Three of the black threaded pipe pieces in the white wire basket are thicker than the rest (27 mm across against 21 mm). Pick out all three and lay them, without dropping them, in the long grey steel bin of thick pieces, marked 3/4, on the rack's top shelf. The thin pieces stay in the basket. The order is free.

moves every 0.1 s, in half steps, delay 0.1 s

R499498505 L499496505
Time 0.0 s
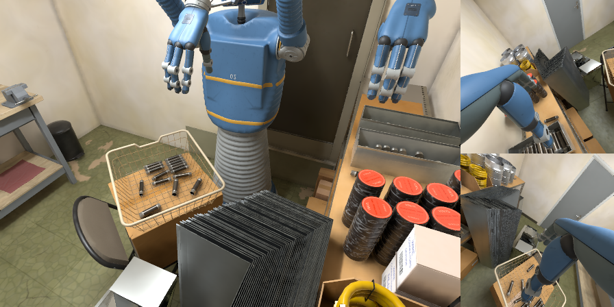C539 R469598480500600500456500410154t526483696i537667699m507668700r478668694e409516594 L611586438500600500544500590153t526517696i537333699m507332700r478331694e549512532

hold
Li502500500m501500500r500517502
R499496503 Li503500500m502500500r500566490
Li504500500m503500500r502592454
Lm503500500r504576417
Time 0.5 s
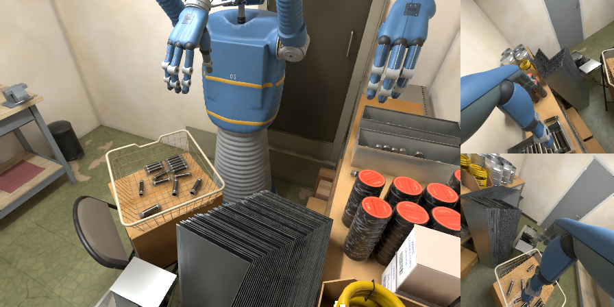C539 R469598480500600500456500410154t526483696i537667699m507668700r478668694e409516594 L611586439500600500544500590153t526517696i540333699m509332700r478403678e549512532

Lr504533429
hold
Lr500500490
Lt500499500i500501501m500501500
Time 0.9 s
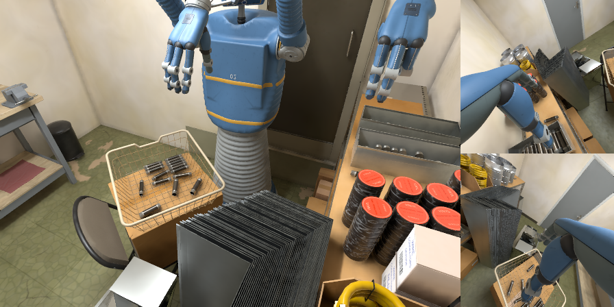C539 R469598480500600500456500410154t526483696i537667699m507668700r478668694e409516594 L611586439500600500544500590153t526518696i541333699m511332700r482436608e549512532

R489496513 L487502506500502500500t500491502i500513501m500509500r500500499
R478496530 L471512510500504500500t500486502i500515501m500512500
R456496555 L441526519500508500500t500487501i500511500m500512500
R436498580 L416538527500512500500t500492500i500510499m500512500
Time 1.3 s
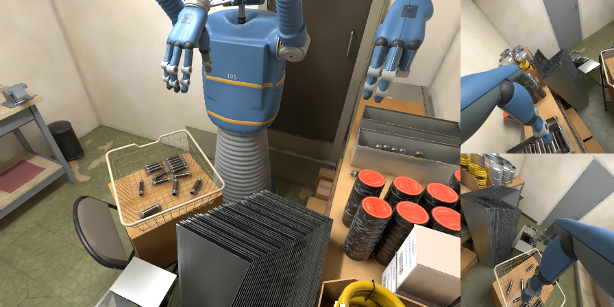C539 R466598485500600500456500410154t526483696i537667699m507668700r478668694e406515597 L606590440500600500546500589131t526504698i541349700m511346700r482436607e546512533

R419496598 L394548533499514498500i500511500m500512500
R413496608 L383554535499516498500i500511500m500512500
R412496609 L381558534500518500500t500496498i501512500m500512500
R412498609 L382560533503518501500t500489500i501512500m500512500
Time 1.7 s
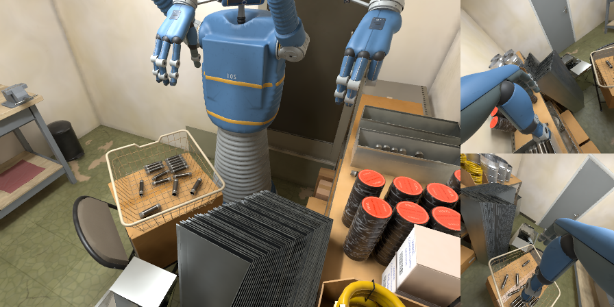C539 R453597501500600498456498410154t526483696i537667698m507668700r478668694e391515613 L588598445501600499554500584113t527500698i542363700m511360700r482436607e533514539

R413498608 L386562531503518501500t500488500i500512500m500512500
R413498608 L386562531503518501500t500488500i500512500m500512500e438522528
R412498609 L382560533501518502500t500489500i500512500m500512500e462500546
R410498610 L381558534501518502500t500489500i500511500m500512500e493476562
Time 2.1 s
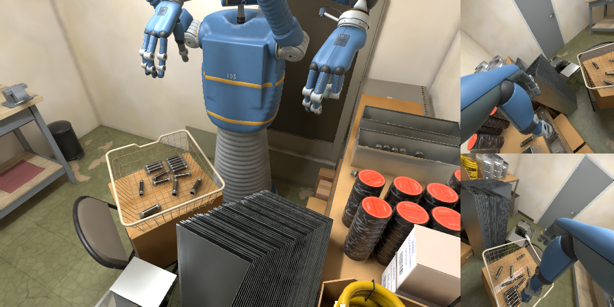C539 R438598518501600498456498410154t526483696i537667698m507668700r478668694e377520632 L569609449501600500562499578081t527485698i542379700m511376700r482436607e522517545

R411496612e417566594 L382558536499518503500t500489500i500505500m500510500e519460570
R411496612e413582588 L382558536499518503500t500489500i500504500m500505500e535454565
R412496609e416594586 L382558536499518503500t500489500m500503500e547454555
R411498607e417606580 L380556533499518503500t500501500i500501500m500501500e559454544
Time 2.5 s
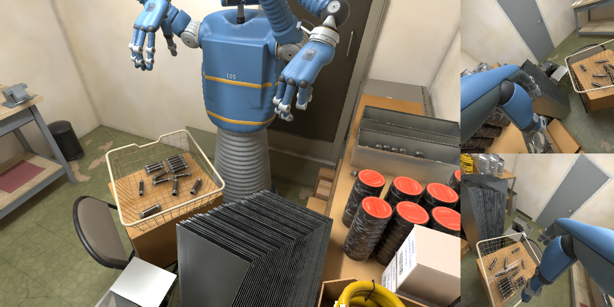C539 R421597539501600497456498410154t526483696i537667698m507668700r478668694e362534651 L546622456502600502571498571057t527470698i542386700m511386700r482436607e525510557

R413500608e431608583 L381556532498520504500t500493499i499505499m500505499r500500498e570456530
R413498608e439610585 L383556531498520504500t500496500i499500500m501500500r500499500e570462516
R416498609e448614580 L384556532498520504500t500495500i500499500r500500501e570468500
R416496609e457616580 L384556532498518504500t500497500i501500500m500499500r500500501e551480488
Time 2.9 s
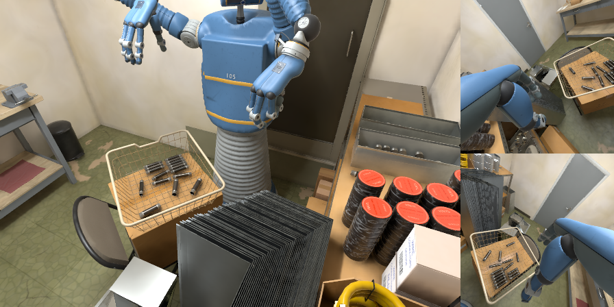C539 R407598555501600497456498410154t526483696i537667698m507668700r478668694e350554668 L528631461503600502577497563053t527466698i541387700m511387699r482435606e535505562

R413496608 L384556532496518505500t500490498i500505499m499505498r500500496e546486475
R413496608 L383556531497518507500t500499500i500499500m500499500r500500499e530496465
R413496608e484616570 L383558531497518507500m500498501r500500501e513506460
R416496609 L383558531499518505500e514510450
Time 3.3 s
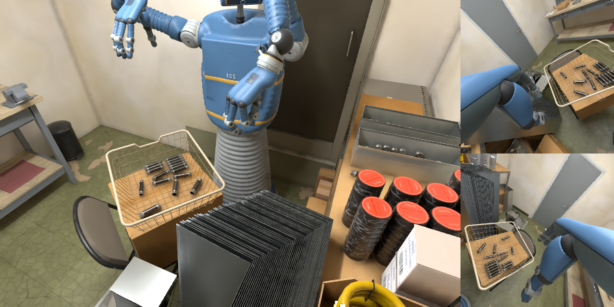C539 R392597574501600497456498410154t526483696i537667698m507668700r478668694e346576684 L507642466503600501584497555050t527463698i542387699m511387699r482435605e538504559

R417498606 L383558531498518504500e511514444
R420496600 L383558531499518505500e500520442
R434496584 L385556530499518505500e500524434
R450494565 L384558532499518505500e498528427
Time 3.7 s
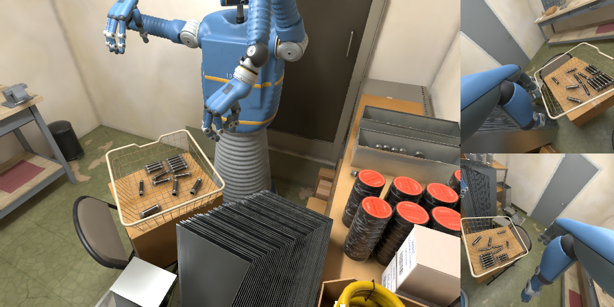C539 R378598591501600497456498410154t526483696i537667698m507668700r478668694e346596695 L487653471503600501589496546052t527464698i542386699m511386700r482435606e537507551

R471496541 L383556531499518505500e488534430
R489494521 L385556530499518505500e487540424
L384556528499518505500e482548424
L382558529499518505500e471552429
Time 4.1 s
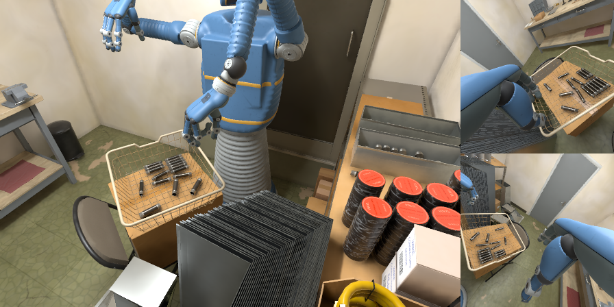C539 R374598596501600499456499410154t526483696i537667698m507668700r478668694e347600697 L467664477504600501593496536052t527464698i542386699m511386700r482435606e533513541

L384560528499518505500e454560439
L387566529499518505500e459568429
R502498503 L393576527499518505500e469576414
L402584524499518505500e470586411
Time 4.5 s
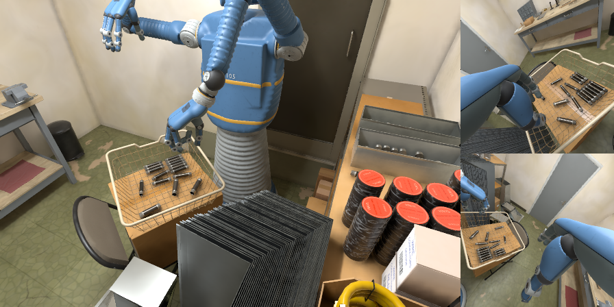C539 R374598596500600500456500410154t526483696i537667698m507668700r478668694e347599696 L447676482504600501597495525052t527464698i542386699m511386700r482435606e525523532

L415594518499518505500e465594414
L425604515499518505500e462604418
L437614512497516507500e466612416
L450620509497516507500e473620416
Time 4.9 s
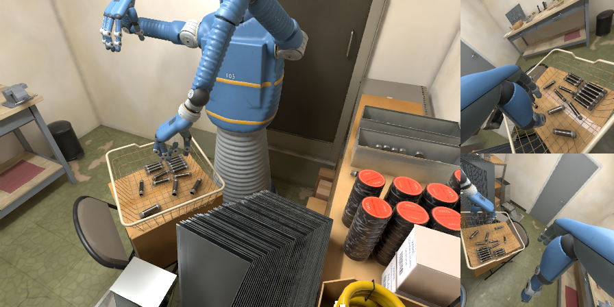C539 R374598596500600500456500410154t526483696i537667698m507668700r478668694e347599696 L432697486505600501599495513052t527464698i542386699m511386700r482435606e516539521

L465622505497514507500
L477618500499514505500
L489602497499510505500
L495576496499508505500
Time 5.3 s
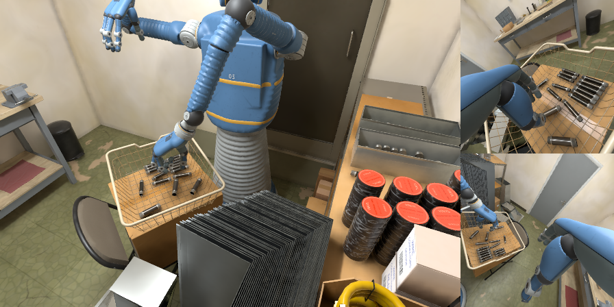C539 R374598596500600500456500410154t526483696i537667698m507668700r478668694e347599696 L428716487504600501600496505052t527464698i542386699m511386700r482435606e511557511

L500546496
hold
L503504498
hold
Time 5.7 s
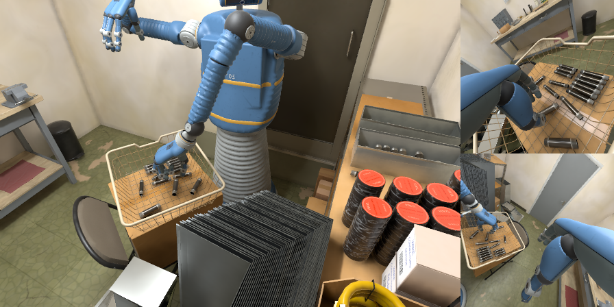C539 R374598596500600500456500410154t526483696i537667698m507668700r478668694e347599696 L428722487502600500600498504052t527464698i542386699m511386700r482435606e512563507

L504498500
hold
hold
hold
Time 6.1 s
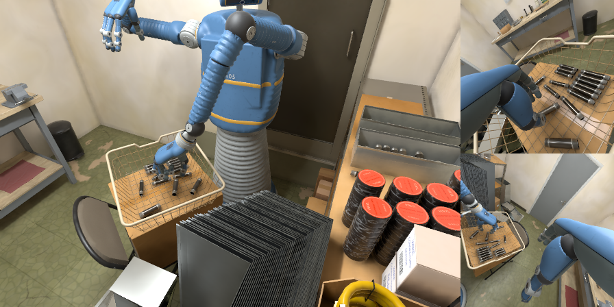C539 R374598596500600500456500410154t526483696i537667698m507668700r478668694e347599696 L428722486502600500600498504052t527464698i542386699m511386700r482435606e512563507

R508492502 L507494503
hold
hold
L507498503
hold
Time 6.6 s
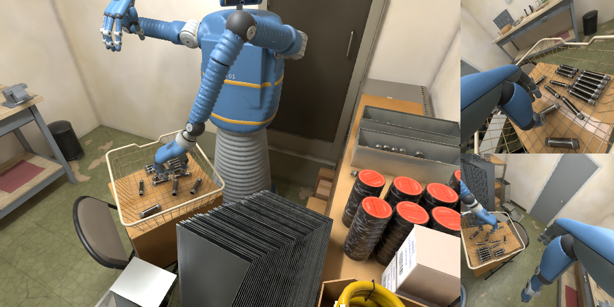C539 R374597596500600500456500410154t526483696i537667698m507668700r478668694e347598696 L428721486502600500600498504052t527464698i542386699m511386700r482435606e513563507

hold
L501518506500498500500t500498500i500501500m500502500
L498540508500496500500t500495500i500504500m500505500
L496570512500494500500m500505500
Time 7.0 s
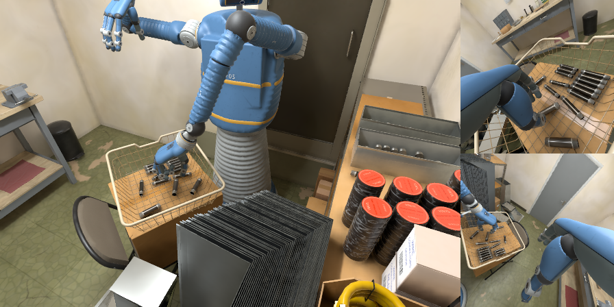C539 R374597596500600500456500410154t526483696i537667698m507668700r478668694e347598696 L428724487502600500600498505048t527462698i542388699m511389700r482435606e512565506

R504496500 L492586510498492501500i500504500e465580496
L495584508t500496499i500502500m500502499r500500499e477580488
L499574505t500499500m500501500r500501500e489578481
L502556503t500496500i500501500m500503500r500500499e499566479
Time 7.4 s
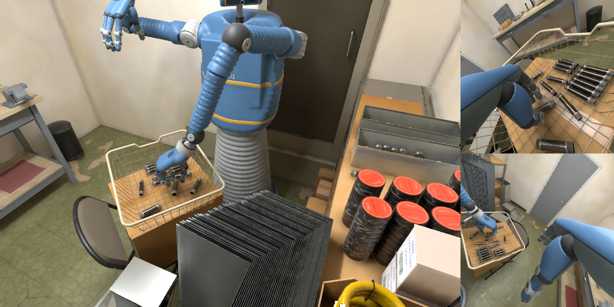C539 R374597596500600500456500410154t526483696i537667698m507668700r478668694e347598696 L426739488503600501600497508040t527458697i542391699m511392699r482435606e508577504

L504544502t499501500m500499500r500500501e498556485
L504526502t499501500m500499500e499536491
L503510501e496522498
Lt500497501i500502501m500504501e496518498
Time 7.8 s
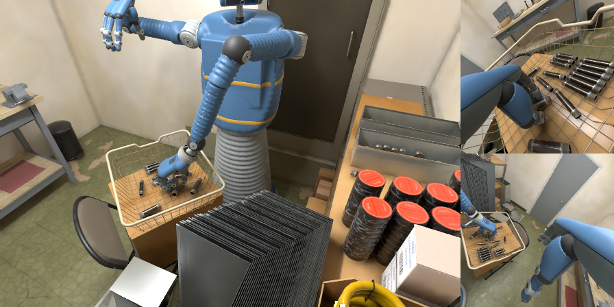C539 R374597596500600500456500410154t526483696i537667698m507668700r478668694e347598696 L426744488502600500600498508039t526458698i542393699m511392699r482435607e508582503

Lt500489501i500510501m500511501
Lt500488500i500510500m500512500
Lt500494499i500504499m500503499r500500499
Lt501485495i499507497m500506496r500499496
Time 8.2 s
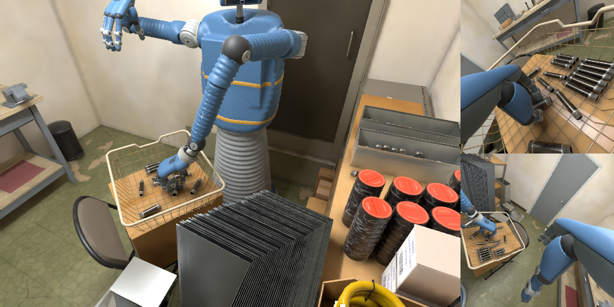C539 R374597596500600500456500410154t526483696i537667698m507668700r478668694e347598696 L426744487501600500600499508022t526449698i542401700m511402700r482435607e508582503

L508506505t503474491i498511496m499512494r500500495
Lt503471490i498514496m499514494r500500495
Lt503471490i498515496m499515494r500500495
Lr500500495
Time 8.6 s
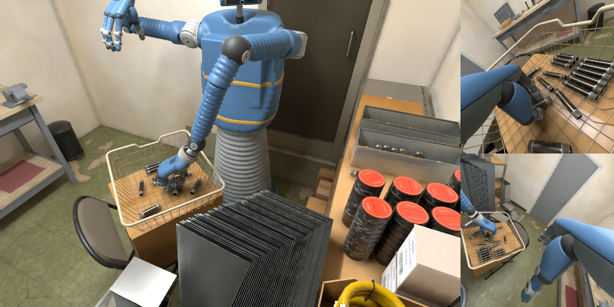C539 R374597596500600500456500410154t526483696i537667698m507668700r478668694e347598696 L426744487501600500600499508019t527446697i542401699m511402699r482435601e508582503

Lr500499496
Lr500499496
Lr500499496
L508502505r500499496
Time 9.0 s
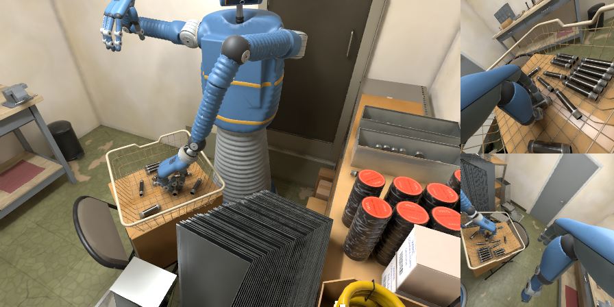C539 R374597596500600500456500410154t526483696i537667698m507668700r478668694e347598696 L426744487501600500600499508019t527447697i542402699m511402699r482434594e508582503

L508484505
L508460505r500498497
L505420504
L500384504500498500500
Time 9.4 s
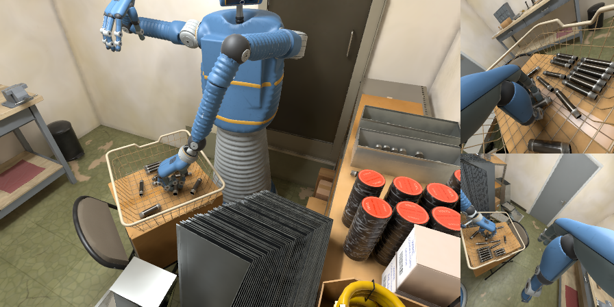C539 R374597596500600500456500410154t526483696i537667698m507668700r478668694e347598696 L426741487502600500600498509019t527447697i542402699m511402699r482432591e508577504

L501362506498492501500
L503360510499482503500
L504380514498470504500
L504406514498462504500
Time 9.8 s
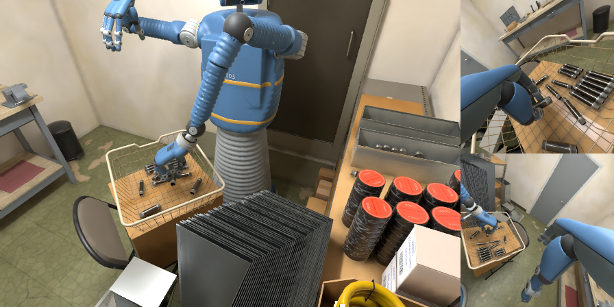C539 R374597596500600500456500410154t526483696i537667698m507668700r478668694e347598696 L426719487499600498599501515019t527447697i542402699m511402699r482432590e508556515

L504434511496462505500e442444612
L505450504496464505500e466462579
L505460501496466505500e489472544
L505462501496466505500e501474525
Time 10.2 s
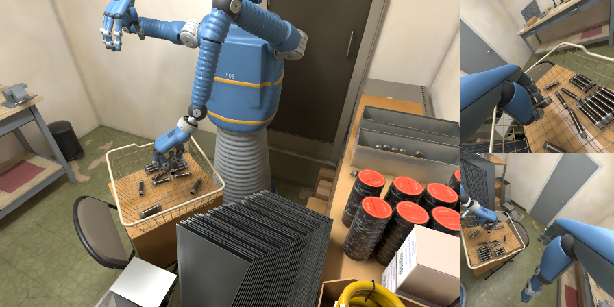C539 R374597597500600500456500410154t526483696i537667698m507668700r478668694e347598696 L426708488496600495593506537019t527447697i542402699m511402699r482432590e500546532

L507462503495466503500e506474517
L508460505495466503500e506476517
L509458504493464504500e505476520
L512456504494462506500e506478522
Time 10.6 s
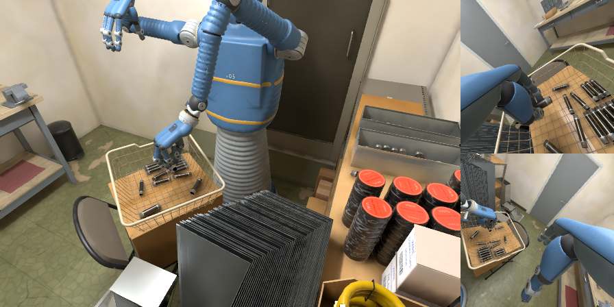C539 R374597596500600500456500410154t526483696i537667698m507668700r478668694e347598696 L427702487494599491582510556019t527447697i542402699m511402699r482432590e502541536

L517452501492458507500e506476525
L522450501492456507500e505476527
L527448498494454506500e501476529
L531448498494454506500e501478529
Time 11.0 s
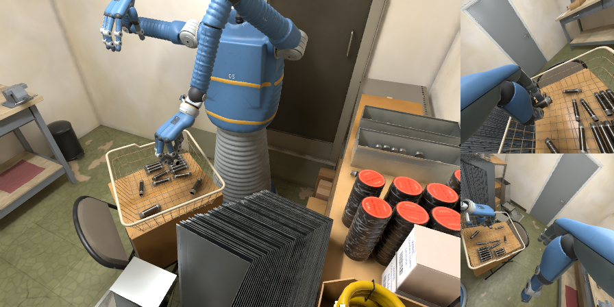C539 R374597596500600500456500410154t526483696i537667698m507668700r478668694e347598696 L429694487492598484565517574019t527447697i542402699m511402699r482432590e504536540

L538446493494454506500e506478522
L545446494493454504500e516480507
L555442490493454504500e528482485
L565442489492454502500e542486461
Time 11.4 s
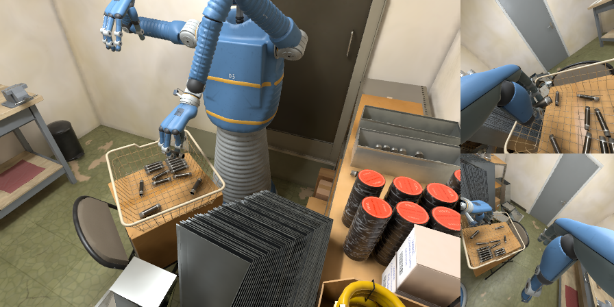C539 R374597596500600500456500410154t526483696i537667698m507668700r478668694e347598696 L436685486493597478541522588019t527447697i542402699m511402699r482432590e507531541

L579440483492454502500e559492434
L595440480494454501500e569496421
L611440475495456499500e568488438
L621442472495460499500t502471490
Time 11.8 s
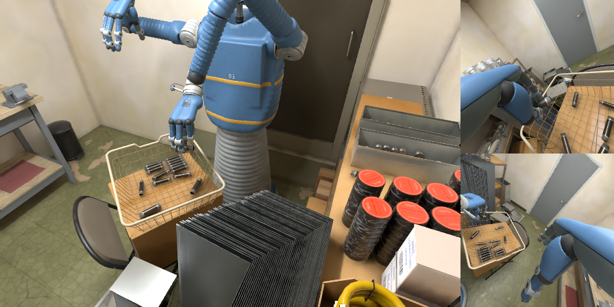C539 R374597596500600500456500410154t526483696i537667698m507668700r478668694e347598696 L449675483498596472514528595019t527447697i542402699m511402699r482432590e519528531

L626444469493464497500
L627446470495466496500
L629448469495466496500
L630448468495464496500
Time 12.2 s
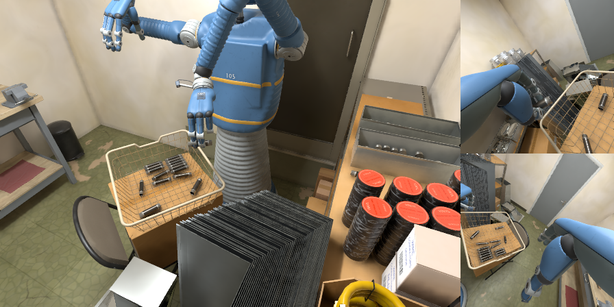C539 R374597596500600500456500410154t526483696i537667698m507668700r478668694e347598696 L473665477506595469492531595019t526447697i542402699m511402699r482432590e529521531

L632448467494464494500
L630448468494464494500
L629448467494464494500
L629448467492464495500
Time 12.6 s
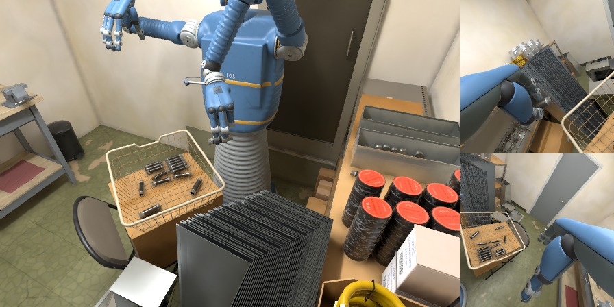C539 R374597596500600500456500410154t526483696i537667698m507668700r478668694e347598696 L493658473513594469476533591019t526447697i542402699m511402699r482432590e539515532

L629448467492464495500
L630446468492466495500
L630446468492466495500
L631446466491464493500
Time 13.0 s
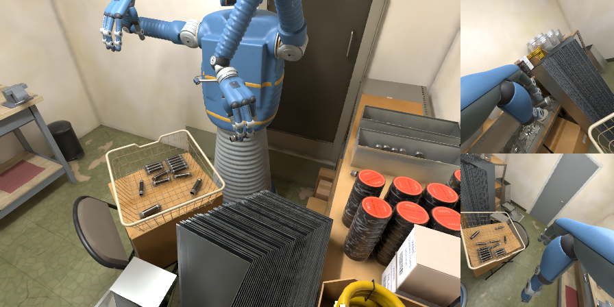C539 R374597596500600500456500410154t526483696i537667698m507668700r478668694e347598696 L515650468520593469459536583019t526447697i542402699m511402699r482432590e550510533

L631448466491464493500
L631448466491464493500
L631446466492466495500
L631446466492466495500
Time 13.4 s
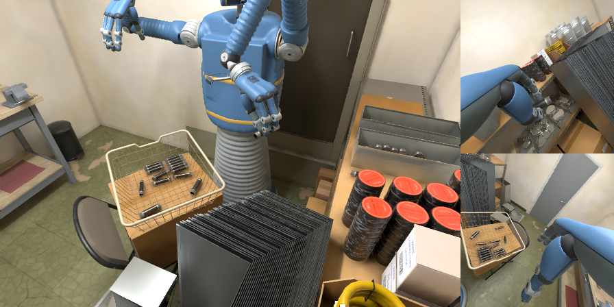C539 R374597596500600500456500410154t526483696i537667698m507668700r478668694e347599696 L537642462528592471444540572019t526447697i542402699m511402699r482432590e561507535

L631446466492466495500
L632448467491466493500
L632448467491468493500
L634452466492470495500
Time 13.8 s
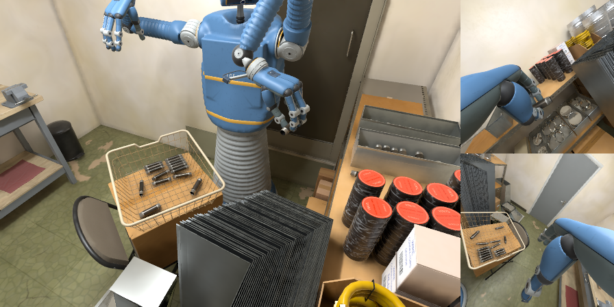C539 R374597596500600500456500410154t526483696i537667698m507668700r478668694e347599696 L562633456536590476430543557019t526447697i542402699m511402699r482432590e573505536

L635454465493472497500
L639458468493474497500
L640462469493478497500
L641468471495482499500e546496514
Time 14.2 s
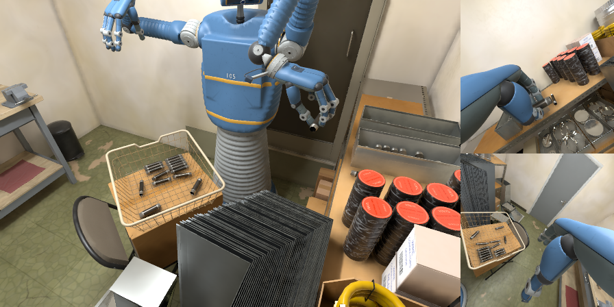C539 R374597596500600500456500410154t526483696i537667698m507668700r478668694e347599696 L585626451539590480422544545019t526447697i542402699m511402699r482432590e586504538

L643472470495486499500e548496518
L644476472497488499500
L645478473497492499500
L648484474498494501500
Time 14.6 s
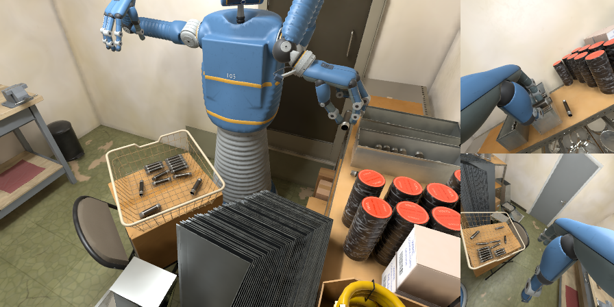C539 R374597596500600500456500410154t526483696i537667698m507668700r478668694e347599697 L605623447539591483419542540019t526447697i542402699m511402699r482432590e598503542

L649494476499498503500e540500520
L646506475499498503500e489492516
L632526474498500501500e435488493
L613538474e411498465
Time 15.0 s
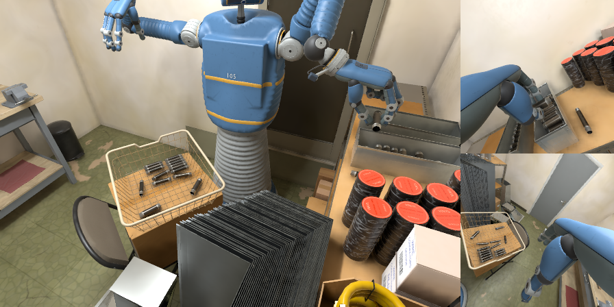C539 R375597596500600500456500410154t526483696i537667698m507668700r478668694e347599697 L630624443535593486416538540019t526447697i542402699m511402699r482432590e603503546

L581542479496500498500e406504449
L555534486e413510449
L528516492e438508463
Le462508476
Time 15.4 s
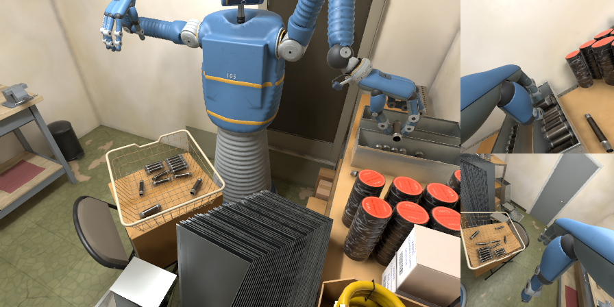C539 R374597596500600500456500410154t526483696i537667698m507668700r478668694e347599696 L643632439534593486416537540019t526447697i542402699m511402699r482432590e591503540

hold
L503494501
hold
L502498499499500498500
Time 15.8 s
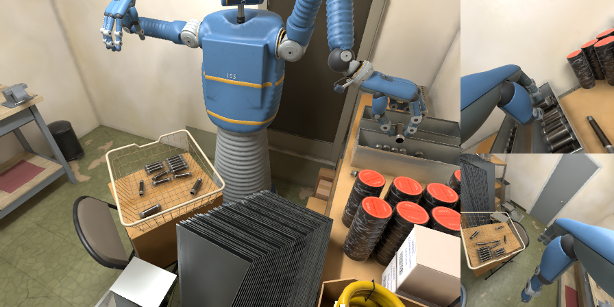C539 R374597596500600500456500410154t526483696i537667698m507668700r478668694e347599696 L644632439535592485416539539019t526447697i542402699m511402699r482432590e589504539

hold
L506500499501500502500t502474491m499513495e499504494
L511504498502500508500t502475491i498513495e504502495
L520510495506500517500t502476492i498512496m499512495e517504497
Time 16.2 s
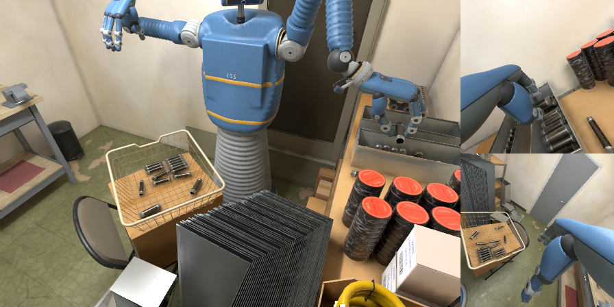C539 R374597596500600500456500410154t526483696i537667698m507668700r478668694e347599696 L644633439536592485416539539019t526447697i542402699m511402699r482432590e589504539

L529516490511498526500t502477492e530504496
L537524487512498532500e547510493
L539530483514498536500e563516488
L534542487510500529500e539522472
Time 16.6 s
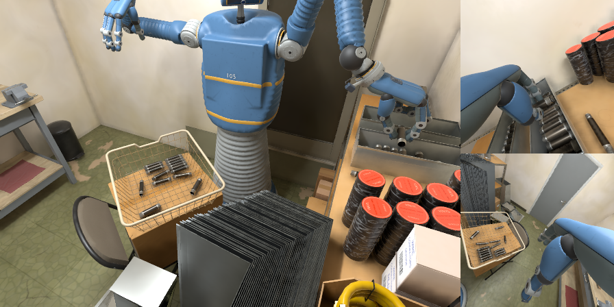C539 R374597596500600500456500410154t526483696i537667698m507668700r478668694e347599697 L648637437518598493410519540019t526447697i542402699m511402699r482432590e597505538

L526554489506500517500e486524450
L513560494e447524439
L504552500498500501500e439522441
L499538503
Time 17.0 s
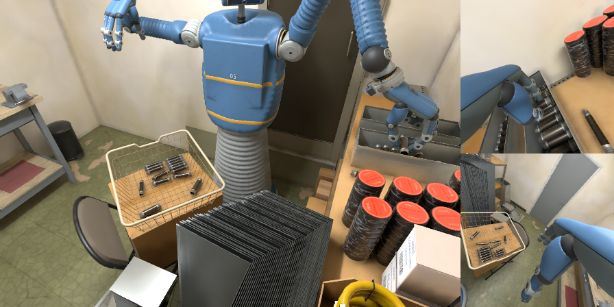C539 R375597596500600500456500410154t526483696i537667698m507668700r478668694e347599696 L651648435509600497409509541019t526447697i542402699m511402699r482432590e596509531

L499528505
L501518506
L501510506t503476492
L502502503
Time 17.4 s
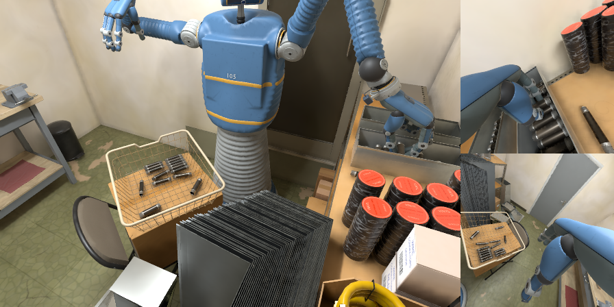C539 R374597596500600500456500410154t526483696i537667698m507668700r478668694e347599697 L651652436509599496409510541019t526447697i542402699m511402699r482432590e592511527

hold
hold
hold
hold
L499496503
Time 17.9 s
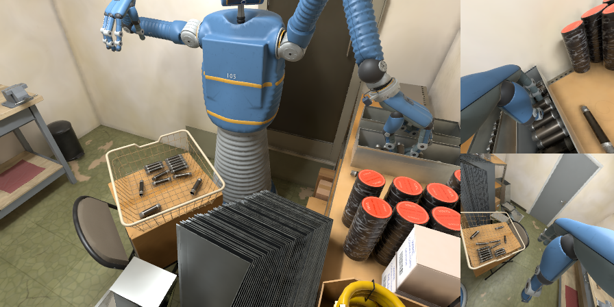C539 R374597596500600500456500410154t526483696i537667698m507668700r478668694e347599697 L651652436510599496409510541019t526447697i542402699m511402699r482432590e592511527

L498496504
hold
hold
hold
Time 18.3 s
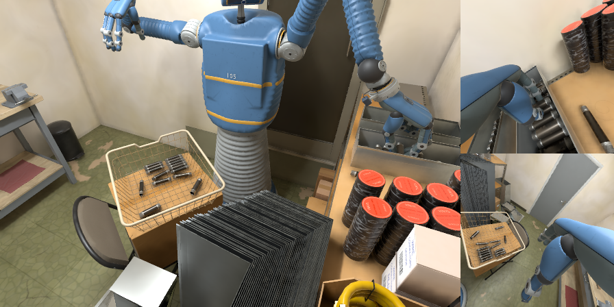C539 R375597596500600500456500410154t526483696i537667698m507668700r478668694e347599696 L651652436510599496409510541019t526447697i542402699m511402699r482432590e591511527

Lt502477493
L501500502t501489497i499506498m500506498
Lt500501500i500499500m500499500
L501502502t500502500i500498500m500498500
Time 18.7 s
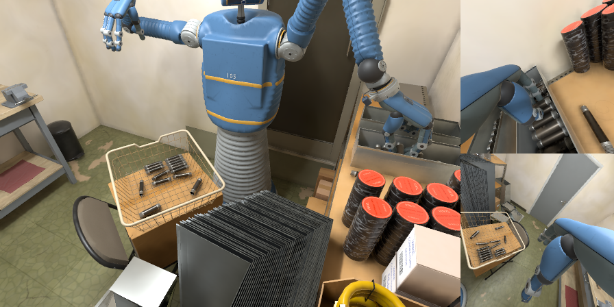C539 R375597596500600500456500410154t526483696i537667698m507668700r478668694e347599697 L651652436509599496409510541021t526448697i542401699m511401700r482432590e592511527

L499502503t500503500i500497500m500498500
Lm500498500
Lt500502500
Lm500498500
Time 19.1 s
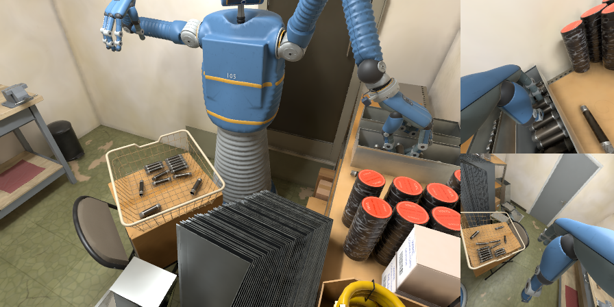C539 R374597596500600500456500410154t526483696i537667698m507668700r478668694e347599697 L651653436510599496409511541025t526449697i542398699m511398699r482432590e591511526

Lt500503501
hold
Lt500504501
Lm500501500
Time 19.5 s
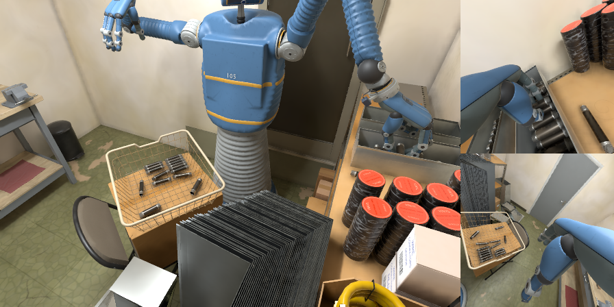C539 R374597596500600500456500410154t526483696i537667698m507668700r478668694e347599696 L651653436510599496409510541026t526449697i542398699m511397700r482432590e591511526

Lt500505501
hold
Lt500506501
hold
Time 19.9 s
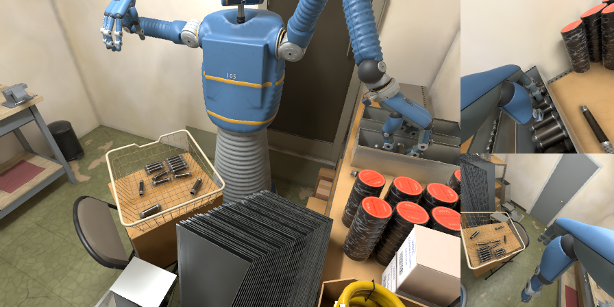C539 R374597596500600500456500410154t526483696i537667698m507668700r478668694e347599696 L651653436510599496409510541026t526450697i542398699m511398700r482432590e591511526

hold
Lt500506501
L499498503
L498482504t500506501
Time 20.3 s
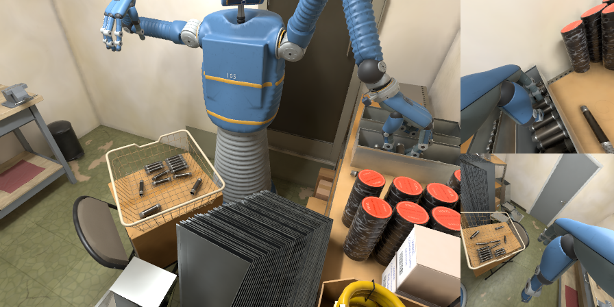C539 R375597596500600500456500410154t526483696i537667698m507668700r478668694e347599696 L651653436510599496409510541027t526451697i542398699m511398700r482432590e591511526

L494458506t500506501
L491422508
L485392509t500504500i500496500m500496500r500501502e504462568
L468376512498500497500t500508500i500489500m500489500r500502508e452460568
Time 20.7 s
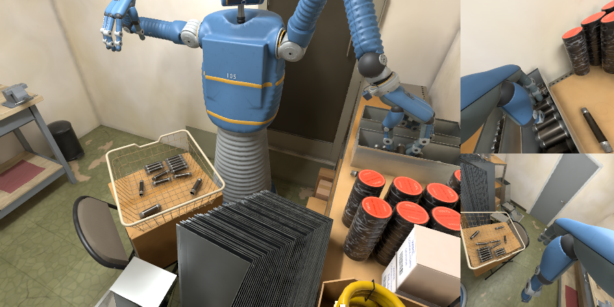C539 R375597596500600500456500410154t526483696i537667698m507668700r478668694e347599696 L649643436510599495409511541033t526456698i542397699m511397700r482432591e593506534

R500498504 L445378517498500492500r500502508e414462563
L410402521496500486500t501505500i500493500r500501509e375470552
L383432526493500481500m500498500r500501508e350484541
L363464529491500477500r500501507e323502532
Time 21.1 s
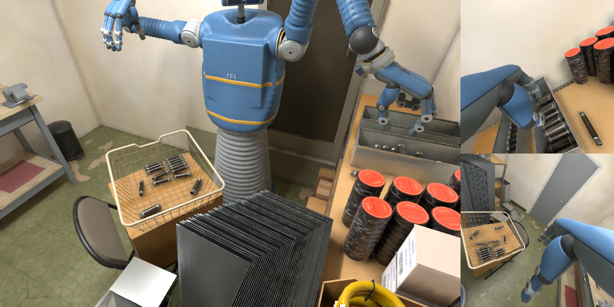C539 R374597596500600500456500410154t526483696i537667698m507668700r478668694e347599696 L634624440518598491411520540051t526463698i542386699m511387700r482435604e575500545

L358484532492500475500r500501504e314518528
L356496533493500476500e335526529
L359502533495504480500
L362510534494506483500e397522539
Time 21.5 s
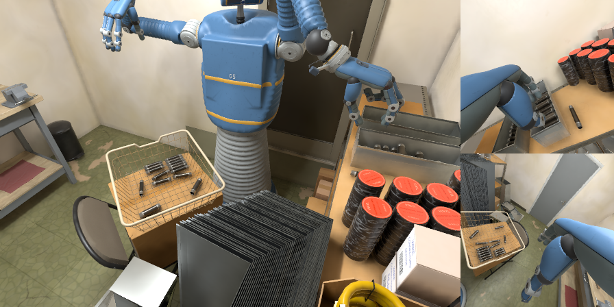C539 R374597596500600500456500410154t526483696i537667698m507668700r478668694e347599696 L610623444532593484415536539051t526464698i542386699m511386700r482435606e544504552

L366518534496512486500e442510535
L366524534498516489500e489496525
L367528536499520491500e528484511
L367532536501524495500e553480499
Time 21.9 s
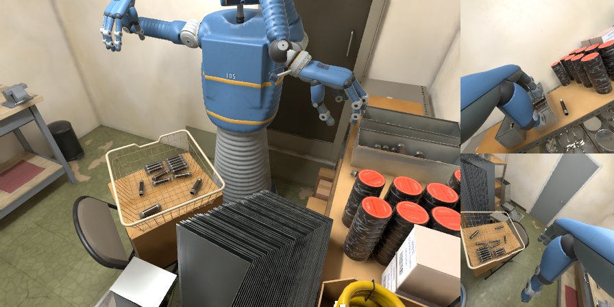C539 R374597596500600500456500410154t526483696i537667698m507668700r478668694e347598696 L590625449539590479422545543051t526464698i542386699m511386700r482435606e534505559

L370538536503528498500e563480485
L373544537505532501500e561484477
L375546536508536505500e550488475
L377550537510540505500e529494482
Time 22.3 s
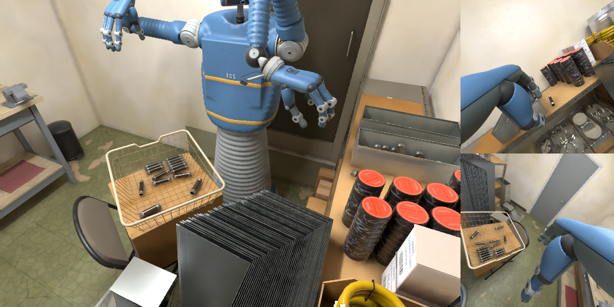C539 R374597596500600500456500410154t526483696i537667698m507668700r478668694e347598696 L567632455539588472432548556051t526464698i542386699m511386700r482435606e541503558

L380554537511542507500e535496472
L381556539511544507500e526500473
L381556539511546507500e513504476
L383558538511548507500e508508470
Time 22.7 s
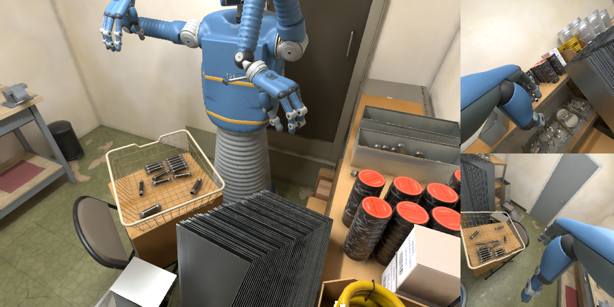C539 R374597596500600500456500410154t526483696i537667698m507668700r478668694e347599696 L543642462529590467451543576051t526464698i542386699m511386700r482435606e543503555

L381558539511548507500e514512454
L381556539511548507500e510514450
L380556537511548507500e494518459
L383556538511548507500e479520466
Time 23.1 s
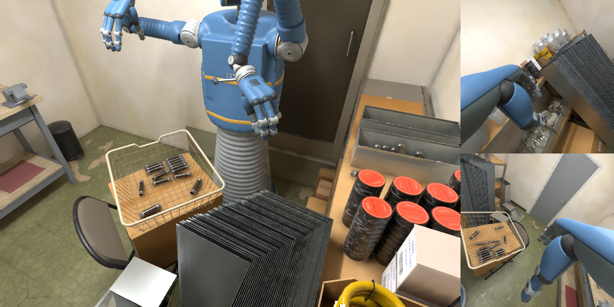C539 R374597596500600500456500410154t526483696i537667698m507668700r478668694e347598696 L522652468518592466473538588051t526464698i542386699m511386700r482435606e542505549

L381556539511548507500
L381554539509548507500
L380556537509548507500
L382556536509548507500
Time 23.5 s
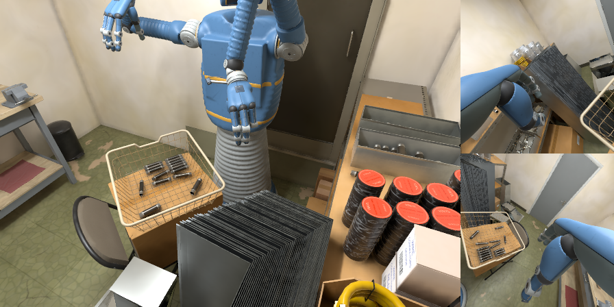C539 R374597596500600500456500410154t526483696i537667698m507668700r478668694e347598696 L501662474508594467498534594051t526464698i542386699m511386700r482435606e536510545

L382556536510548505500
L388556535510548505500
L396556532509548504500
L410556529509548504500
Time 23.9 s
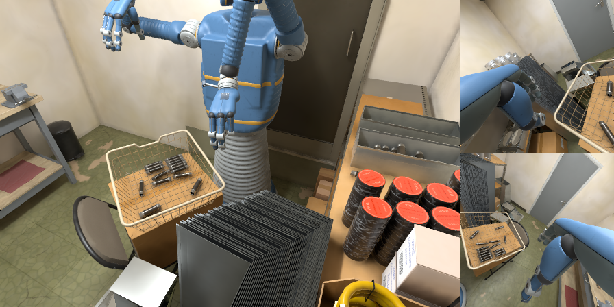C539 R374597596500600500456500410154t526483696i537667698m507668700r478668694e347598696 L483671479499595470521529593051t526464698i542386699m511386700r482435606e531516537

L421554524508550502500
L435552520509550499500
L445552517509550499500
L454550513508548498500
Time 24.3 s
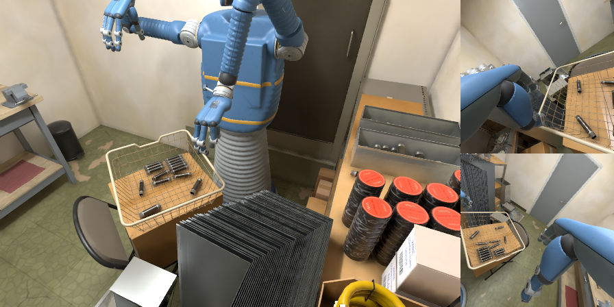C539 R374597596500600500456500410154t526483696i537667698m507668700r478668694e347598696 L470680483494597476548524585051t526464698i542386699m511386700r482435606e531522527

L462550511506548499500
L466548509506546499500e537552417
L472548508505546497500
L475546506507546496500
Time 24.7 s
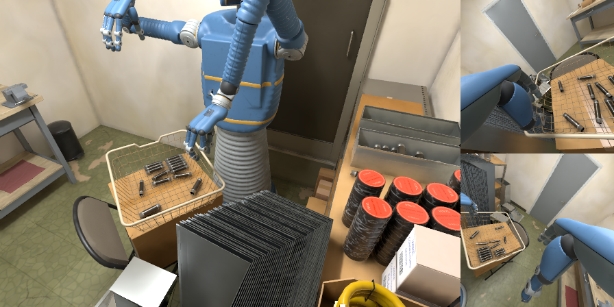C539 R374597596500600500456500410154t526483696i537667698m507668700r478668694e347599696 L463689485491598482570519569051t526464698i542386699m511386700r482435606e536530515

L478544506507548496500
L480544505507548496500
L484544505506548494500
L488544503504546495500
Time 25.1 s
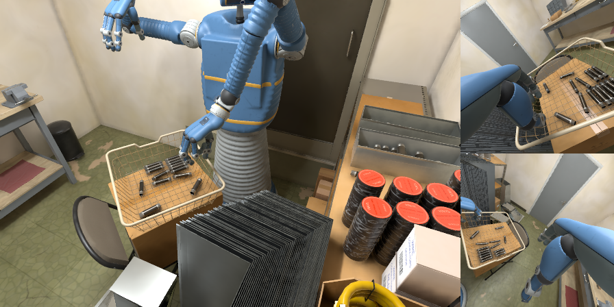C539 R374597596500600500456500410154t526483696i537667698m507668700r478668694e347599696 L458699486492599489589512543051t526464698i542386699m511386700r482435606e542538504

L489544502506546494500
L492544502507546496500
L494544501506546494500
L496544500504546495500
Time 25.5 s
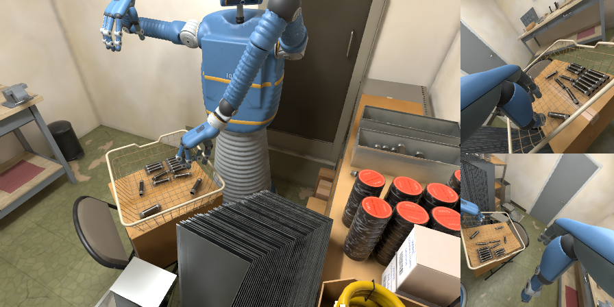C539 R374597596500600500456500410154t526483696i537667698m507668700r478668694e347599696 L457706486495600494598507520051t526464698i542386699m511386700r482435606e550548494

L496544500504546495500
L496544500504546495500
L497544499504546495500
L499542498504544495500
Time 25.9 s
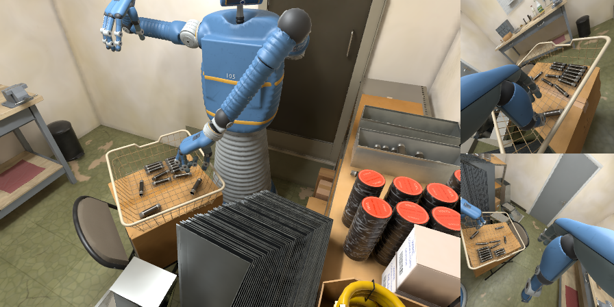C539 R374597596500600500456500410154t526483696i537667698m507668700r478668694e347599696 L455714487499600497600501492051t526464698i542386699m511386700r482435606e558563485

L501542497504540495500
L502534499505532497500
L502526499503524498500
hold
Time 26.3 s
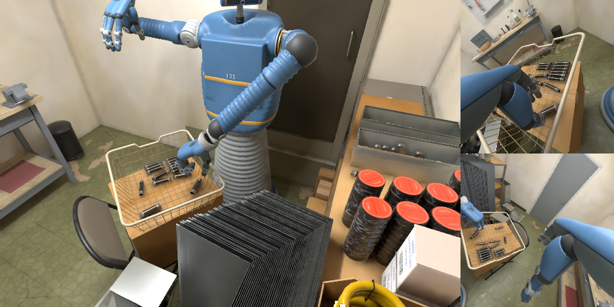C539 R374597596500600500456500410154t526483696i537667698m507668700r478668694e347599696 L455720487503600500595497470051t526464698i542386699m511386700r482435606e563579479

hold
L504498502499500503500
hold
hold
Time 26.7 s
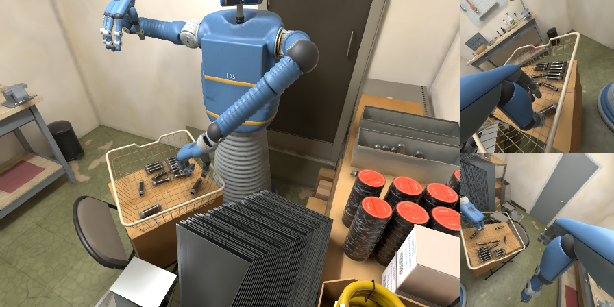C539 R374597596500600500456500410154t526483696i537667698m507668700r478668694e347599696 L455721487502600499595498468051t526464698i542386699m511386700r482435606e564581478

hold
hold
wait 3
L499516503t500496500i500504500m500505500
L496538505
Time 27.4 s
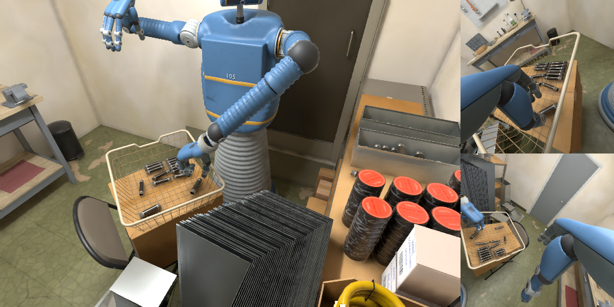C539 R374597596500600500456500410154t526483696i537667698m507668700r478668694e347599696 L455721487502600499595498468051t526464698i542386699m511387700r482435606e564581478

L491570508500498500500t500496500i500504500
L489586509t500499500i499500500
L491586508t500492499i499503500m500504499r500500497
L496576505t500499500i500501500m500501500r500500501
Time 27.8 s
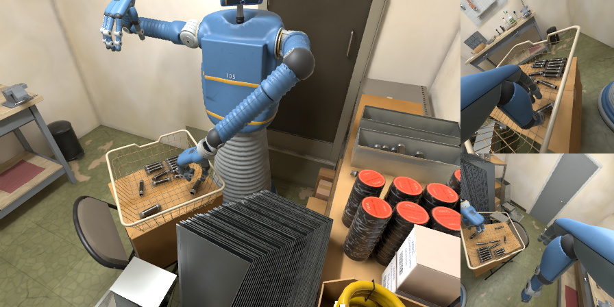C539 R374597596500600500456500410154t526483696i537667698m507668700r478668694e347599696 L453733488503600500595498469043t527459698i541390699m511391700r482435606e559592477

L501558502t500493499i500504500m500504499r500500498
L504544502t500503501i501500501m500498501r500500502
L503526501
Li500499500
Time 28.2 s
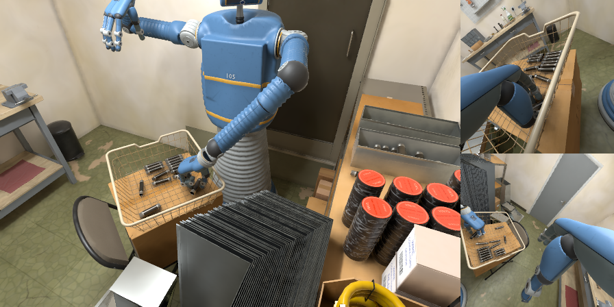C539 R374597596500600500456500410154t526483696i537667698m507668700r478668694e347599696 L453743488502600500595498469037t527456698i542393700m511393699r482435606e557599477

Li500498500m500499500
Lt500491500i500509500m500509500
Lt500487500i500511500m500512500
Lt500488500i500512500m500512500
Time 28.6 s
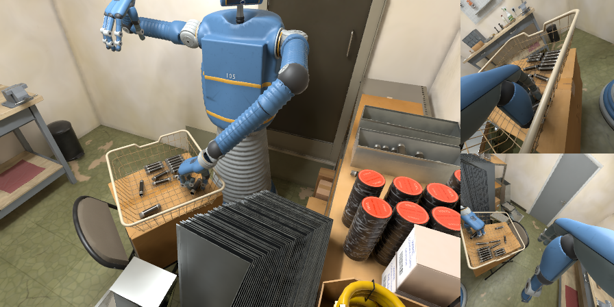C539 R374597596500600500456500410154t526483696i537667698m507668700r478668694e347599696 L452744488501600500595499469030t527453698i542397700m511397700r482435607e558600477

Lt500494498i499503499m500502498r500500498
L507504503t501483494i498507497m500506496r500500495
Lt503473490i498511495m499511494
Lt503473490i498513495m499512494r500500495
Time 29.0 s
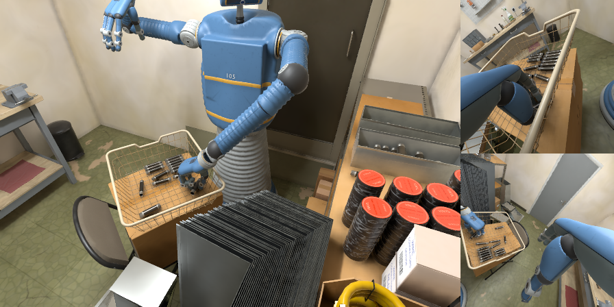C539 R374597596500600500456500410154t526483696i537667698m507668700r478668694e347599696 L452744488501600500595499469020t527447697i541401700m511401699r482435603e558600477

L505502501t503473490i498514495m499513494r500500495
Lt503472490i498517495m499515494r500499495
Lr500499496
Lr500499496
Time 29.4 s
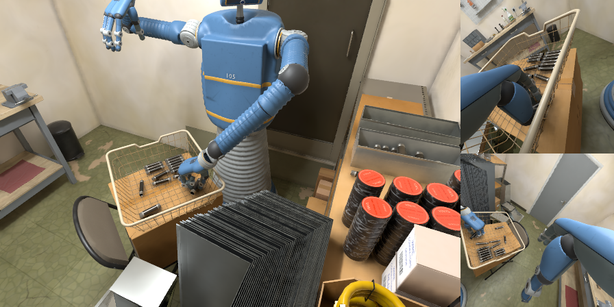C539 R374597596500600500456500410154t526483696i537667698m507668700r478668694e347599696 L452744488501600500595499469019t527446697i542401699m510401699r482434596e558600477

Lr500499496
L505490501
L505472501r500498497
L504438502
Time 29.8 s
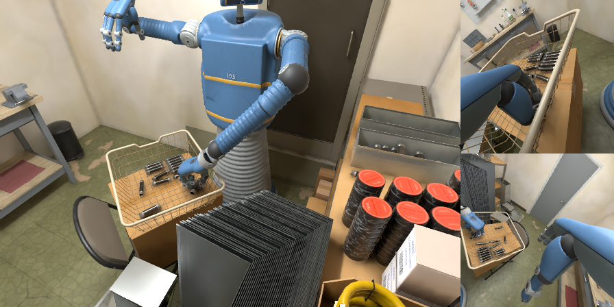C539 R374597596500600500456500410154t526483696i537667698m507668700r478668694e347599696 L453744488501600500595499469019t527446697i542401699m510401699r482433592e558599477

L501402502
L501374502500494500500
L504364502498486501500
L504374502499474503500
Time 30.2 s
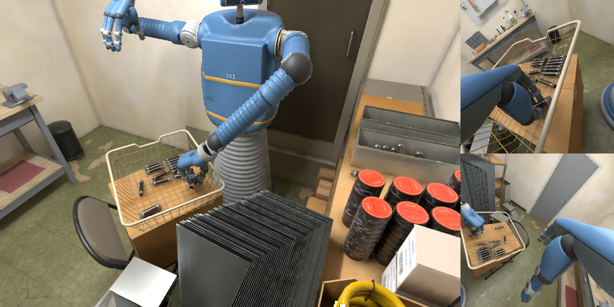C539 R374597596500600500456500410154t526483696i537667698m507668700r478668694e347599696 L453725488500600499596499472019t527446697i542401699m510401699r482432591e560582479

L504394502499464505500
L504420502499458505500
L504438502497454507500
L505448501497454507500
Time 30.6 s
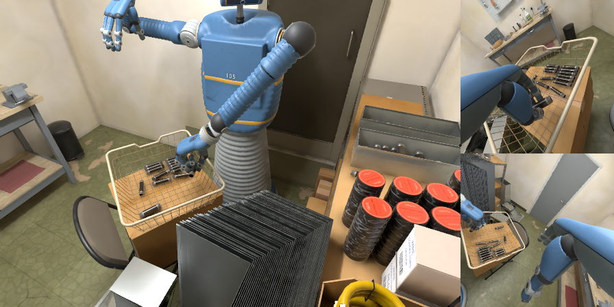C539 R374597596500600500456500410154t526483696i537667698m507668700r478668694e347599696 L453710488496600497600504496019t527446697i542401699m510401699r482432591e557560486

L505454501497454507500
L507456500497456507500
L508458502496456505500e433432564
L510456501494456506500e433438566
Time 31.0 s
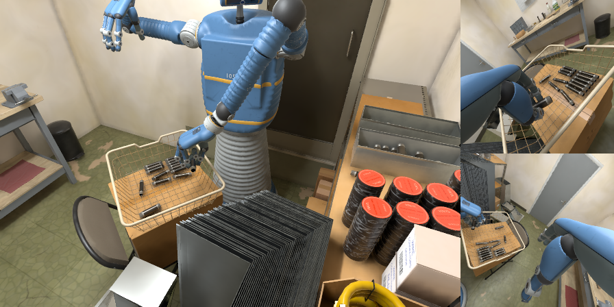C539 R374597596500600500456500410154t526483696i537667698m507668700r478668694e347598696 L453703488491599494597510523019t527446697i542401699m510401699r482432591e548546496

L513456502494454506500
L514456501494454506500
L516456500496454505500
L520456498496456505500
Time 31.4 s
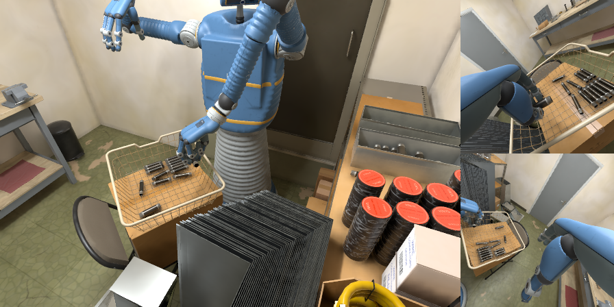C539 R374597596500600500456500410154t526483696i537667698m507668700r478668694e347598696 L455695487489599489586516549019t527446697i542401699m510402699r482432591e539537507

L524456497496456505500
L528456497493456504500
L532454495493454504500
L535452495493454504500
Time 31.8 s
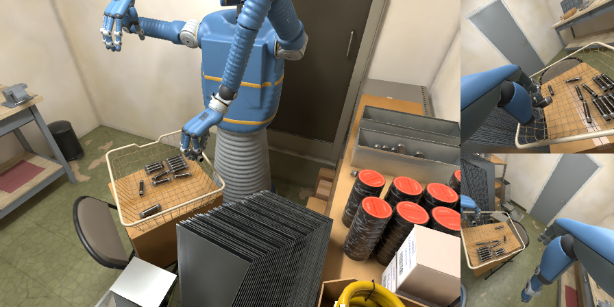C539 R374597596500600500456500410154t526483696i537667698m507668700r478668694e347598696 L459689486488598484571520567019t527446697i542401699m510402699r482432591e532529519

L538450493495454503500
L547450493495454503500
L554448489495454503500e486468558
L563448485494454501500e505470539
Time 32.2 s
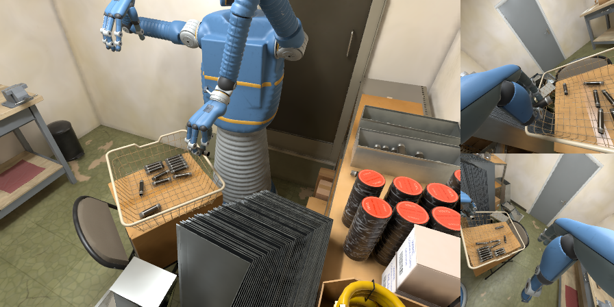C539 R374597596500600500456500410154t526483696i537667698m507668700r478668694e347598696 L466681484490597477549524584019t527446697i542401699m510402699r482432591e527522531

L573446482494454501500e511470538
L587446478495454499500e508466551
L599442475495454499500e515464552
L609440472493454497500e540468520
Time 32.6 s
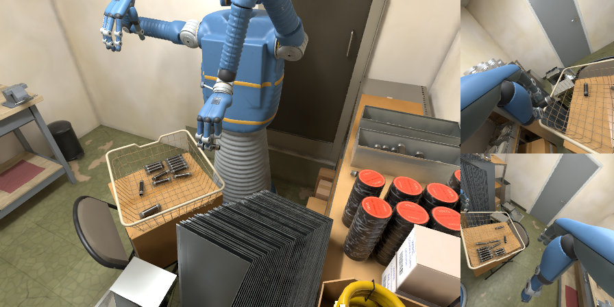C539 R374597596500600500456500410154t526483696i537667698m507668700r478668694e347598696 L478672481495596472524528593019t527446697i542401699m510402699r482432591e531516538

L617442469493456497500e549472508
L620444467492456495500e547474509
L622446466492456495500e533474524
L620444467492454495500
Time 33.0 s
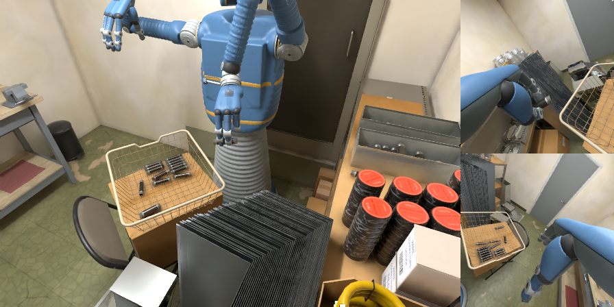C539 R374597596500600500456500410154t526483696i537667698m507668700r478668694e347598696 L501661474505594467496533594019t527446697i542401699m510402699r482432591e540510540

L620444467492454495500t502472490r499499499
L620442467494454494500
L622444466494454494500
L621444464492454495500
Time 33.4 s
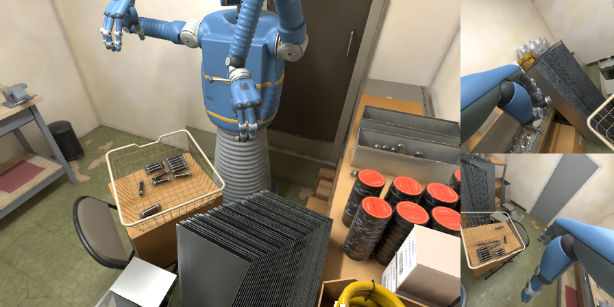C539 R374597596500600500456500410154t526483696i537667698m507668700r478668694e347599696 L519653469514593467475536590019t526446697i542402699m510401699r481431590e548505545

L620444463492454495500
L620444463492454495500
L620442463492454495500
L621444464492454495500
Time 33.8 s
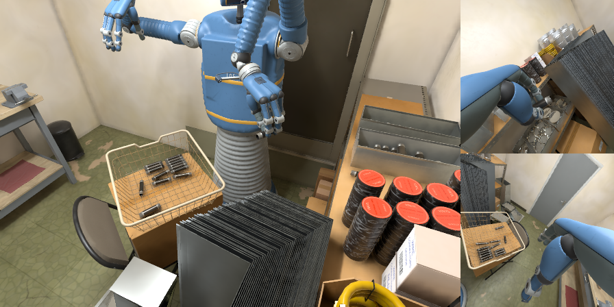C539 R374597596500600500456500410154t526483696i537667698m507668700r478668694e347599696 L540644463524592469452539579019t526446697i542402699m510401699r481431590e555503547

L621442464490456495500
L623444463491456493500
L623446463491460493500
L625450464492462495500
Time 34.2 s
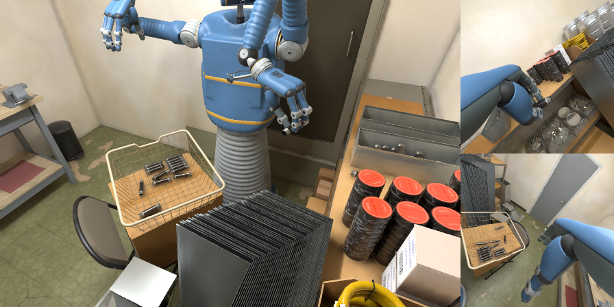C539 R374597596500600500456500410154t526483696i537667698m507668700r478668694e347599696 L561635457534590473435543562019t526446697i542402699m510401699r481431590e562501546

L628452465492466495500
L632456467492470495500e516500492
L633462469492474495500e513500494
L635468472493478497500e518502491
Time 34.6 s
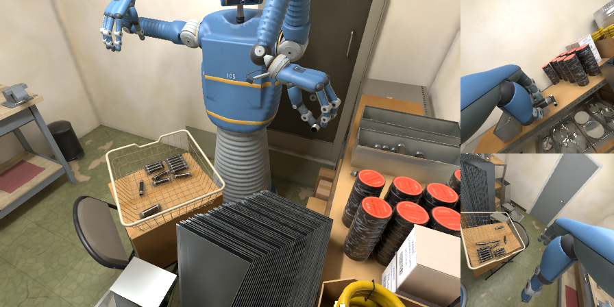C539 R374597596500600500456500410154t526483696i537667698m507668700r478668694e347599696 L586626451540589479423546545019t526446697i542402699m510401699r481431590e568501546

L634472475495482496500e536504486
L637478476495486496500e546504484
L640482476495490496500e551506483
L641492478
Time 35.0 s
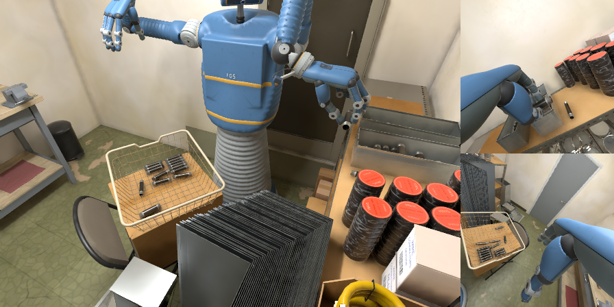C539 R374597596500600500456500410154t526483696i537667698m507668700r478668694e347599697 L606623447542589481420546538019t526446697i542402699m510401699r481431590e578500545

L640500481
L633518481
L620538479
L596550477
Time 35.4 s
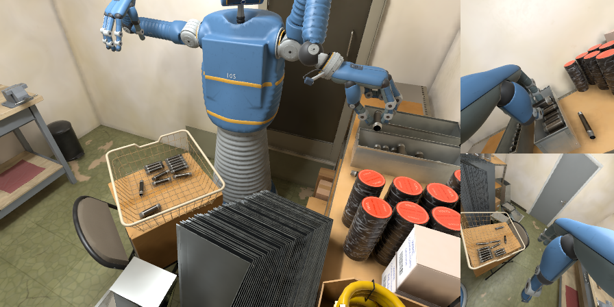C539 R374597596500600500456500410154t526483696i537667698m507668700r478668694e347599697 L632625443542589481419546536019t526446697i542402699m510401699r481431590e590502543

L568550480
L538534486
L517518494
hold
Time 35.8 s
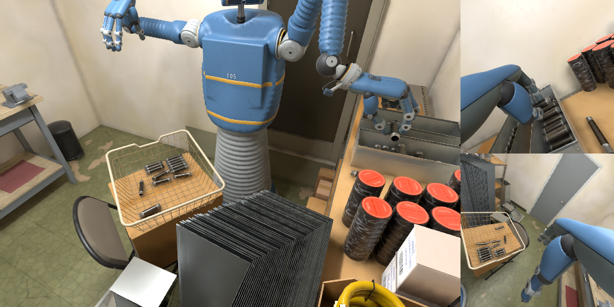C539 R374597596500600500456500410154t526483696i537667698m507668700r478668694e347599697 L641632441543588481419547536019t526446697i542402699m510401699r481431590e593505536

hold
hold
hold
hold
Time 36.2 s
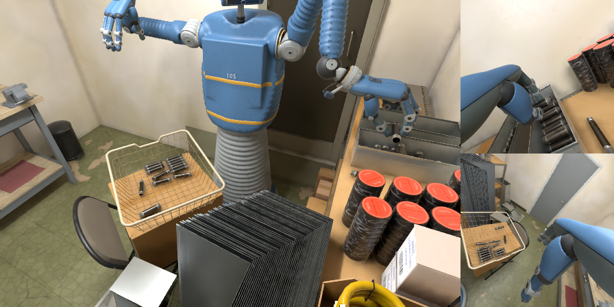C539 R374597596500600500456500410154t526483696i537667698m507668700r478668694e347599697 L641633441544588480420548536019t526446697i542402699m510401699r481431590e593506536

hold
hold
L500498500
hold
hold
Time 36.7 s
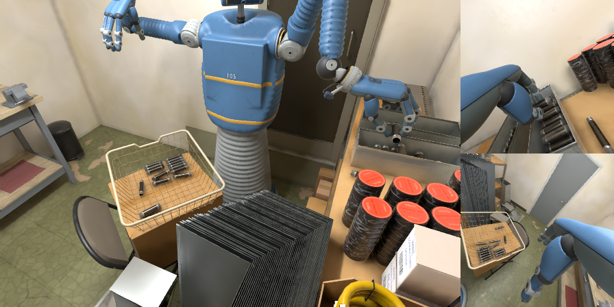C539 R374597596500600500456500410154t526483696i537667698m507668700r478668694e347599697 L641633440544588480420548536019t526446697i542402699m510401699r481431590e593506535

hold
L505514501t503474491m500514494
L508534502500498500500t503475493m500513495
L510560501t503477493i497515495
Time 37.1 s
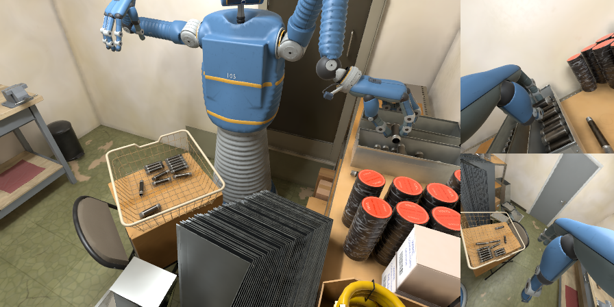C539 R374597596500600500456500410154t526483696i537667698m507668700r478668694e347599697 L641635440544588481420548536019t526447697i542402699m511401699r481431590e593507533

L511572498i497514495m499512495
L509570499t503478493i498512496m499510496
L507556500t502479494i499511496
L505540504t502480494m500509496
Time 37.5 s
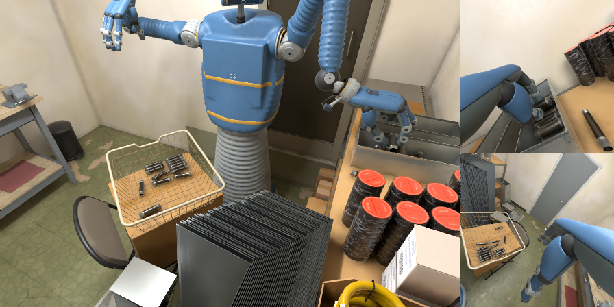C539 R374597596500600500456500410154t526483696i537667698m507668700r478668694e347599697 L642646439544588481420548535019t526448697i541403699m511402699r481431590e592513523

L503528505t502481494e507522473
L502516503i498510497
hold
hold
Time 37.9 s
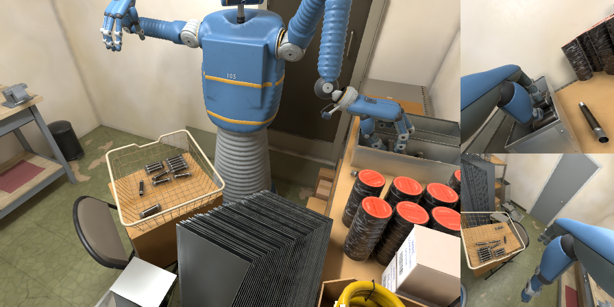C539 R374597596500600500456500410154t526483696i537667698m507668700r478668694e347599697 L642651440544587481420549535019t526447697i541402699m512402699r481431590e593515521

hold
L501502502t501488497i499507498m499506498
Lt500498500i500501500m500501500
L502504503t500501500i500499500m500499500
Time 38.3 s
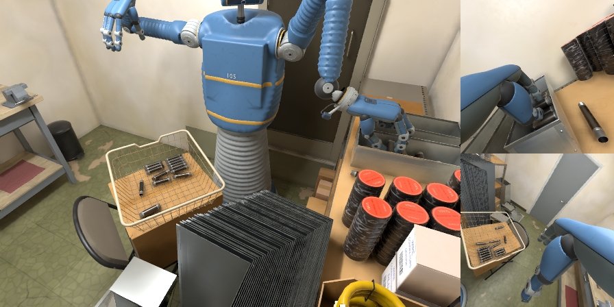C539 R374597596500600500456500410154t526483696i537667698m507668700r478668694e347599697 L642651440544588481420548535020t526447697i541402699m511401699r481431590e594515521

Lt500503500i500498500m500498500
L502506503t500505500i500498499m500498499
hold
Lt500506501
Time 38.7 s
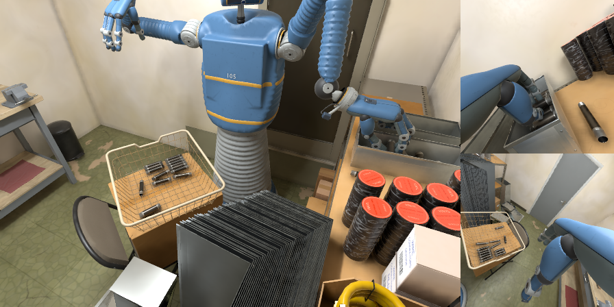C539 R374597596500600500456500410154t526483696i537667698m507668700r478668694e347599697 L642651440544588481420548535022t526446696i542398699m511398699r481431590e594516520

Lt500507501
Lt500508501
Lt500509502
Lt500510502
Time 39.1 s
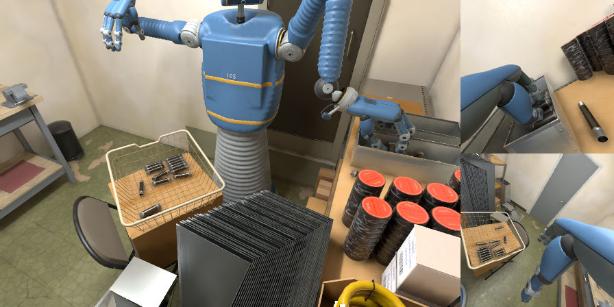C539 R374597596500600500456500410154t526483696i537667698m507668700r478668694e347599697 L642651440544588481420548535023t526447696i542398699m511398699r481431590e594516520

Lt500511502
Lt499511502
Lt499512503
hold
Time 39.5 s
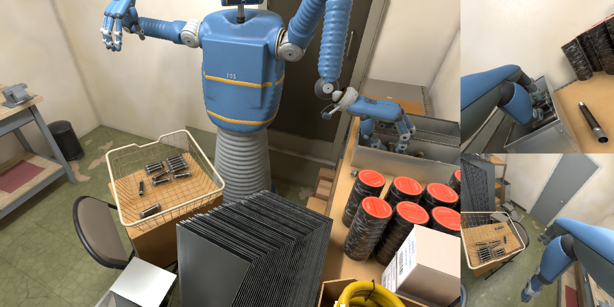C539 R374597596500600500456500410154t526483696i537667698m507668700r478668694e347599697 L642651439544588481420548535025t526449696i542398699m511398699r481431590e594515520

Lt499512503
L499490505t499513503
L496470505
L492436507t499513502
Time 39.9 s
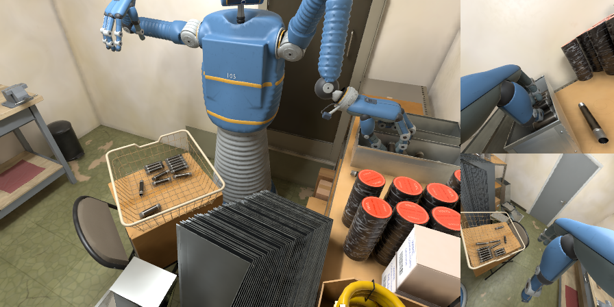C539 R374597596500600500456500410154t526483696i537667698m507668700r478668694e347599697 L642650439544588481420548535027t526451698i542398699m511398699r481431590e593514522

L486402508t499511501i500499500m500498500
L472378512t500512499i500490500m500490500r501503507
L451374516501500497500t501504499i500489501m500489501r501505510
L420398518500502496500t501500499r501504511
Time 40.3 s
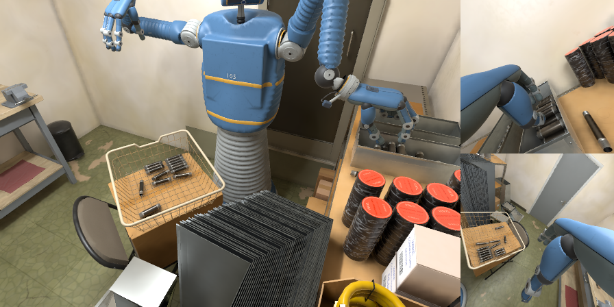C539 R374597596500600500456500410154t526483696i537667698m507668700r478668694e347599697 L638632441544588480420548535052t526468698i542390699m511389699r482434596e591505536

L392430518499502494500m500497500r500501509
L371464519499502494500t501498500i500499500
L364486519499502494500r500499504
L362500520500502496500r500500502
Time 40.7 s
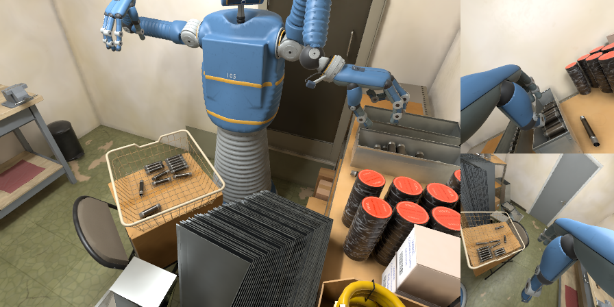C539 R374597596500600500456500410154t526483696i537667698m507668700r478668694e347599696 L621622444547586479422551535052t526465698i542387700m511386699r482435605e577501543

L362506520501504497500
L362512520502506499500
L363514517503508501500
L364520514505510501500
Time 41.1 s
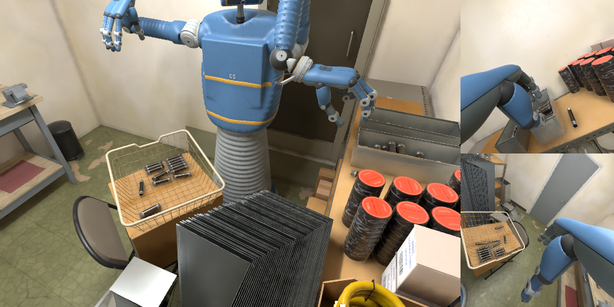C539 R374597596500600500456500410154t526483696i537667698m507668700r478668694e347599696 L597623447549584476424554536052t527464698i542387700m511386699r482435606e561503543

L365522512507510503500
L364526510508512505500
L365528509507512508500
L365532509508514509500
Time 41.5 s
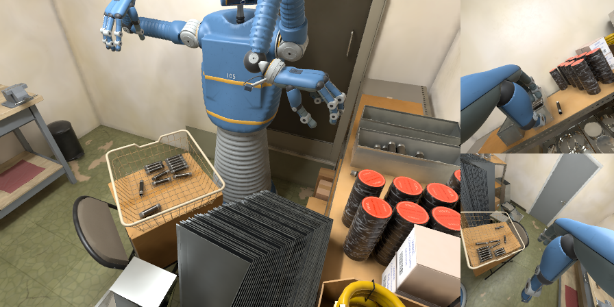C539 R374597596500600500456500410154t526483696i537667698m507668700r478668694e347599696 L570627449547585475427553542052t527464698i542387700m511386699r482435606e550506542

L367534508509516511500
L369536507509518511500
L368538505511518510500
L369538507511518510500
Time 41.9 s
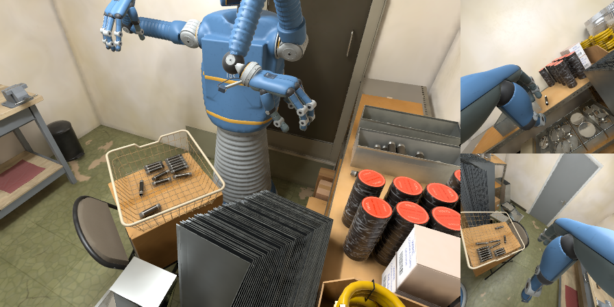C539 R374597596500600500456500410154t526483696i537667698m507668700r478668694e347599696 L547633450542587475429548551052t527464698i542387700m511386699r482435606e542509541

L368538505509518511500
L369536504509518511500e452532482
L369536504509516511500e450534483
L368536505509518511500
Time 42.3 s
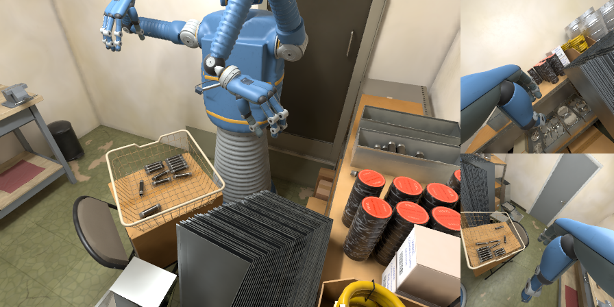C539 R374597596500600500456500410154t526483696i537667698m507668700r478668694e347598696 L527639451537590476432543559052t527464698i542387700m511386699r482435606e534514538

L368536505509518511500
L368536505509518511500
L369536504509518511500
L368538505507518512500e470550450
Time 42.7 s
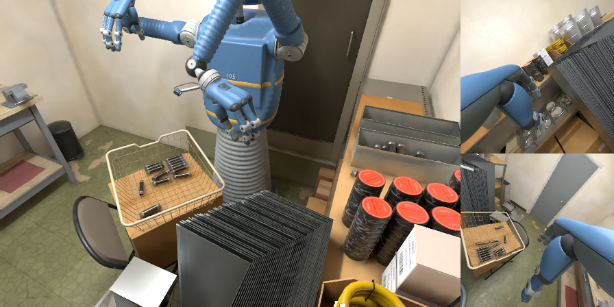C539 R374597596500600500456500410154t526483696i537667698m507668700r478668694e347598696 L503645451531593478436537567052t527464698i542387700m511386699r482435606e526521535

L369538507507518512500e468554451
L369536504507518512500
L369536504507518512500e458560465
L368536505507518512500e464568452
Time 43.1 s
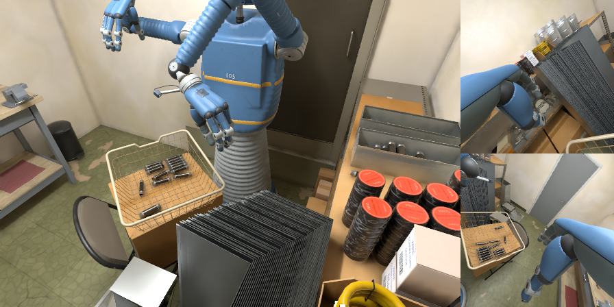C539 R374597596500600500456500410154t526483696i537667698m507668700r478668694e347598696 L480652452525595480441531574052t527464698i542387700m511386699r482435606e520529528

L368536505507518512500e463572454
L369538504507518512500e465582446
L368538502507518512500e460586456
L369538504507518512500e457592460
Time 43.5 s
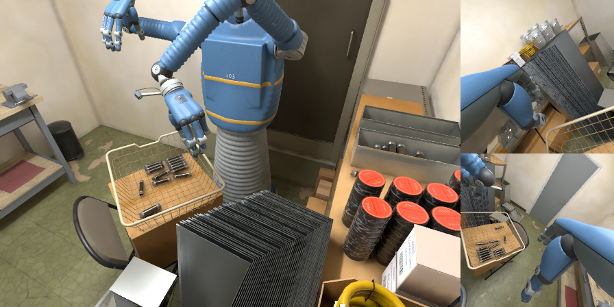C539 R374597596500600500456500410154t526483696i537667698m507668700r478668694e347598696 L457658453519597483447524581052t527464698i542387700m511386699r482435606e514542521

L369538504507518512500e456596466
L369540504508520514500e452598475
L369542504508520514500e452608475
L373548502509518515500e450614483
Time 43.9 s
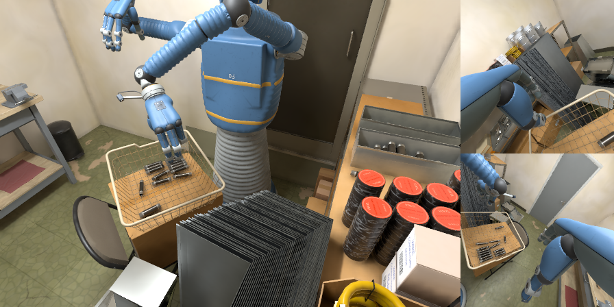C539 R374597596500600500456500410154t526483696i537667698m507668700r478668694e347598696 L433665454513598487454517587052t527464698i542387700m511386699r482435606e506557516

L377554502509518515500
L390566499512518516500
L402576500515518517500
L429574498515516517500
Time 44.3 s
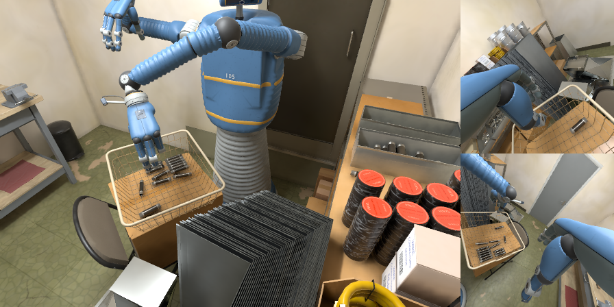C539 R374597596500600500456500410154t526483696i537667698m507668700r478668694e347598696 L412675454507600495462508592052t527464698i542387700m511386699r482435606e497576516

L460564499511512514500
L485540498507508512500
hold
L504504500
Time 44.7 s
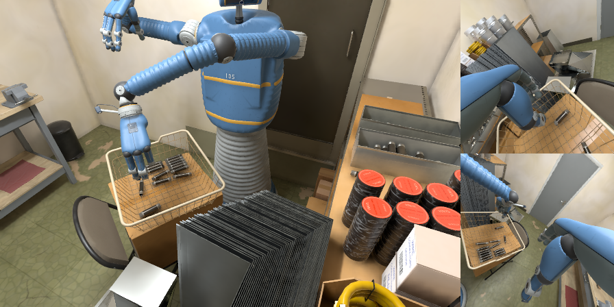C539 R374597596500600500456500410154t526483696i537667698m507668700r478668694e347598696 L404686454501600503468498595052t527464698i542387700m511386699r482435606e496583514

hold
hold
hold
hold
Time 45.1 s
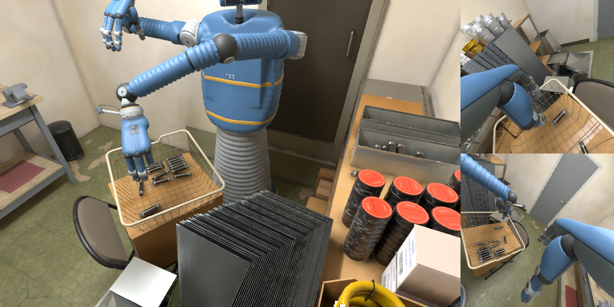C539 R374597596500600500456500410154t526483696i537667698m507668700r478668694e347598696 L403686454500600502468498595052t527464698i542387700m511386699r482435606e497583514

L505496501
L508494502
hold
hold
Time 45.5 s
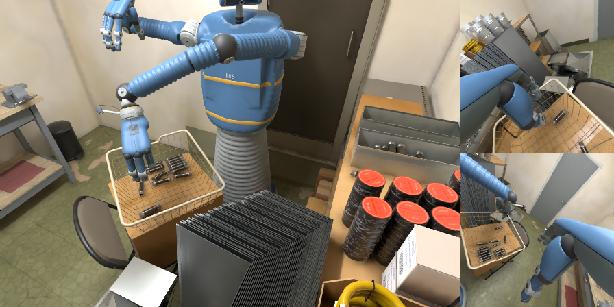C539 R374597596500600500456500410154t526483696i537667698m507668700r478668694e347598696 L404686454500600502468498595052t527464698i542387700m511386699r482435606e497582513

hold
hold
R504500502 L504500502
R505510501e501520502 L505510504e487534510
R505526501e501534502 L505526504e487550510
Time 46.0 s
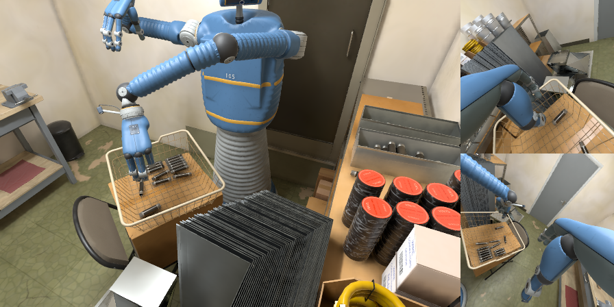C539 R374598596500600500456500410154t526483696i537667698m507668700r478668694e347599696 L404686454500600502468498595052t527464698i542387700m511386699r482435606e497583514

R505542501e501552502 L507544503e487568510
R503556501e502564503 L505558501e486578508
R503566501e501572506 L504566500e486586508
R503566501e501572506 L503566501e486586508
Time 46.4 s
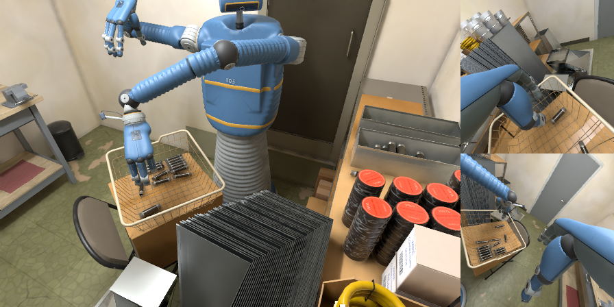C539 R374607596500600500456500410154t526483696i537667698m507668700r478668694e347608697 L404696454500600503468497595052t527464698i542387700m511386699r482435606e497592514

R505558501e502566503 L504558502e486582508
R505552501e501562502 L505554501e488578507
R505552501e500562500 L505552501e488576507
R505554501e501564502 L505554501e488578507
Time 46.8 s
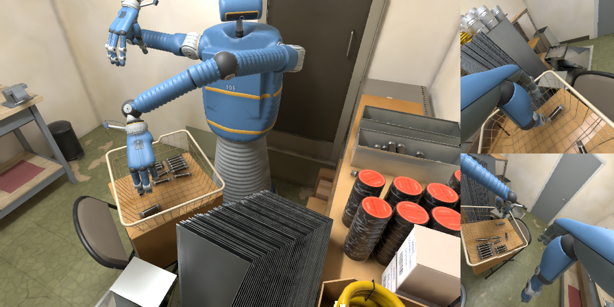C539 R374619596500600500456500410154t526483696i537667698m507668700r478668694e347618697 L404708454500600502468498595052t527464698i542387700m511386699r482435606e497602514

R503554501e501564502 L504554502e488578507
R503554501e501564502 L504556502e488578507
R504552502e500562500 L504554502e488578507
R505544501e499556498 L505546501e489572509
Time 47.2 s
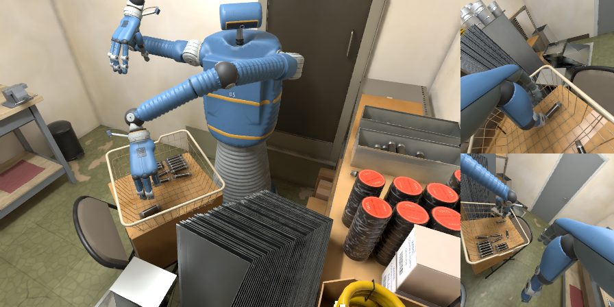C539 R374628596500600500456500410154t526483696i537667698m507668700r478668694e347628697 L404716454500600502468498595052t527464698i542387700m511386699r482435606e497612514

R505532501e498544497 L504530500e491560508
L504514500e491542508
Le489526509
L504496502
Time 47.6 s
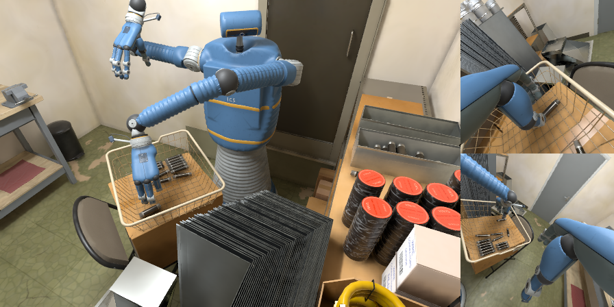C539 R374632596500600500456500410154t526483696i537667698m507668700r478668694e347633696 L404721454500600502468498595052t527464698i542387700m511386699r482435606e497617514

L504496502
hold
hold
L502516496t500499500
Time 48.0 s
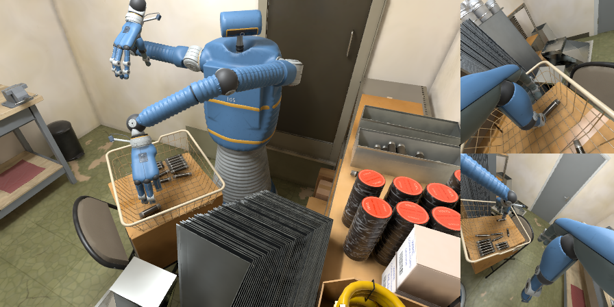C539 R374632596500600500456500410154t526483696i537667698m507668700r478668694e347633696 L404721454500600502468498595052t527464698i542387700m511386699r482435606e497617514

L499540491t500495500i500502500m500502500r500500499
L498572485498500501500t500498500r500500501
L494590483t500495499i500503499r500500499
L497588488t500501500i500501500r500500501
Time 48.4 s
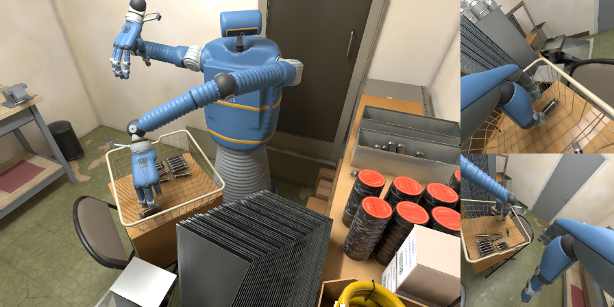C539 R374632596500600500456500410154t526483696i537667698m507668700r478668694e347633696 L403731452500600503468497595046t527461698i542389699m511388699r482436607e494626515

L500576496i500499500
L504558500
L504544502497500502500
L504526502
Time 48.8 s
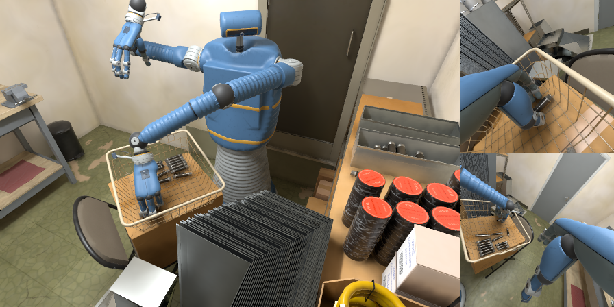C539 R374632596500600500456500410154t526483696i537667698m507668700r478668694e347633696 L403743451500600502468498595048t527462698i542388699m511388699r482436607e492635516

L504512502
hold
Lt500496500i500502500m500504500
Lt500488500i500510500m500512500
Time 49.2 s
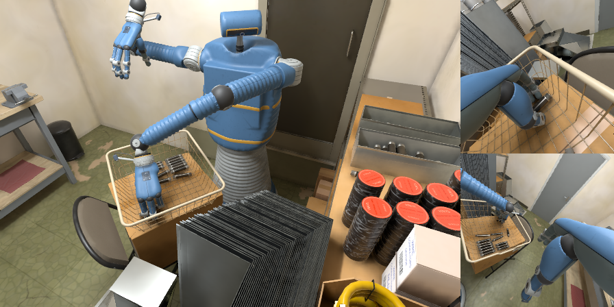C539 R374632596500600500456500410154t526483696i537667698m507668700r478668694e347633696 L403744451499600501468499595047t527462698i542389699m511389699r482436607e492636516

hold
Lt500488500i500511500m500512500
Lt500495499i500501500m500502500r500500499
Lt501484495i499505498m499505497r500500496
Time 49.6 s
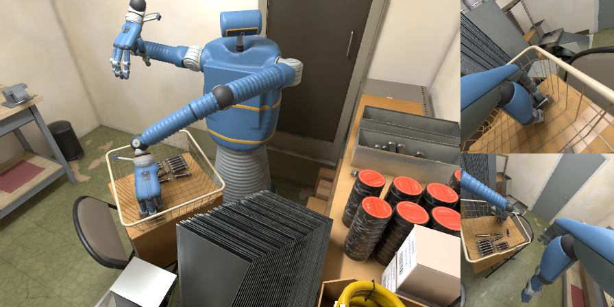C539 R374632596500600500456500410154t526483696i537667698m507668700r478668694e347633696 L402744451499600502468498595024t526451698i542399700m511402700r482435607e492636516

Lt503474491i498510496m499509495r500500495
Lt503473490i498513496m499512494r500500495
Lt503473491i498514496m499514494r500500495
Lr500500495
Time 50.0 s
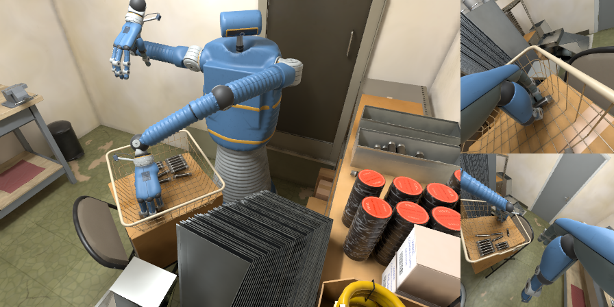C539 R374632596500600500456500410154t526483696i537667698m507668700r478668694e347633696 L402744451499600501468499595019t526446696i541400698m511402698r482435600e492636516

Li498514496r500499495
Lr500499496
Lr500499496
Lr500499496
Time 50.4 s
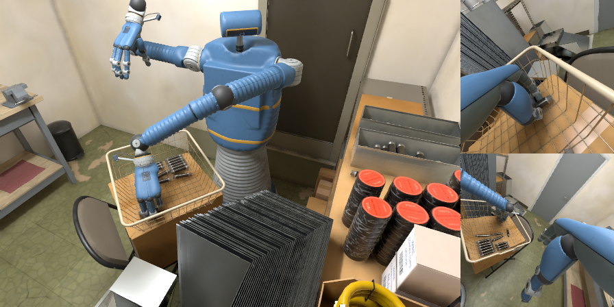C539 R374632596500600500456500410154t526483696i537667698m507668700r478668694e347633696 L402744451499600501468499595019t526446697i541401699m511402698r482434594e492636516

hold
R503490501e501500502 L505494504r500498498e488522514
R503476501e501488502 L505482504e488510514
R503460501e500470500 L505464504r500498498e489492513
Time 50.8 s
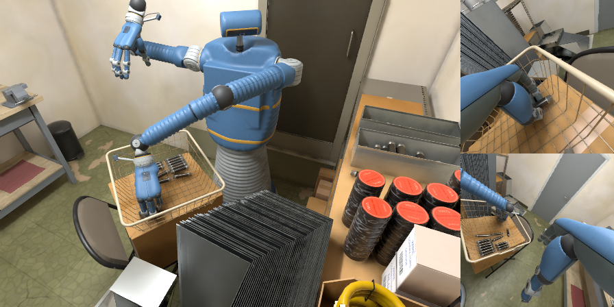C539 R374631596500600500456500410154t526483696i537667698m507668700r478668694e347632696 L402744451499600501468499595019t526446697i541400699m511402698r482432591e492636516

R505444501e499456498 L507442503e490474511
R507438503e499450498 L505432501e492466510
R505438501e500450500 L505434501e490468511
R504440502e500450500 L505440501e489470513
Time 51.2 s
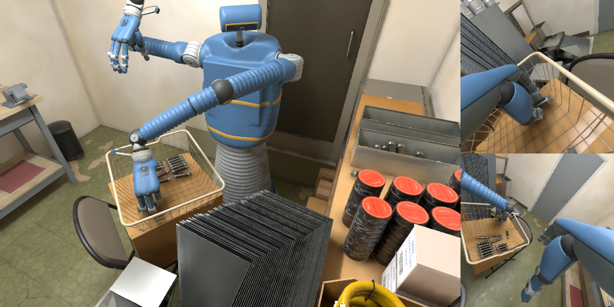C539 R374621596500600500456500410154t526483696i537667698m507668700r478668694e346623696 L402733451499600501468499595019t526446697i541400699m511402698r482431590e492627516

R503446501e501454502 L505446501e488474514
R503448501e501456502 L505446504e489472513
R503448501e501456502 L505446504e489474513
R504446502e501456502 L507444503e488472512
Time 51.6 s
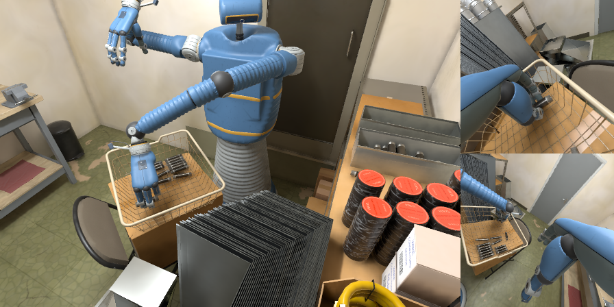C539 R374613596500600500456500410154t526483696i537667698m507668700r478668694e346614696 L402726451500600502468498595019t526446697i541400699m511402698r482431590e492618516

R505446501e501456502 L505444501e489474513
R505448501e501458502 L505448501e489476513
R505450501e501458502 L505448501e489478513
R503450501e501458502 L505448501e489478513
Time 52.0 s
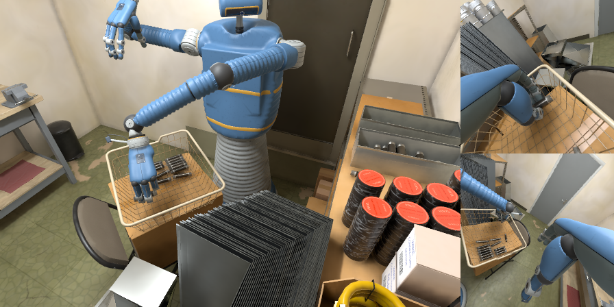C539 R374604596500600500456500410154t526483696i537667698m507668700r478668694e346606695 L402716451500600502468498595019t526446697i541400699m511402698r482431590e492610516

R504450502e502458503 L505448501e489478513
R505456501e501462506 L505454501e488482514
R505468501e501474506 L507468503e486494515
hold
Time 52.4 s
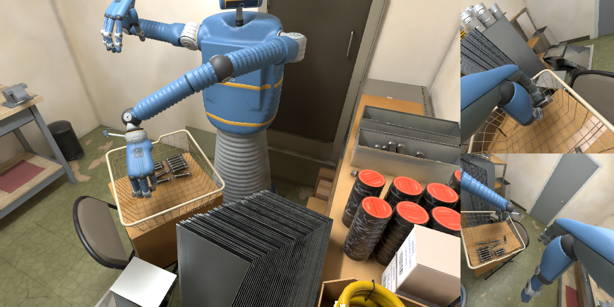C539 R374597596500600500456500410154t526483696i537667698m507668700r478668694e347599696 L403710451500600502468498595019t526446697i541400699m511402698r482431590e492602516

hold
hold
hold
hold
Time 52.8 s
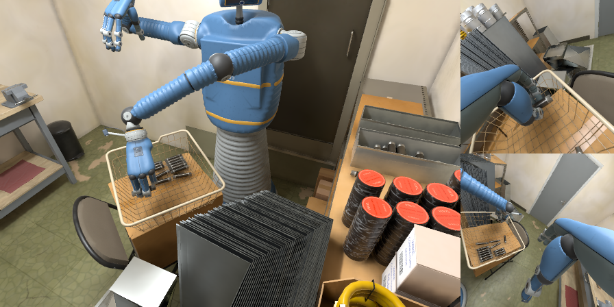C539 R374597596500600500456500410154t526483696i537667698m507668700r478668694e347598696 L402710451500600502468498595019t526446697i541400699m511402698r482431590e492602516

hold
L507474503497498499500
L509450504495498499500e492496507
L518416503491494496500e503472501
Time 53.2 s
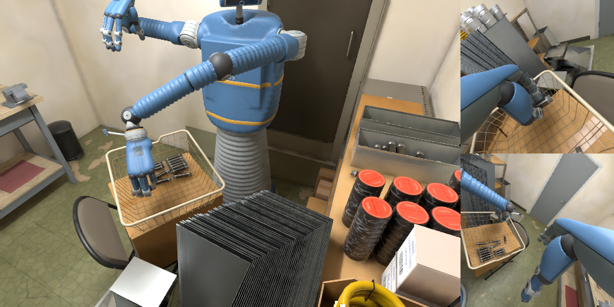C539 R374597596500600500456500410154t526483696i537667698m507668700r478668694e347598696 L403707451500600500467500595019t526446697i541400699m511402698r482431590e492600516

L533394504488492496500
L551382504487490494500
L572380503488488491500
L591394504489488490500
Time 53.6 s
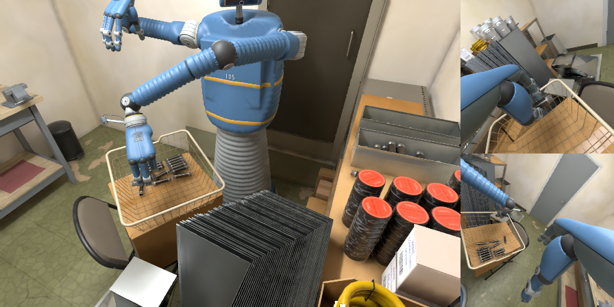C539 R374597596500600500456500410154t526483696i537667698m507668700r478668694e347598696 L411687451503599490462510592019t526446697i541400699m511402698r482431590e497584513

L605404500491486489500
L617418500494484490500
L624430500496482489500
L628440500496482489500
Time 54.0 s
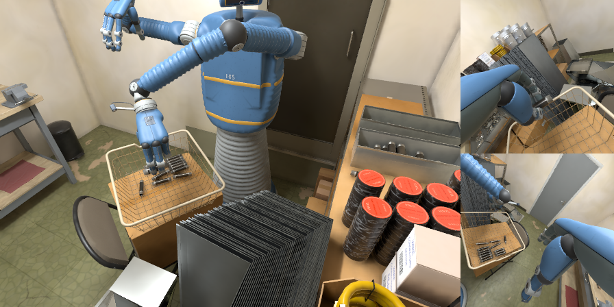C539 R374597596500600500456500410154t526483696i537667698m507668700r478668694e347598696 L428675451507599485456516588019t526446697i541400699m511402698r482431590e508567509

L632448498496482489500
L633452499496482489500
L634452498496482489500t503475491i498515495e550448493
L634454498496482489500e544444504
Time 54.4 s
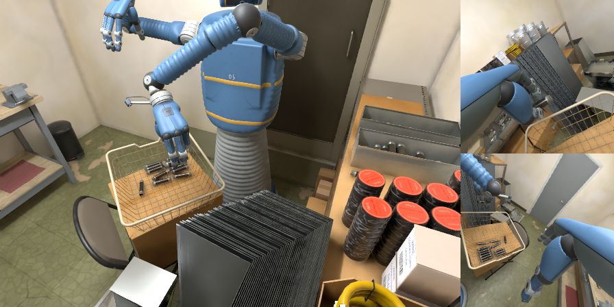C539 R374597596500600500456500410154t526483696i537667698m507668700r478668694e347598696 L452666450513597481448523583019t526446697i541401699m511403698r482431590e520554506

L634454498496482489500e544444506
L634454498497482488500
L635452500496482489500
L634454498494482487500
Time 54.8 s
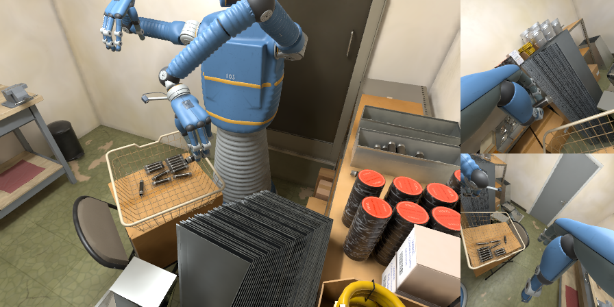C539 R374597596500600500456500410154t526483696i537667698m507668700r478668694e347598696 L475659450519596479442528577019t526446697i541401699m511403698r482431590e531543507

L634454498494482487500
L633454499494480487500
L634454498496480489500
L634456501494482490500
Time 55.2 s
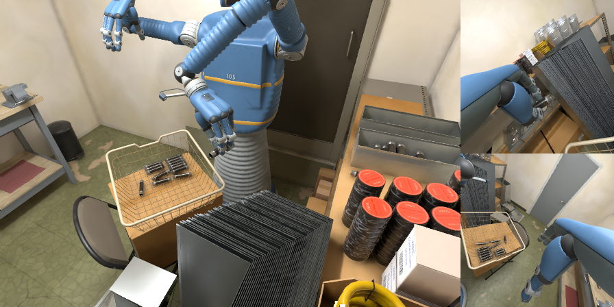C539 R374597596500600500456500410154t526483696i537667698m507668700r478668694e347599696 L494652450525594477437534570019t526446697i541401699m511403698r482431590e543535507

L635456500494482490500
L635454500494482490500
L634454498494480490500
L634454498494482490500
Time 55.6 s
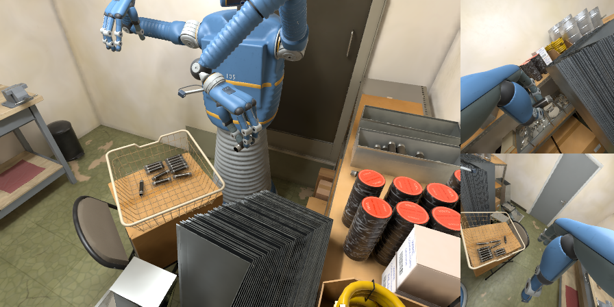C539 R374597596500600500456500410154t526483696i537667698m507668700r478668694e347599696 L517645450530592476433539563019t526447697i541401699m511403698r482431590e556527509

L633456499494482490500
L634454498493482488500
L635454500493482488500
L634454498493482488500
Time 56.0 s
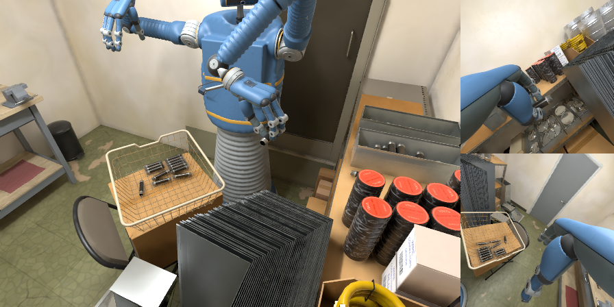C539 R374597596500600500456500410154t526483696i537667698m507668700r478668694e347599697 L539638449537589475429545555019t526447697i541401699m511403698r482431590e569522512

L633456499494482490500
L634456498494482490500
L635458500494482490500
L637460499493484492500e577490519
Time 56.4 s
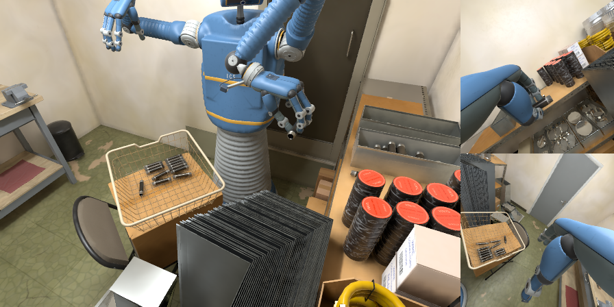C539 R374597596500600500456500410154t526483696i537667698m507668700r478668694e347599697 L562631449543587475427549547019t526447697i541401699m511403698r482431590e583518517

L637462499494486494500e581494521
L639466498494486494500e588496522
L641470497497488495500
L641474497498490497500
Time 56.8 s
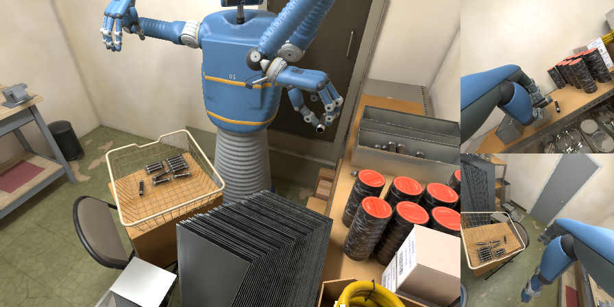C539 R374597596500600500456500410154t526483696i537667698m507668700r478668694e347599697 L585625448546586476425552540019t526447697i541401699m511403698r482431590e601516522

L641478494499490498500
L642482496
L637486495500494500500
L610492497
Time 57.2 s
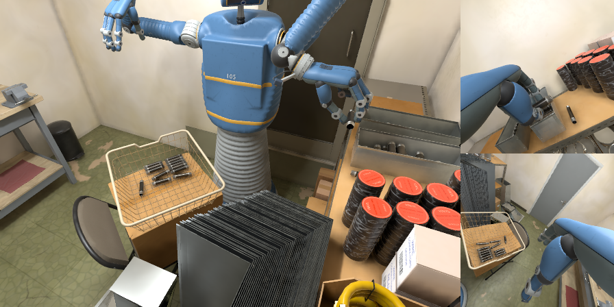C539 R374597596500600500456500410154t526483696i537667698m507668700r478668694e347599697 L608622447546586478423551538019t526447697i541401699m511403698r482431590e620517531

L578498497500498500500e550516517
L550500498501498497500e528512504
L537502496501498497500e497496507
L536502497e439456523
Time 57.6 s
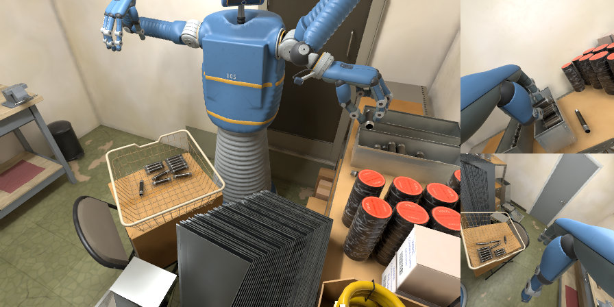C539 R375597596500600500456500410154t526483696i537667698m507668700r478668694e347599697 L619623446545587480422549538019t526447697i541401699m511403698r482431590e628519535

L538500501500498500500e399432538
L539496502e390430538
L551506500501500502500e414452524
L571528490e462484499
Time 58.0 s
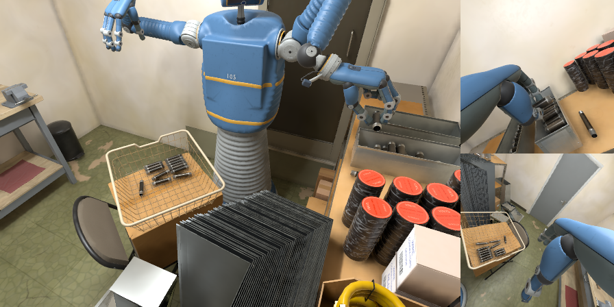C539 R374597596500600500456500410154t526483696i537667698m507668700r478668694e347599696 L627624446544587481421548538019t526447697i541401699m511403698r482431590e614509541

L578544486e497508479
L565548484e499516468
L540534490e485510472
L519514496e477502481
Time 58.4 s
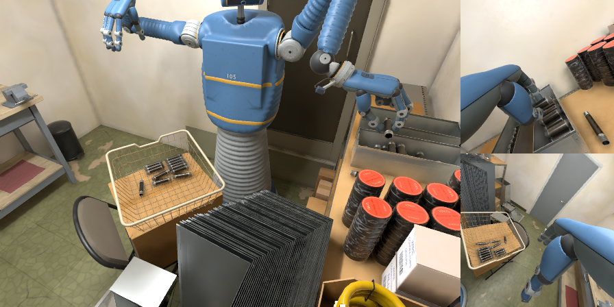C539 R375597596500600500456500410154t526483696i537667698m507668700r478668694e347599697 L637632443544588481421548539019t526447697i541401699m511403698r482431590e613510539

Le484500489
hold
L500496504
hold
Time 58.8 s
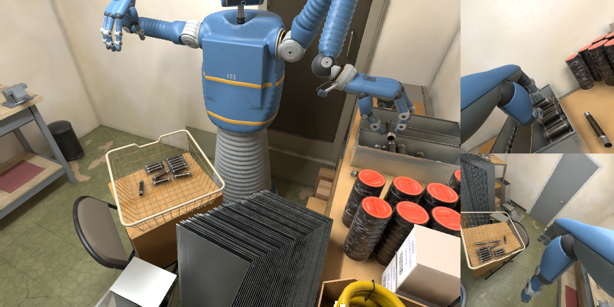C539 R374597596500600500456500410154t526483696i537667698m507668700r478668694e347599697 L637632443544587480421548538019t526447697i541401699m511403698r482431590e612510538

L501510502
L501526502
L499548503501500502500
L501566502
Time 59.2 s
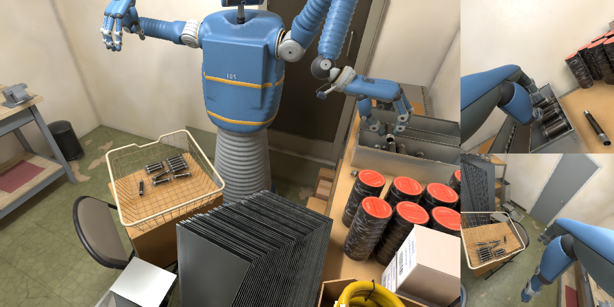C539 R374597596500600500456500410154t526483696i537667698m507668700r478668694e347599697 L637636443544587481421548538019t526447697i541401699m511403698r482431590e611511535

L504570502
L505562501
L504546502
L502532503
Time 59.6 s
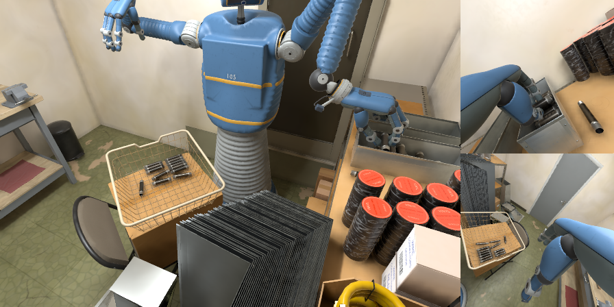C539 R374597596500600500456500410154t526483696i537667698m507668700r478668694e347599697 L637647443544588481421548539019t526447697i541401699m511403698r482431590e610516526

L500520504
hold
hold
L501498502t503475492i498515495
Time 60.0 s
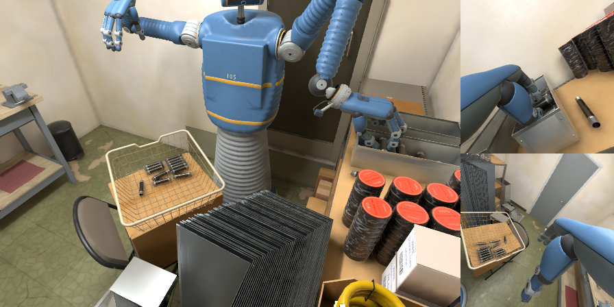C539 R374597596500600500456500410154t526483696i537667698m507668700r478668694e347599697 L637650443544588481421548539019t526447697i541401699m511403698r482431590e610518524

hold
hold
L501500502t502485496i499509497m500508497
Lt500497500i500501500m500501500
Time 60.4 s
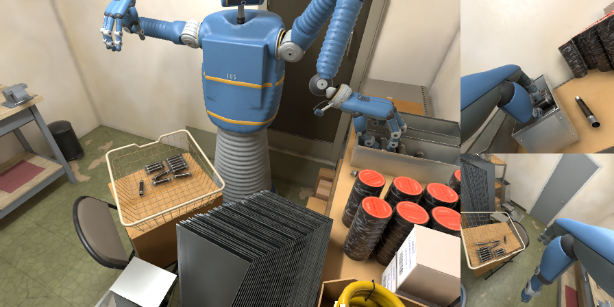C539 R374597596500600500456500410154t526483696i537667698m507668700r478668694e347599697 L637650443544588481421547539019t525447697i541401698m511403698r482431590e611518524

L501502502t500501500i500499500m500499500
Lt500502500i500497500m500498500
hold
hold
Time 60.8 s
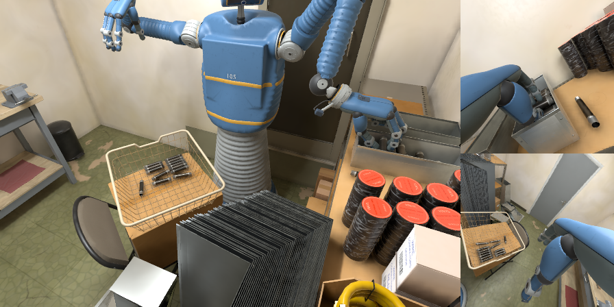C539 R374597596500600500456500410154t526483696i537667698m507668700r478668694e347599697 L637651443543588481421547539022t525448697i541399699m511400699r482431590e611518524

Lt501502500i500501500
Lt501503500
hold
hold
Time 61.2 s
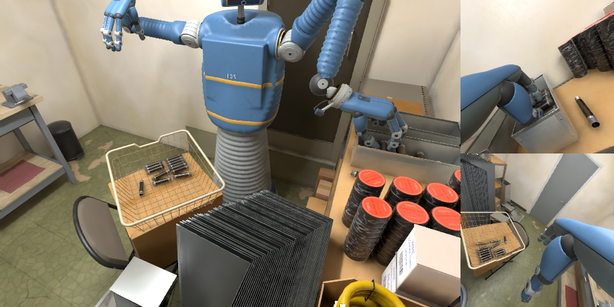C539 R374597596500600500456500410154t526483696i537667698m507668700r478668694e347599697 L637651443543588481421547539022t526448696i541400699m511400699r482431590e611518524

L498484504t501504500
L494462506e494486518
L490424506t500505500i500501500e492468545
L485396509499498498500t500506500i500496500m500494500r500502504e494456567
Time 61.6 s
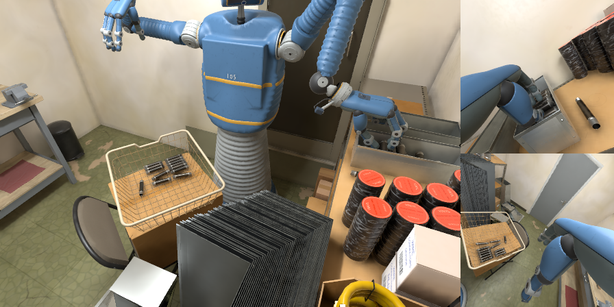C539 R374597596500600500456500410154t526483696i537667698m507668700r478668694e347599697 L636644443544588481421548539026t526452696i541400699m511400699r482431590e611515528

L475380513t500514501i500486501m500485501r500504509
L461378517t500517501i500481501m500481501r500504510
L435392520501498502500t500513501r500501509e451452569
L414410524501498502500r500500507e409450557
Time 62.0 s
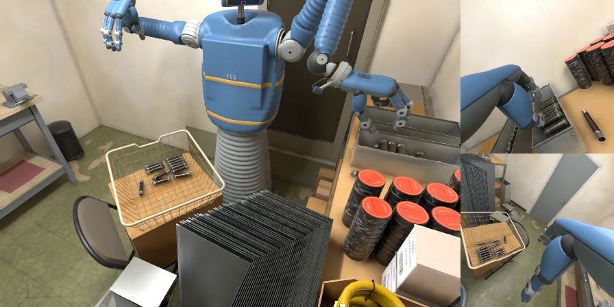C539 R375597596500600500456500410154t526483696i537667698m507668700r478668694e347599696 L630626445543588481421547538061t526468698i541382700m511381700r482435601e608506543

L393434527500496504500r500500505e394458541
L382452529500496504500r500500503
L382464529501496506500
L393470527r500500501
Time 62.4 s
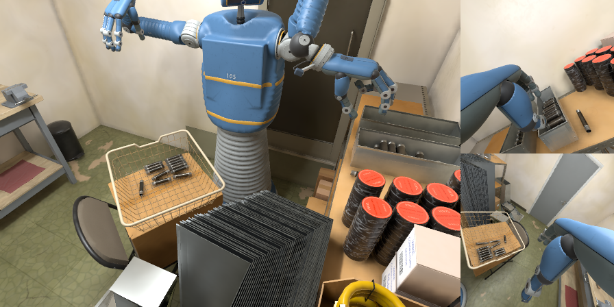C539 R374597596500600500456500410154t526483696i537667698m507668700r478668694e347599696 L608615451542589481419546536064t526471698i541380700m511380700r482435606e592500550

L417478522503498505500
L442486516503498505500
L468494510
hold
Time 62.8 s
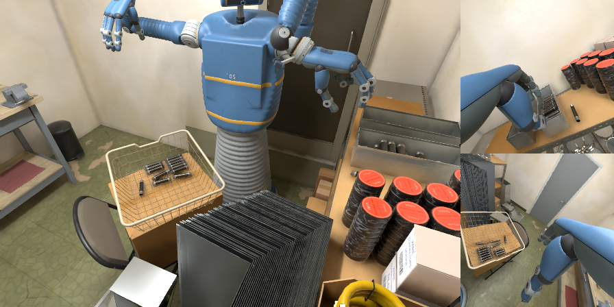C539 R374597596500600500456500410154t526483696i537667698m507668700r478668694e347599696 L598613453541589482418545535064t526471698i541380700m511380700r482435606e586499552

hold
hold
hold
hold
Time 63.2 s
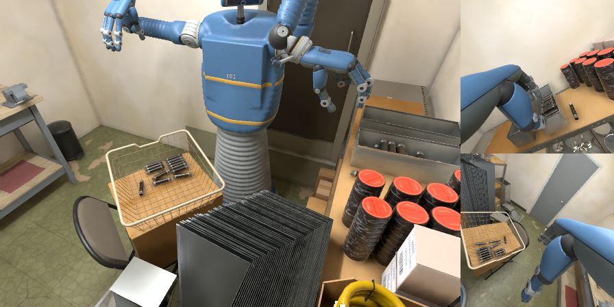C539 R374597596500600500456500410154t526483696i537667698m507668700r478668694e347599697 L598613453540590483417544535064t526471698i541380700m511380700r482435606e586499552

hold
hold
L501500502
hold
hold
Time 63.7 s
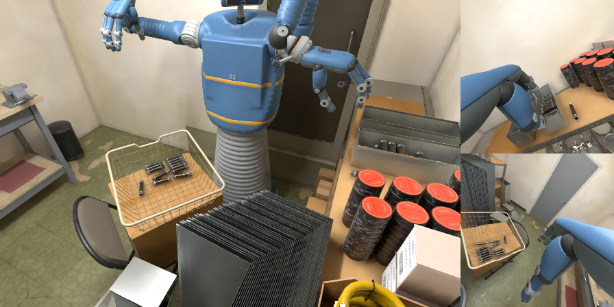C539 R374597596500600500456500410154t526483696i537667698m507668700r478668694e347599697 L597613453540590483417543536064t526471698i541380700m511380700r482435606e586499552

hold
hold
hold
hold
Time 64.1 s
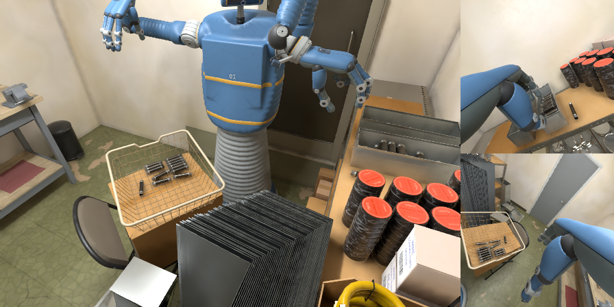C539 R374597596500600500456500410154t526483696i537667698m507668700r478668694e347599697 L597613453540590483417544536064t526471698i541380700m511380700r482435606e586499552

hold
hold
hold
hold
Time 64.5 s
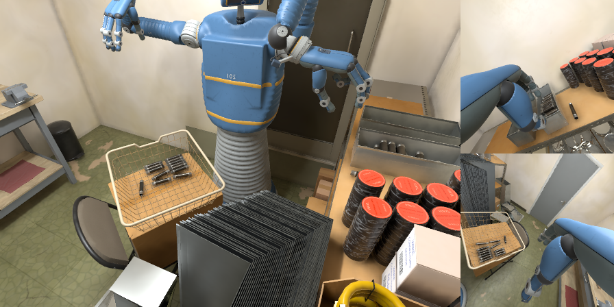C539 R374597596500600500456500410154t526483696i537667698m507668700r478668694e347599697 L597613453540590483417544536064t526471698i541380700m511380700r482435606e586499552

done
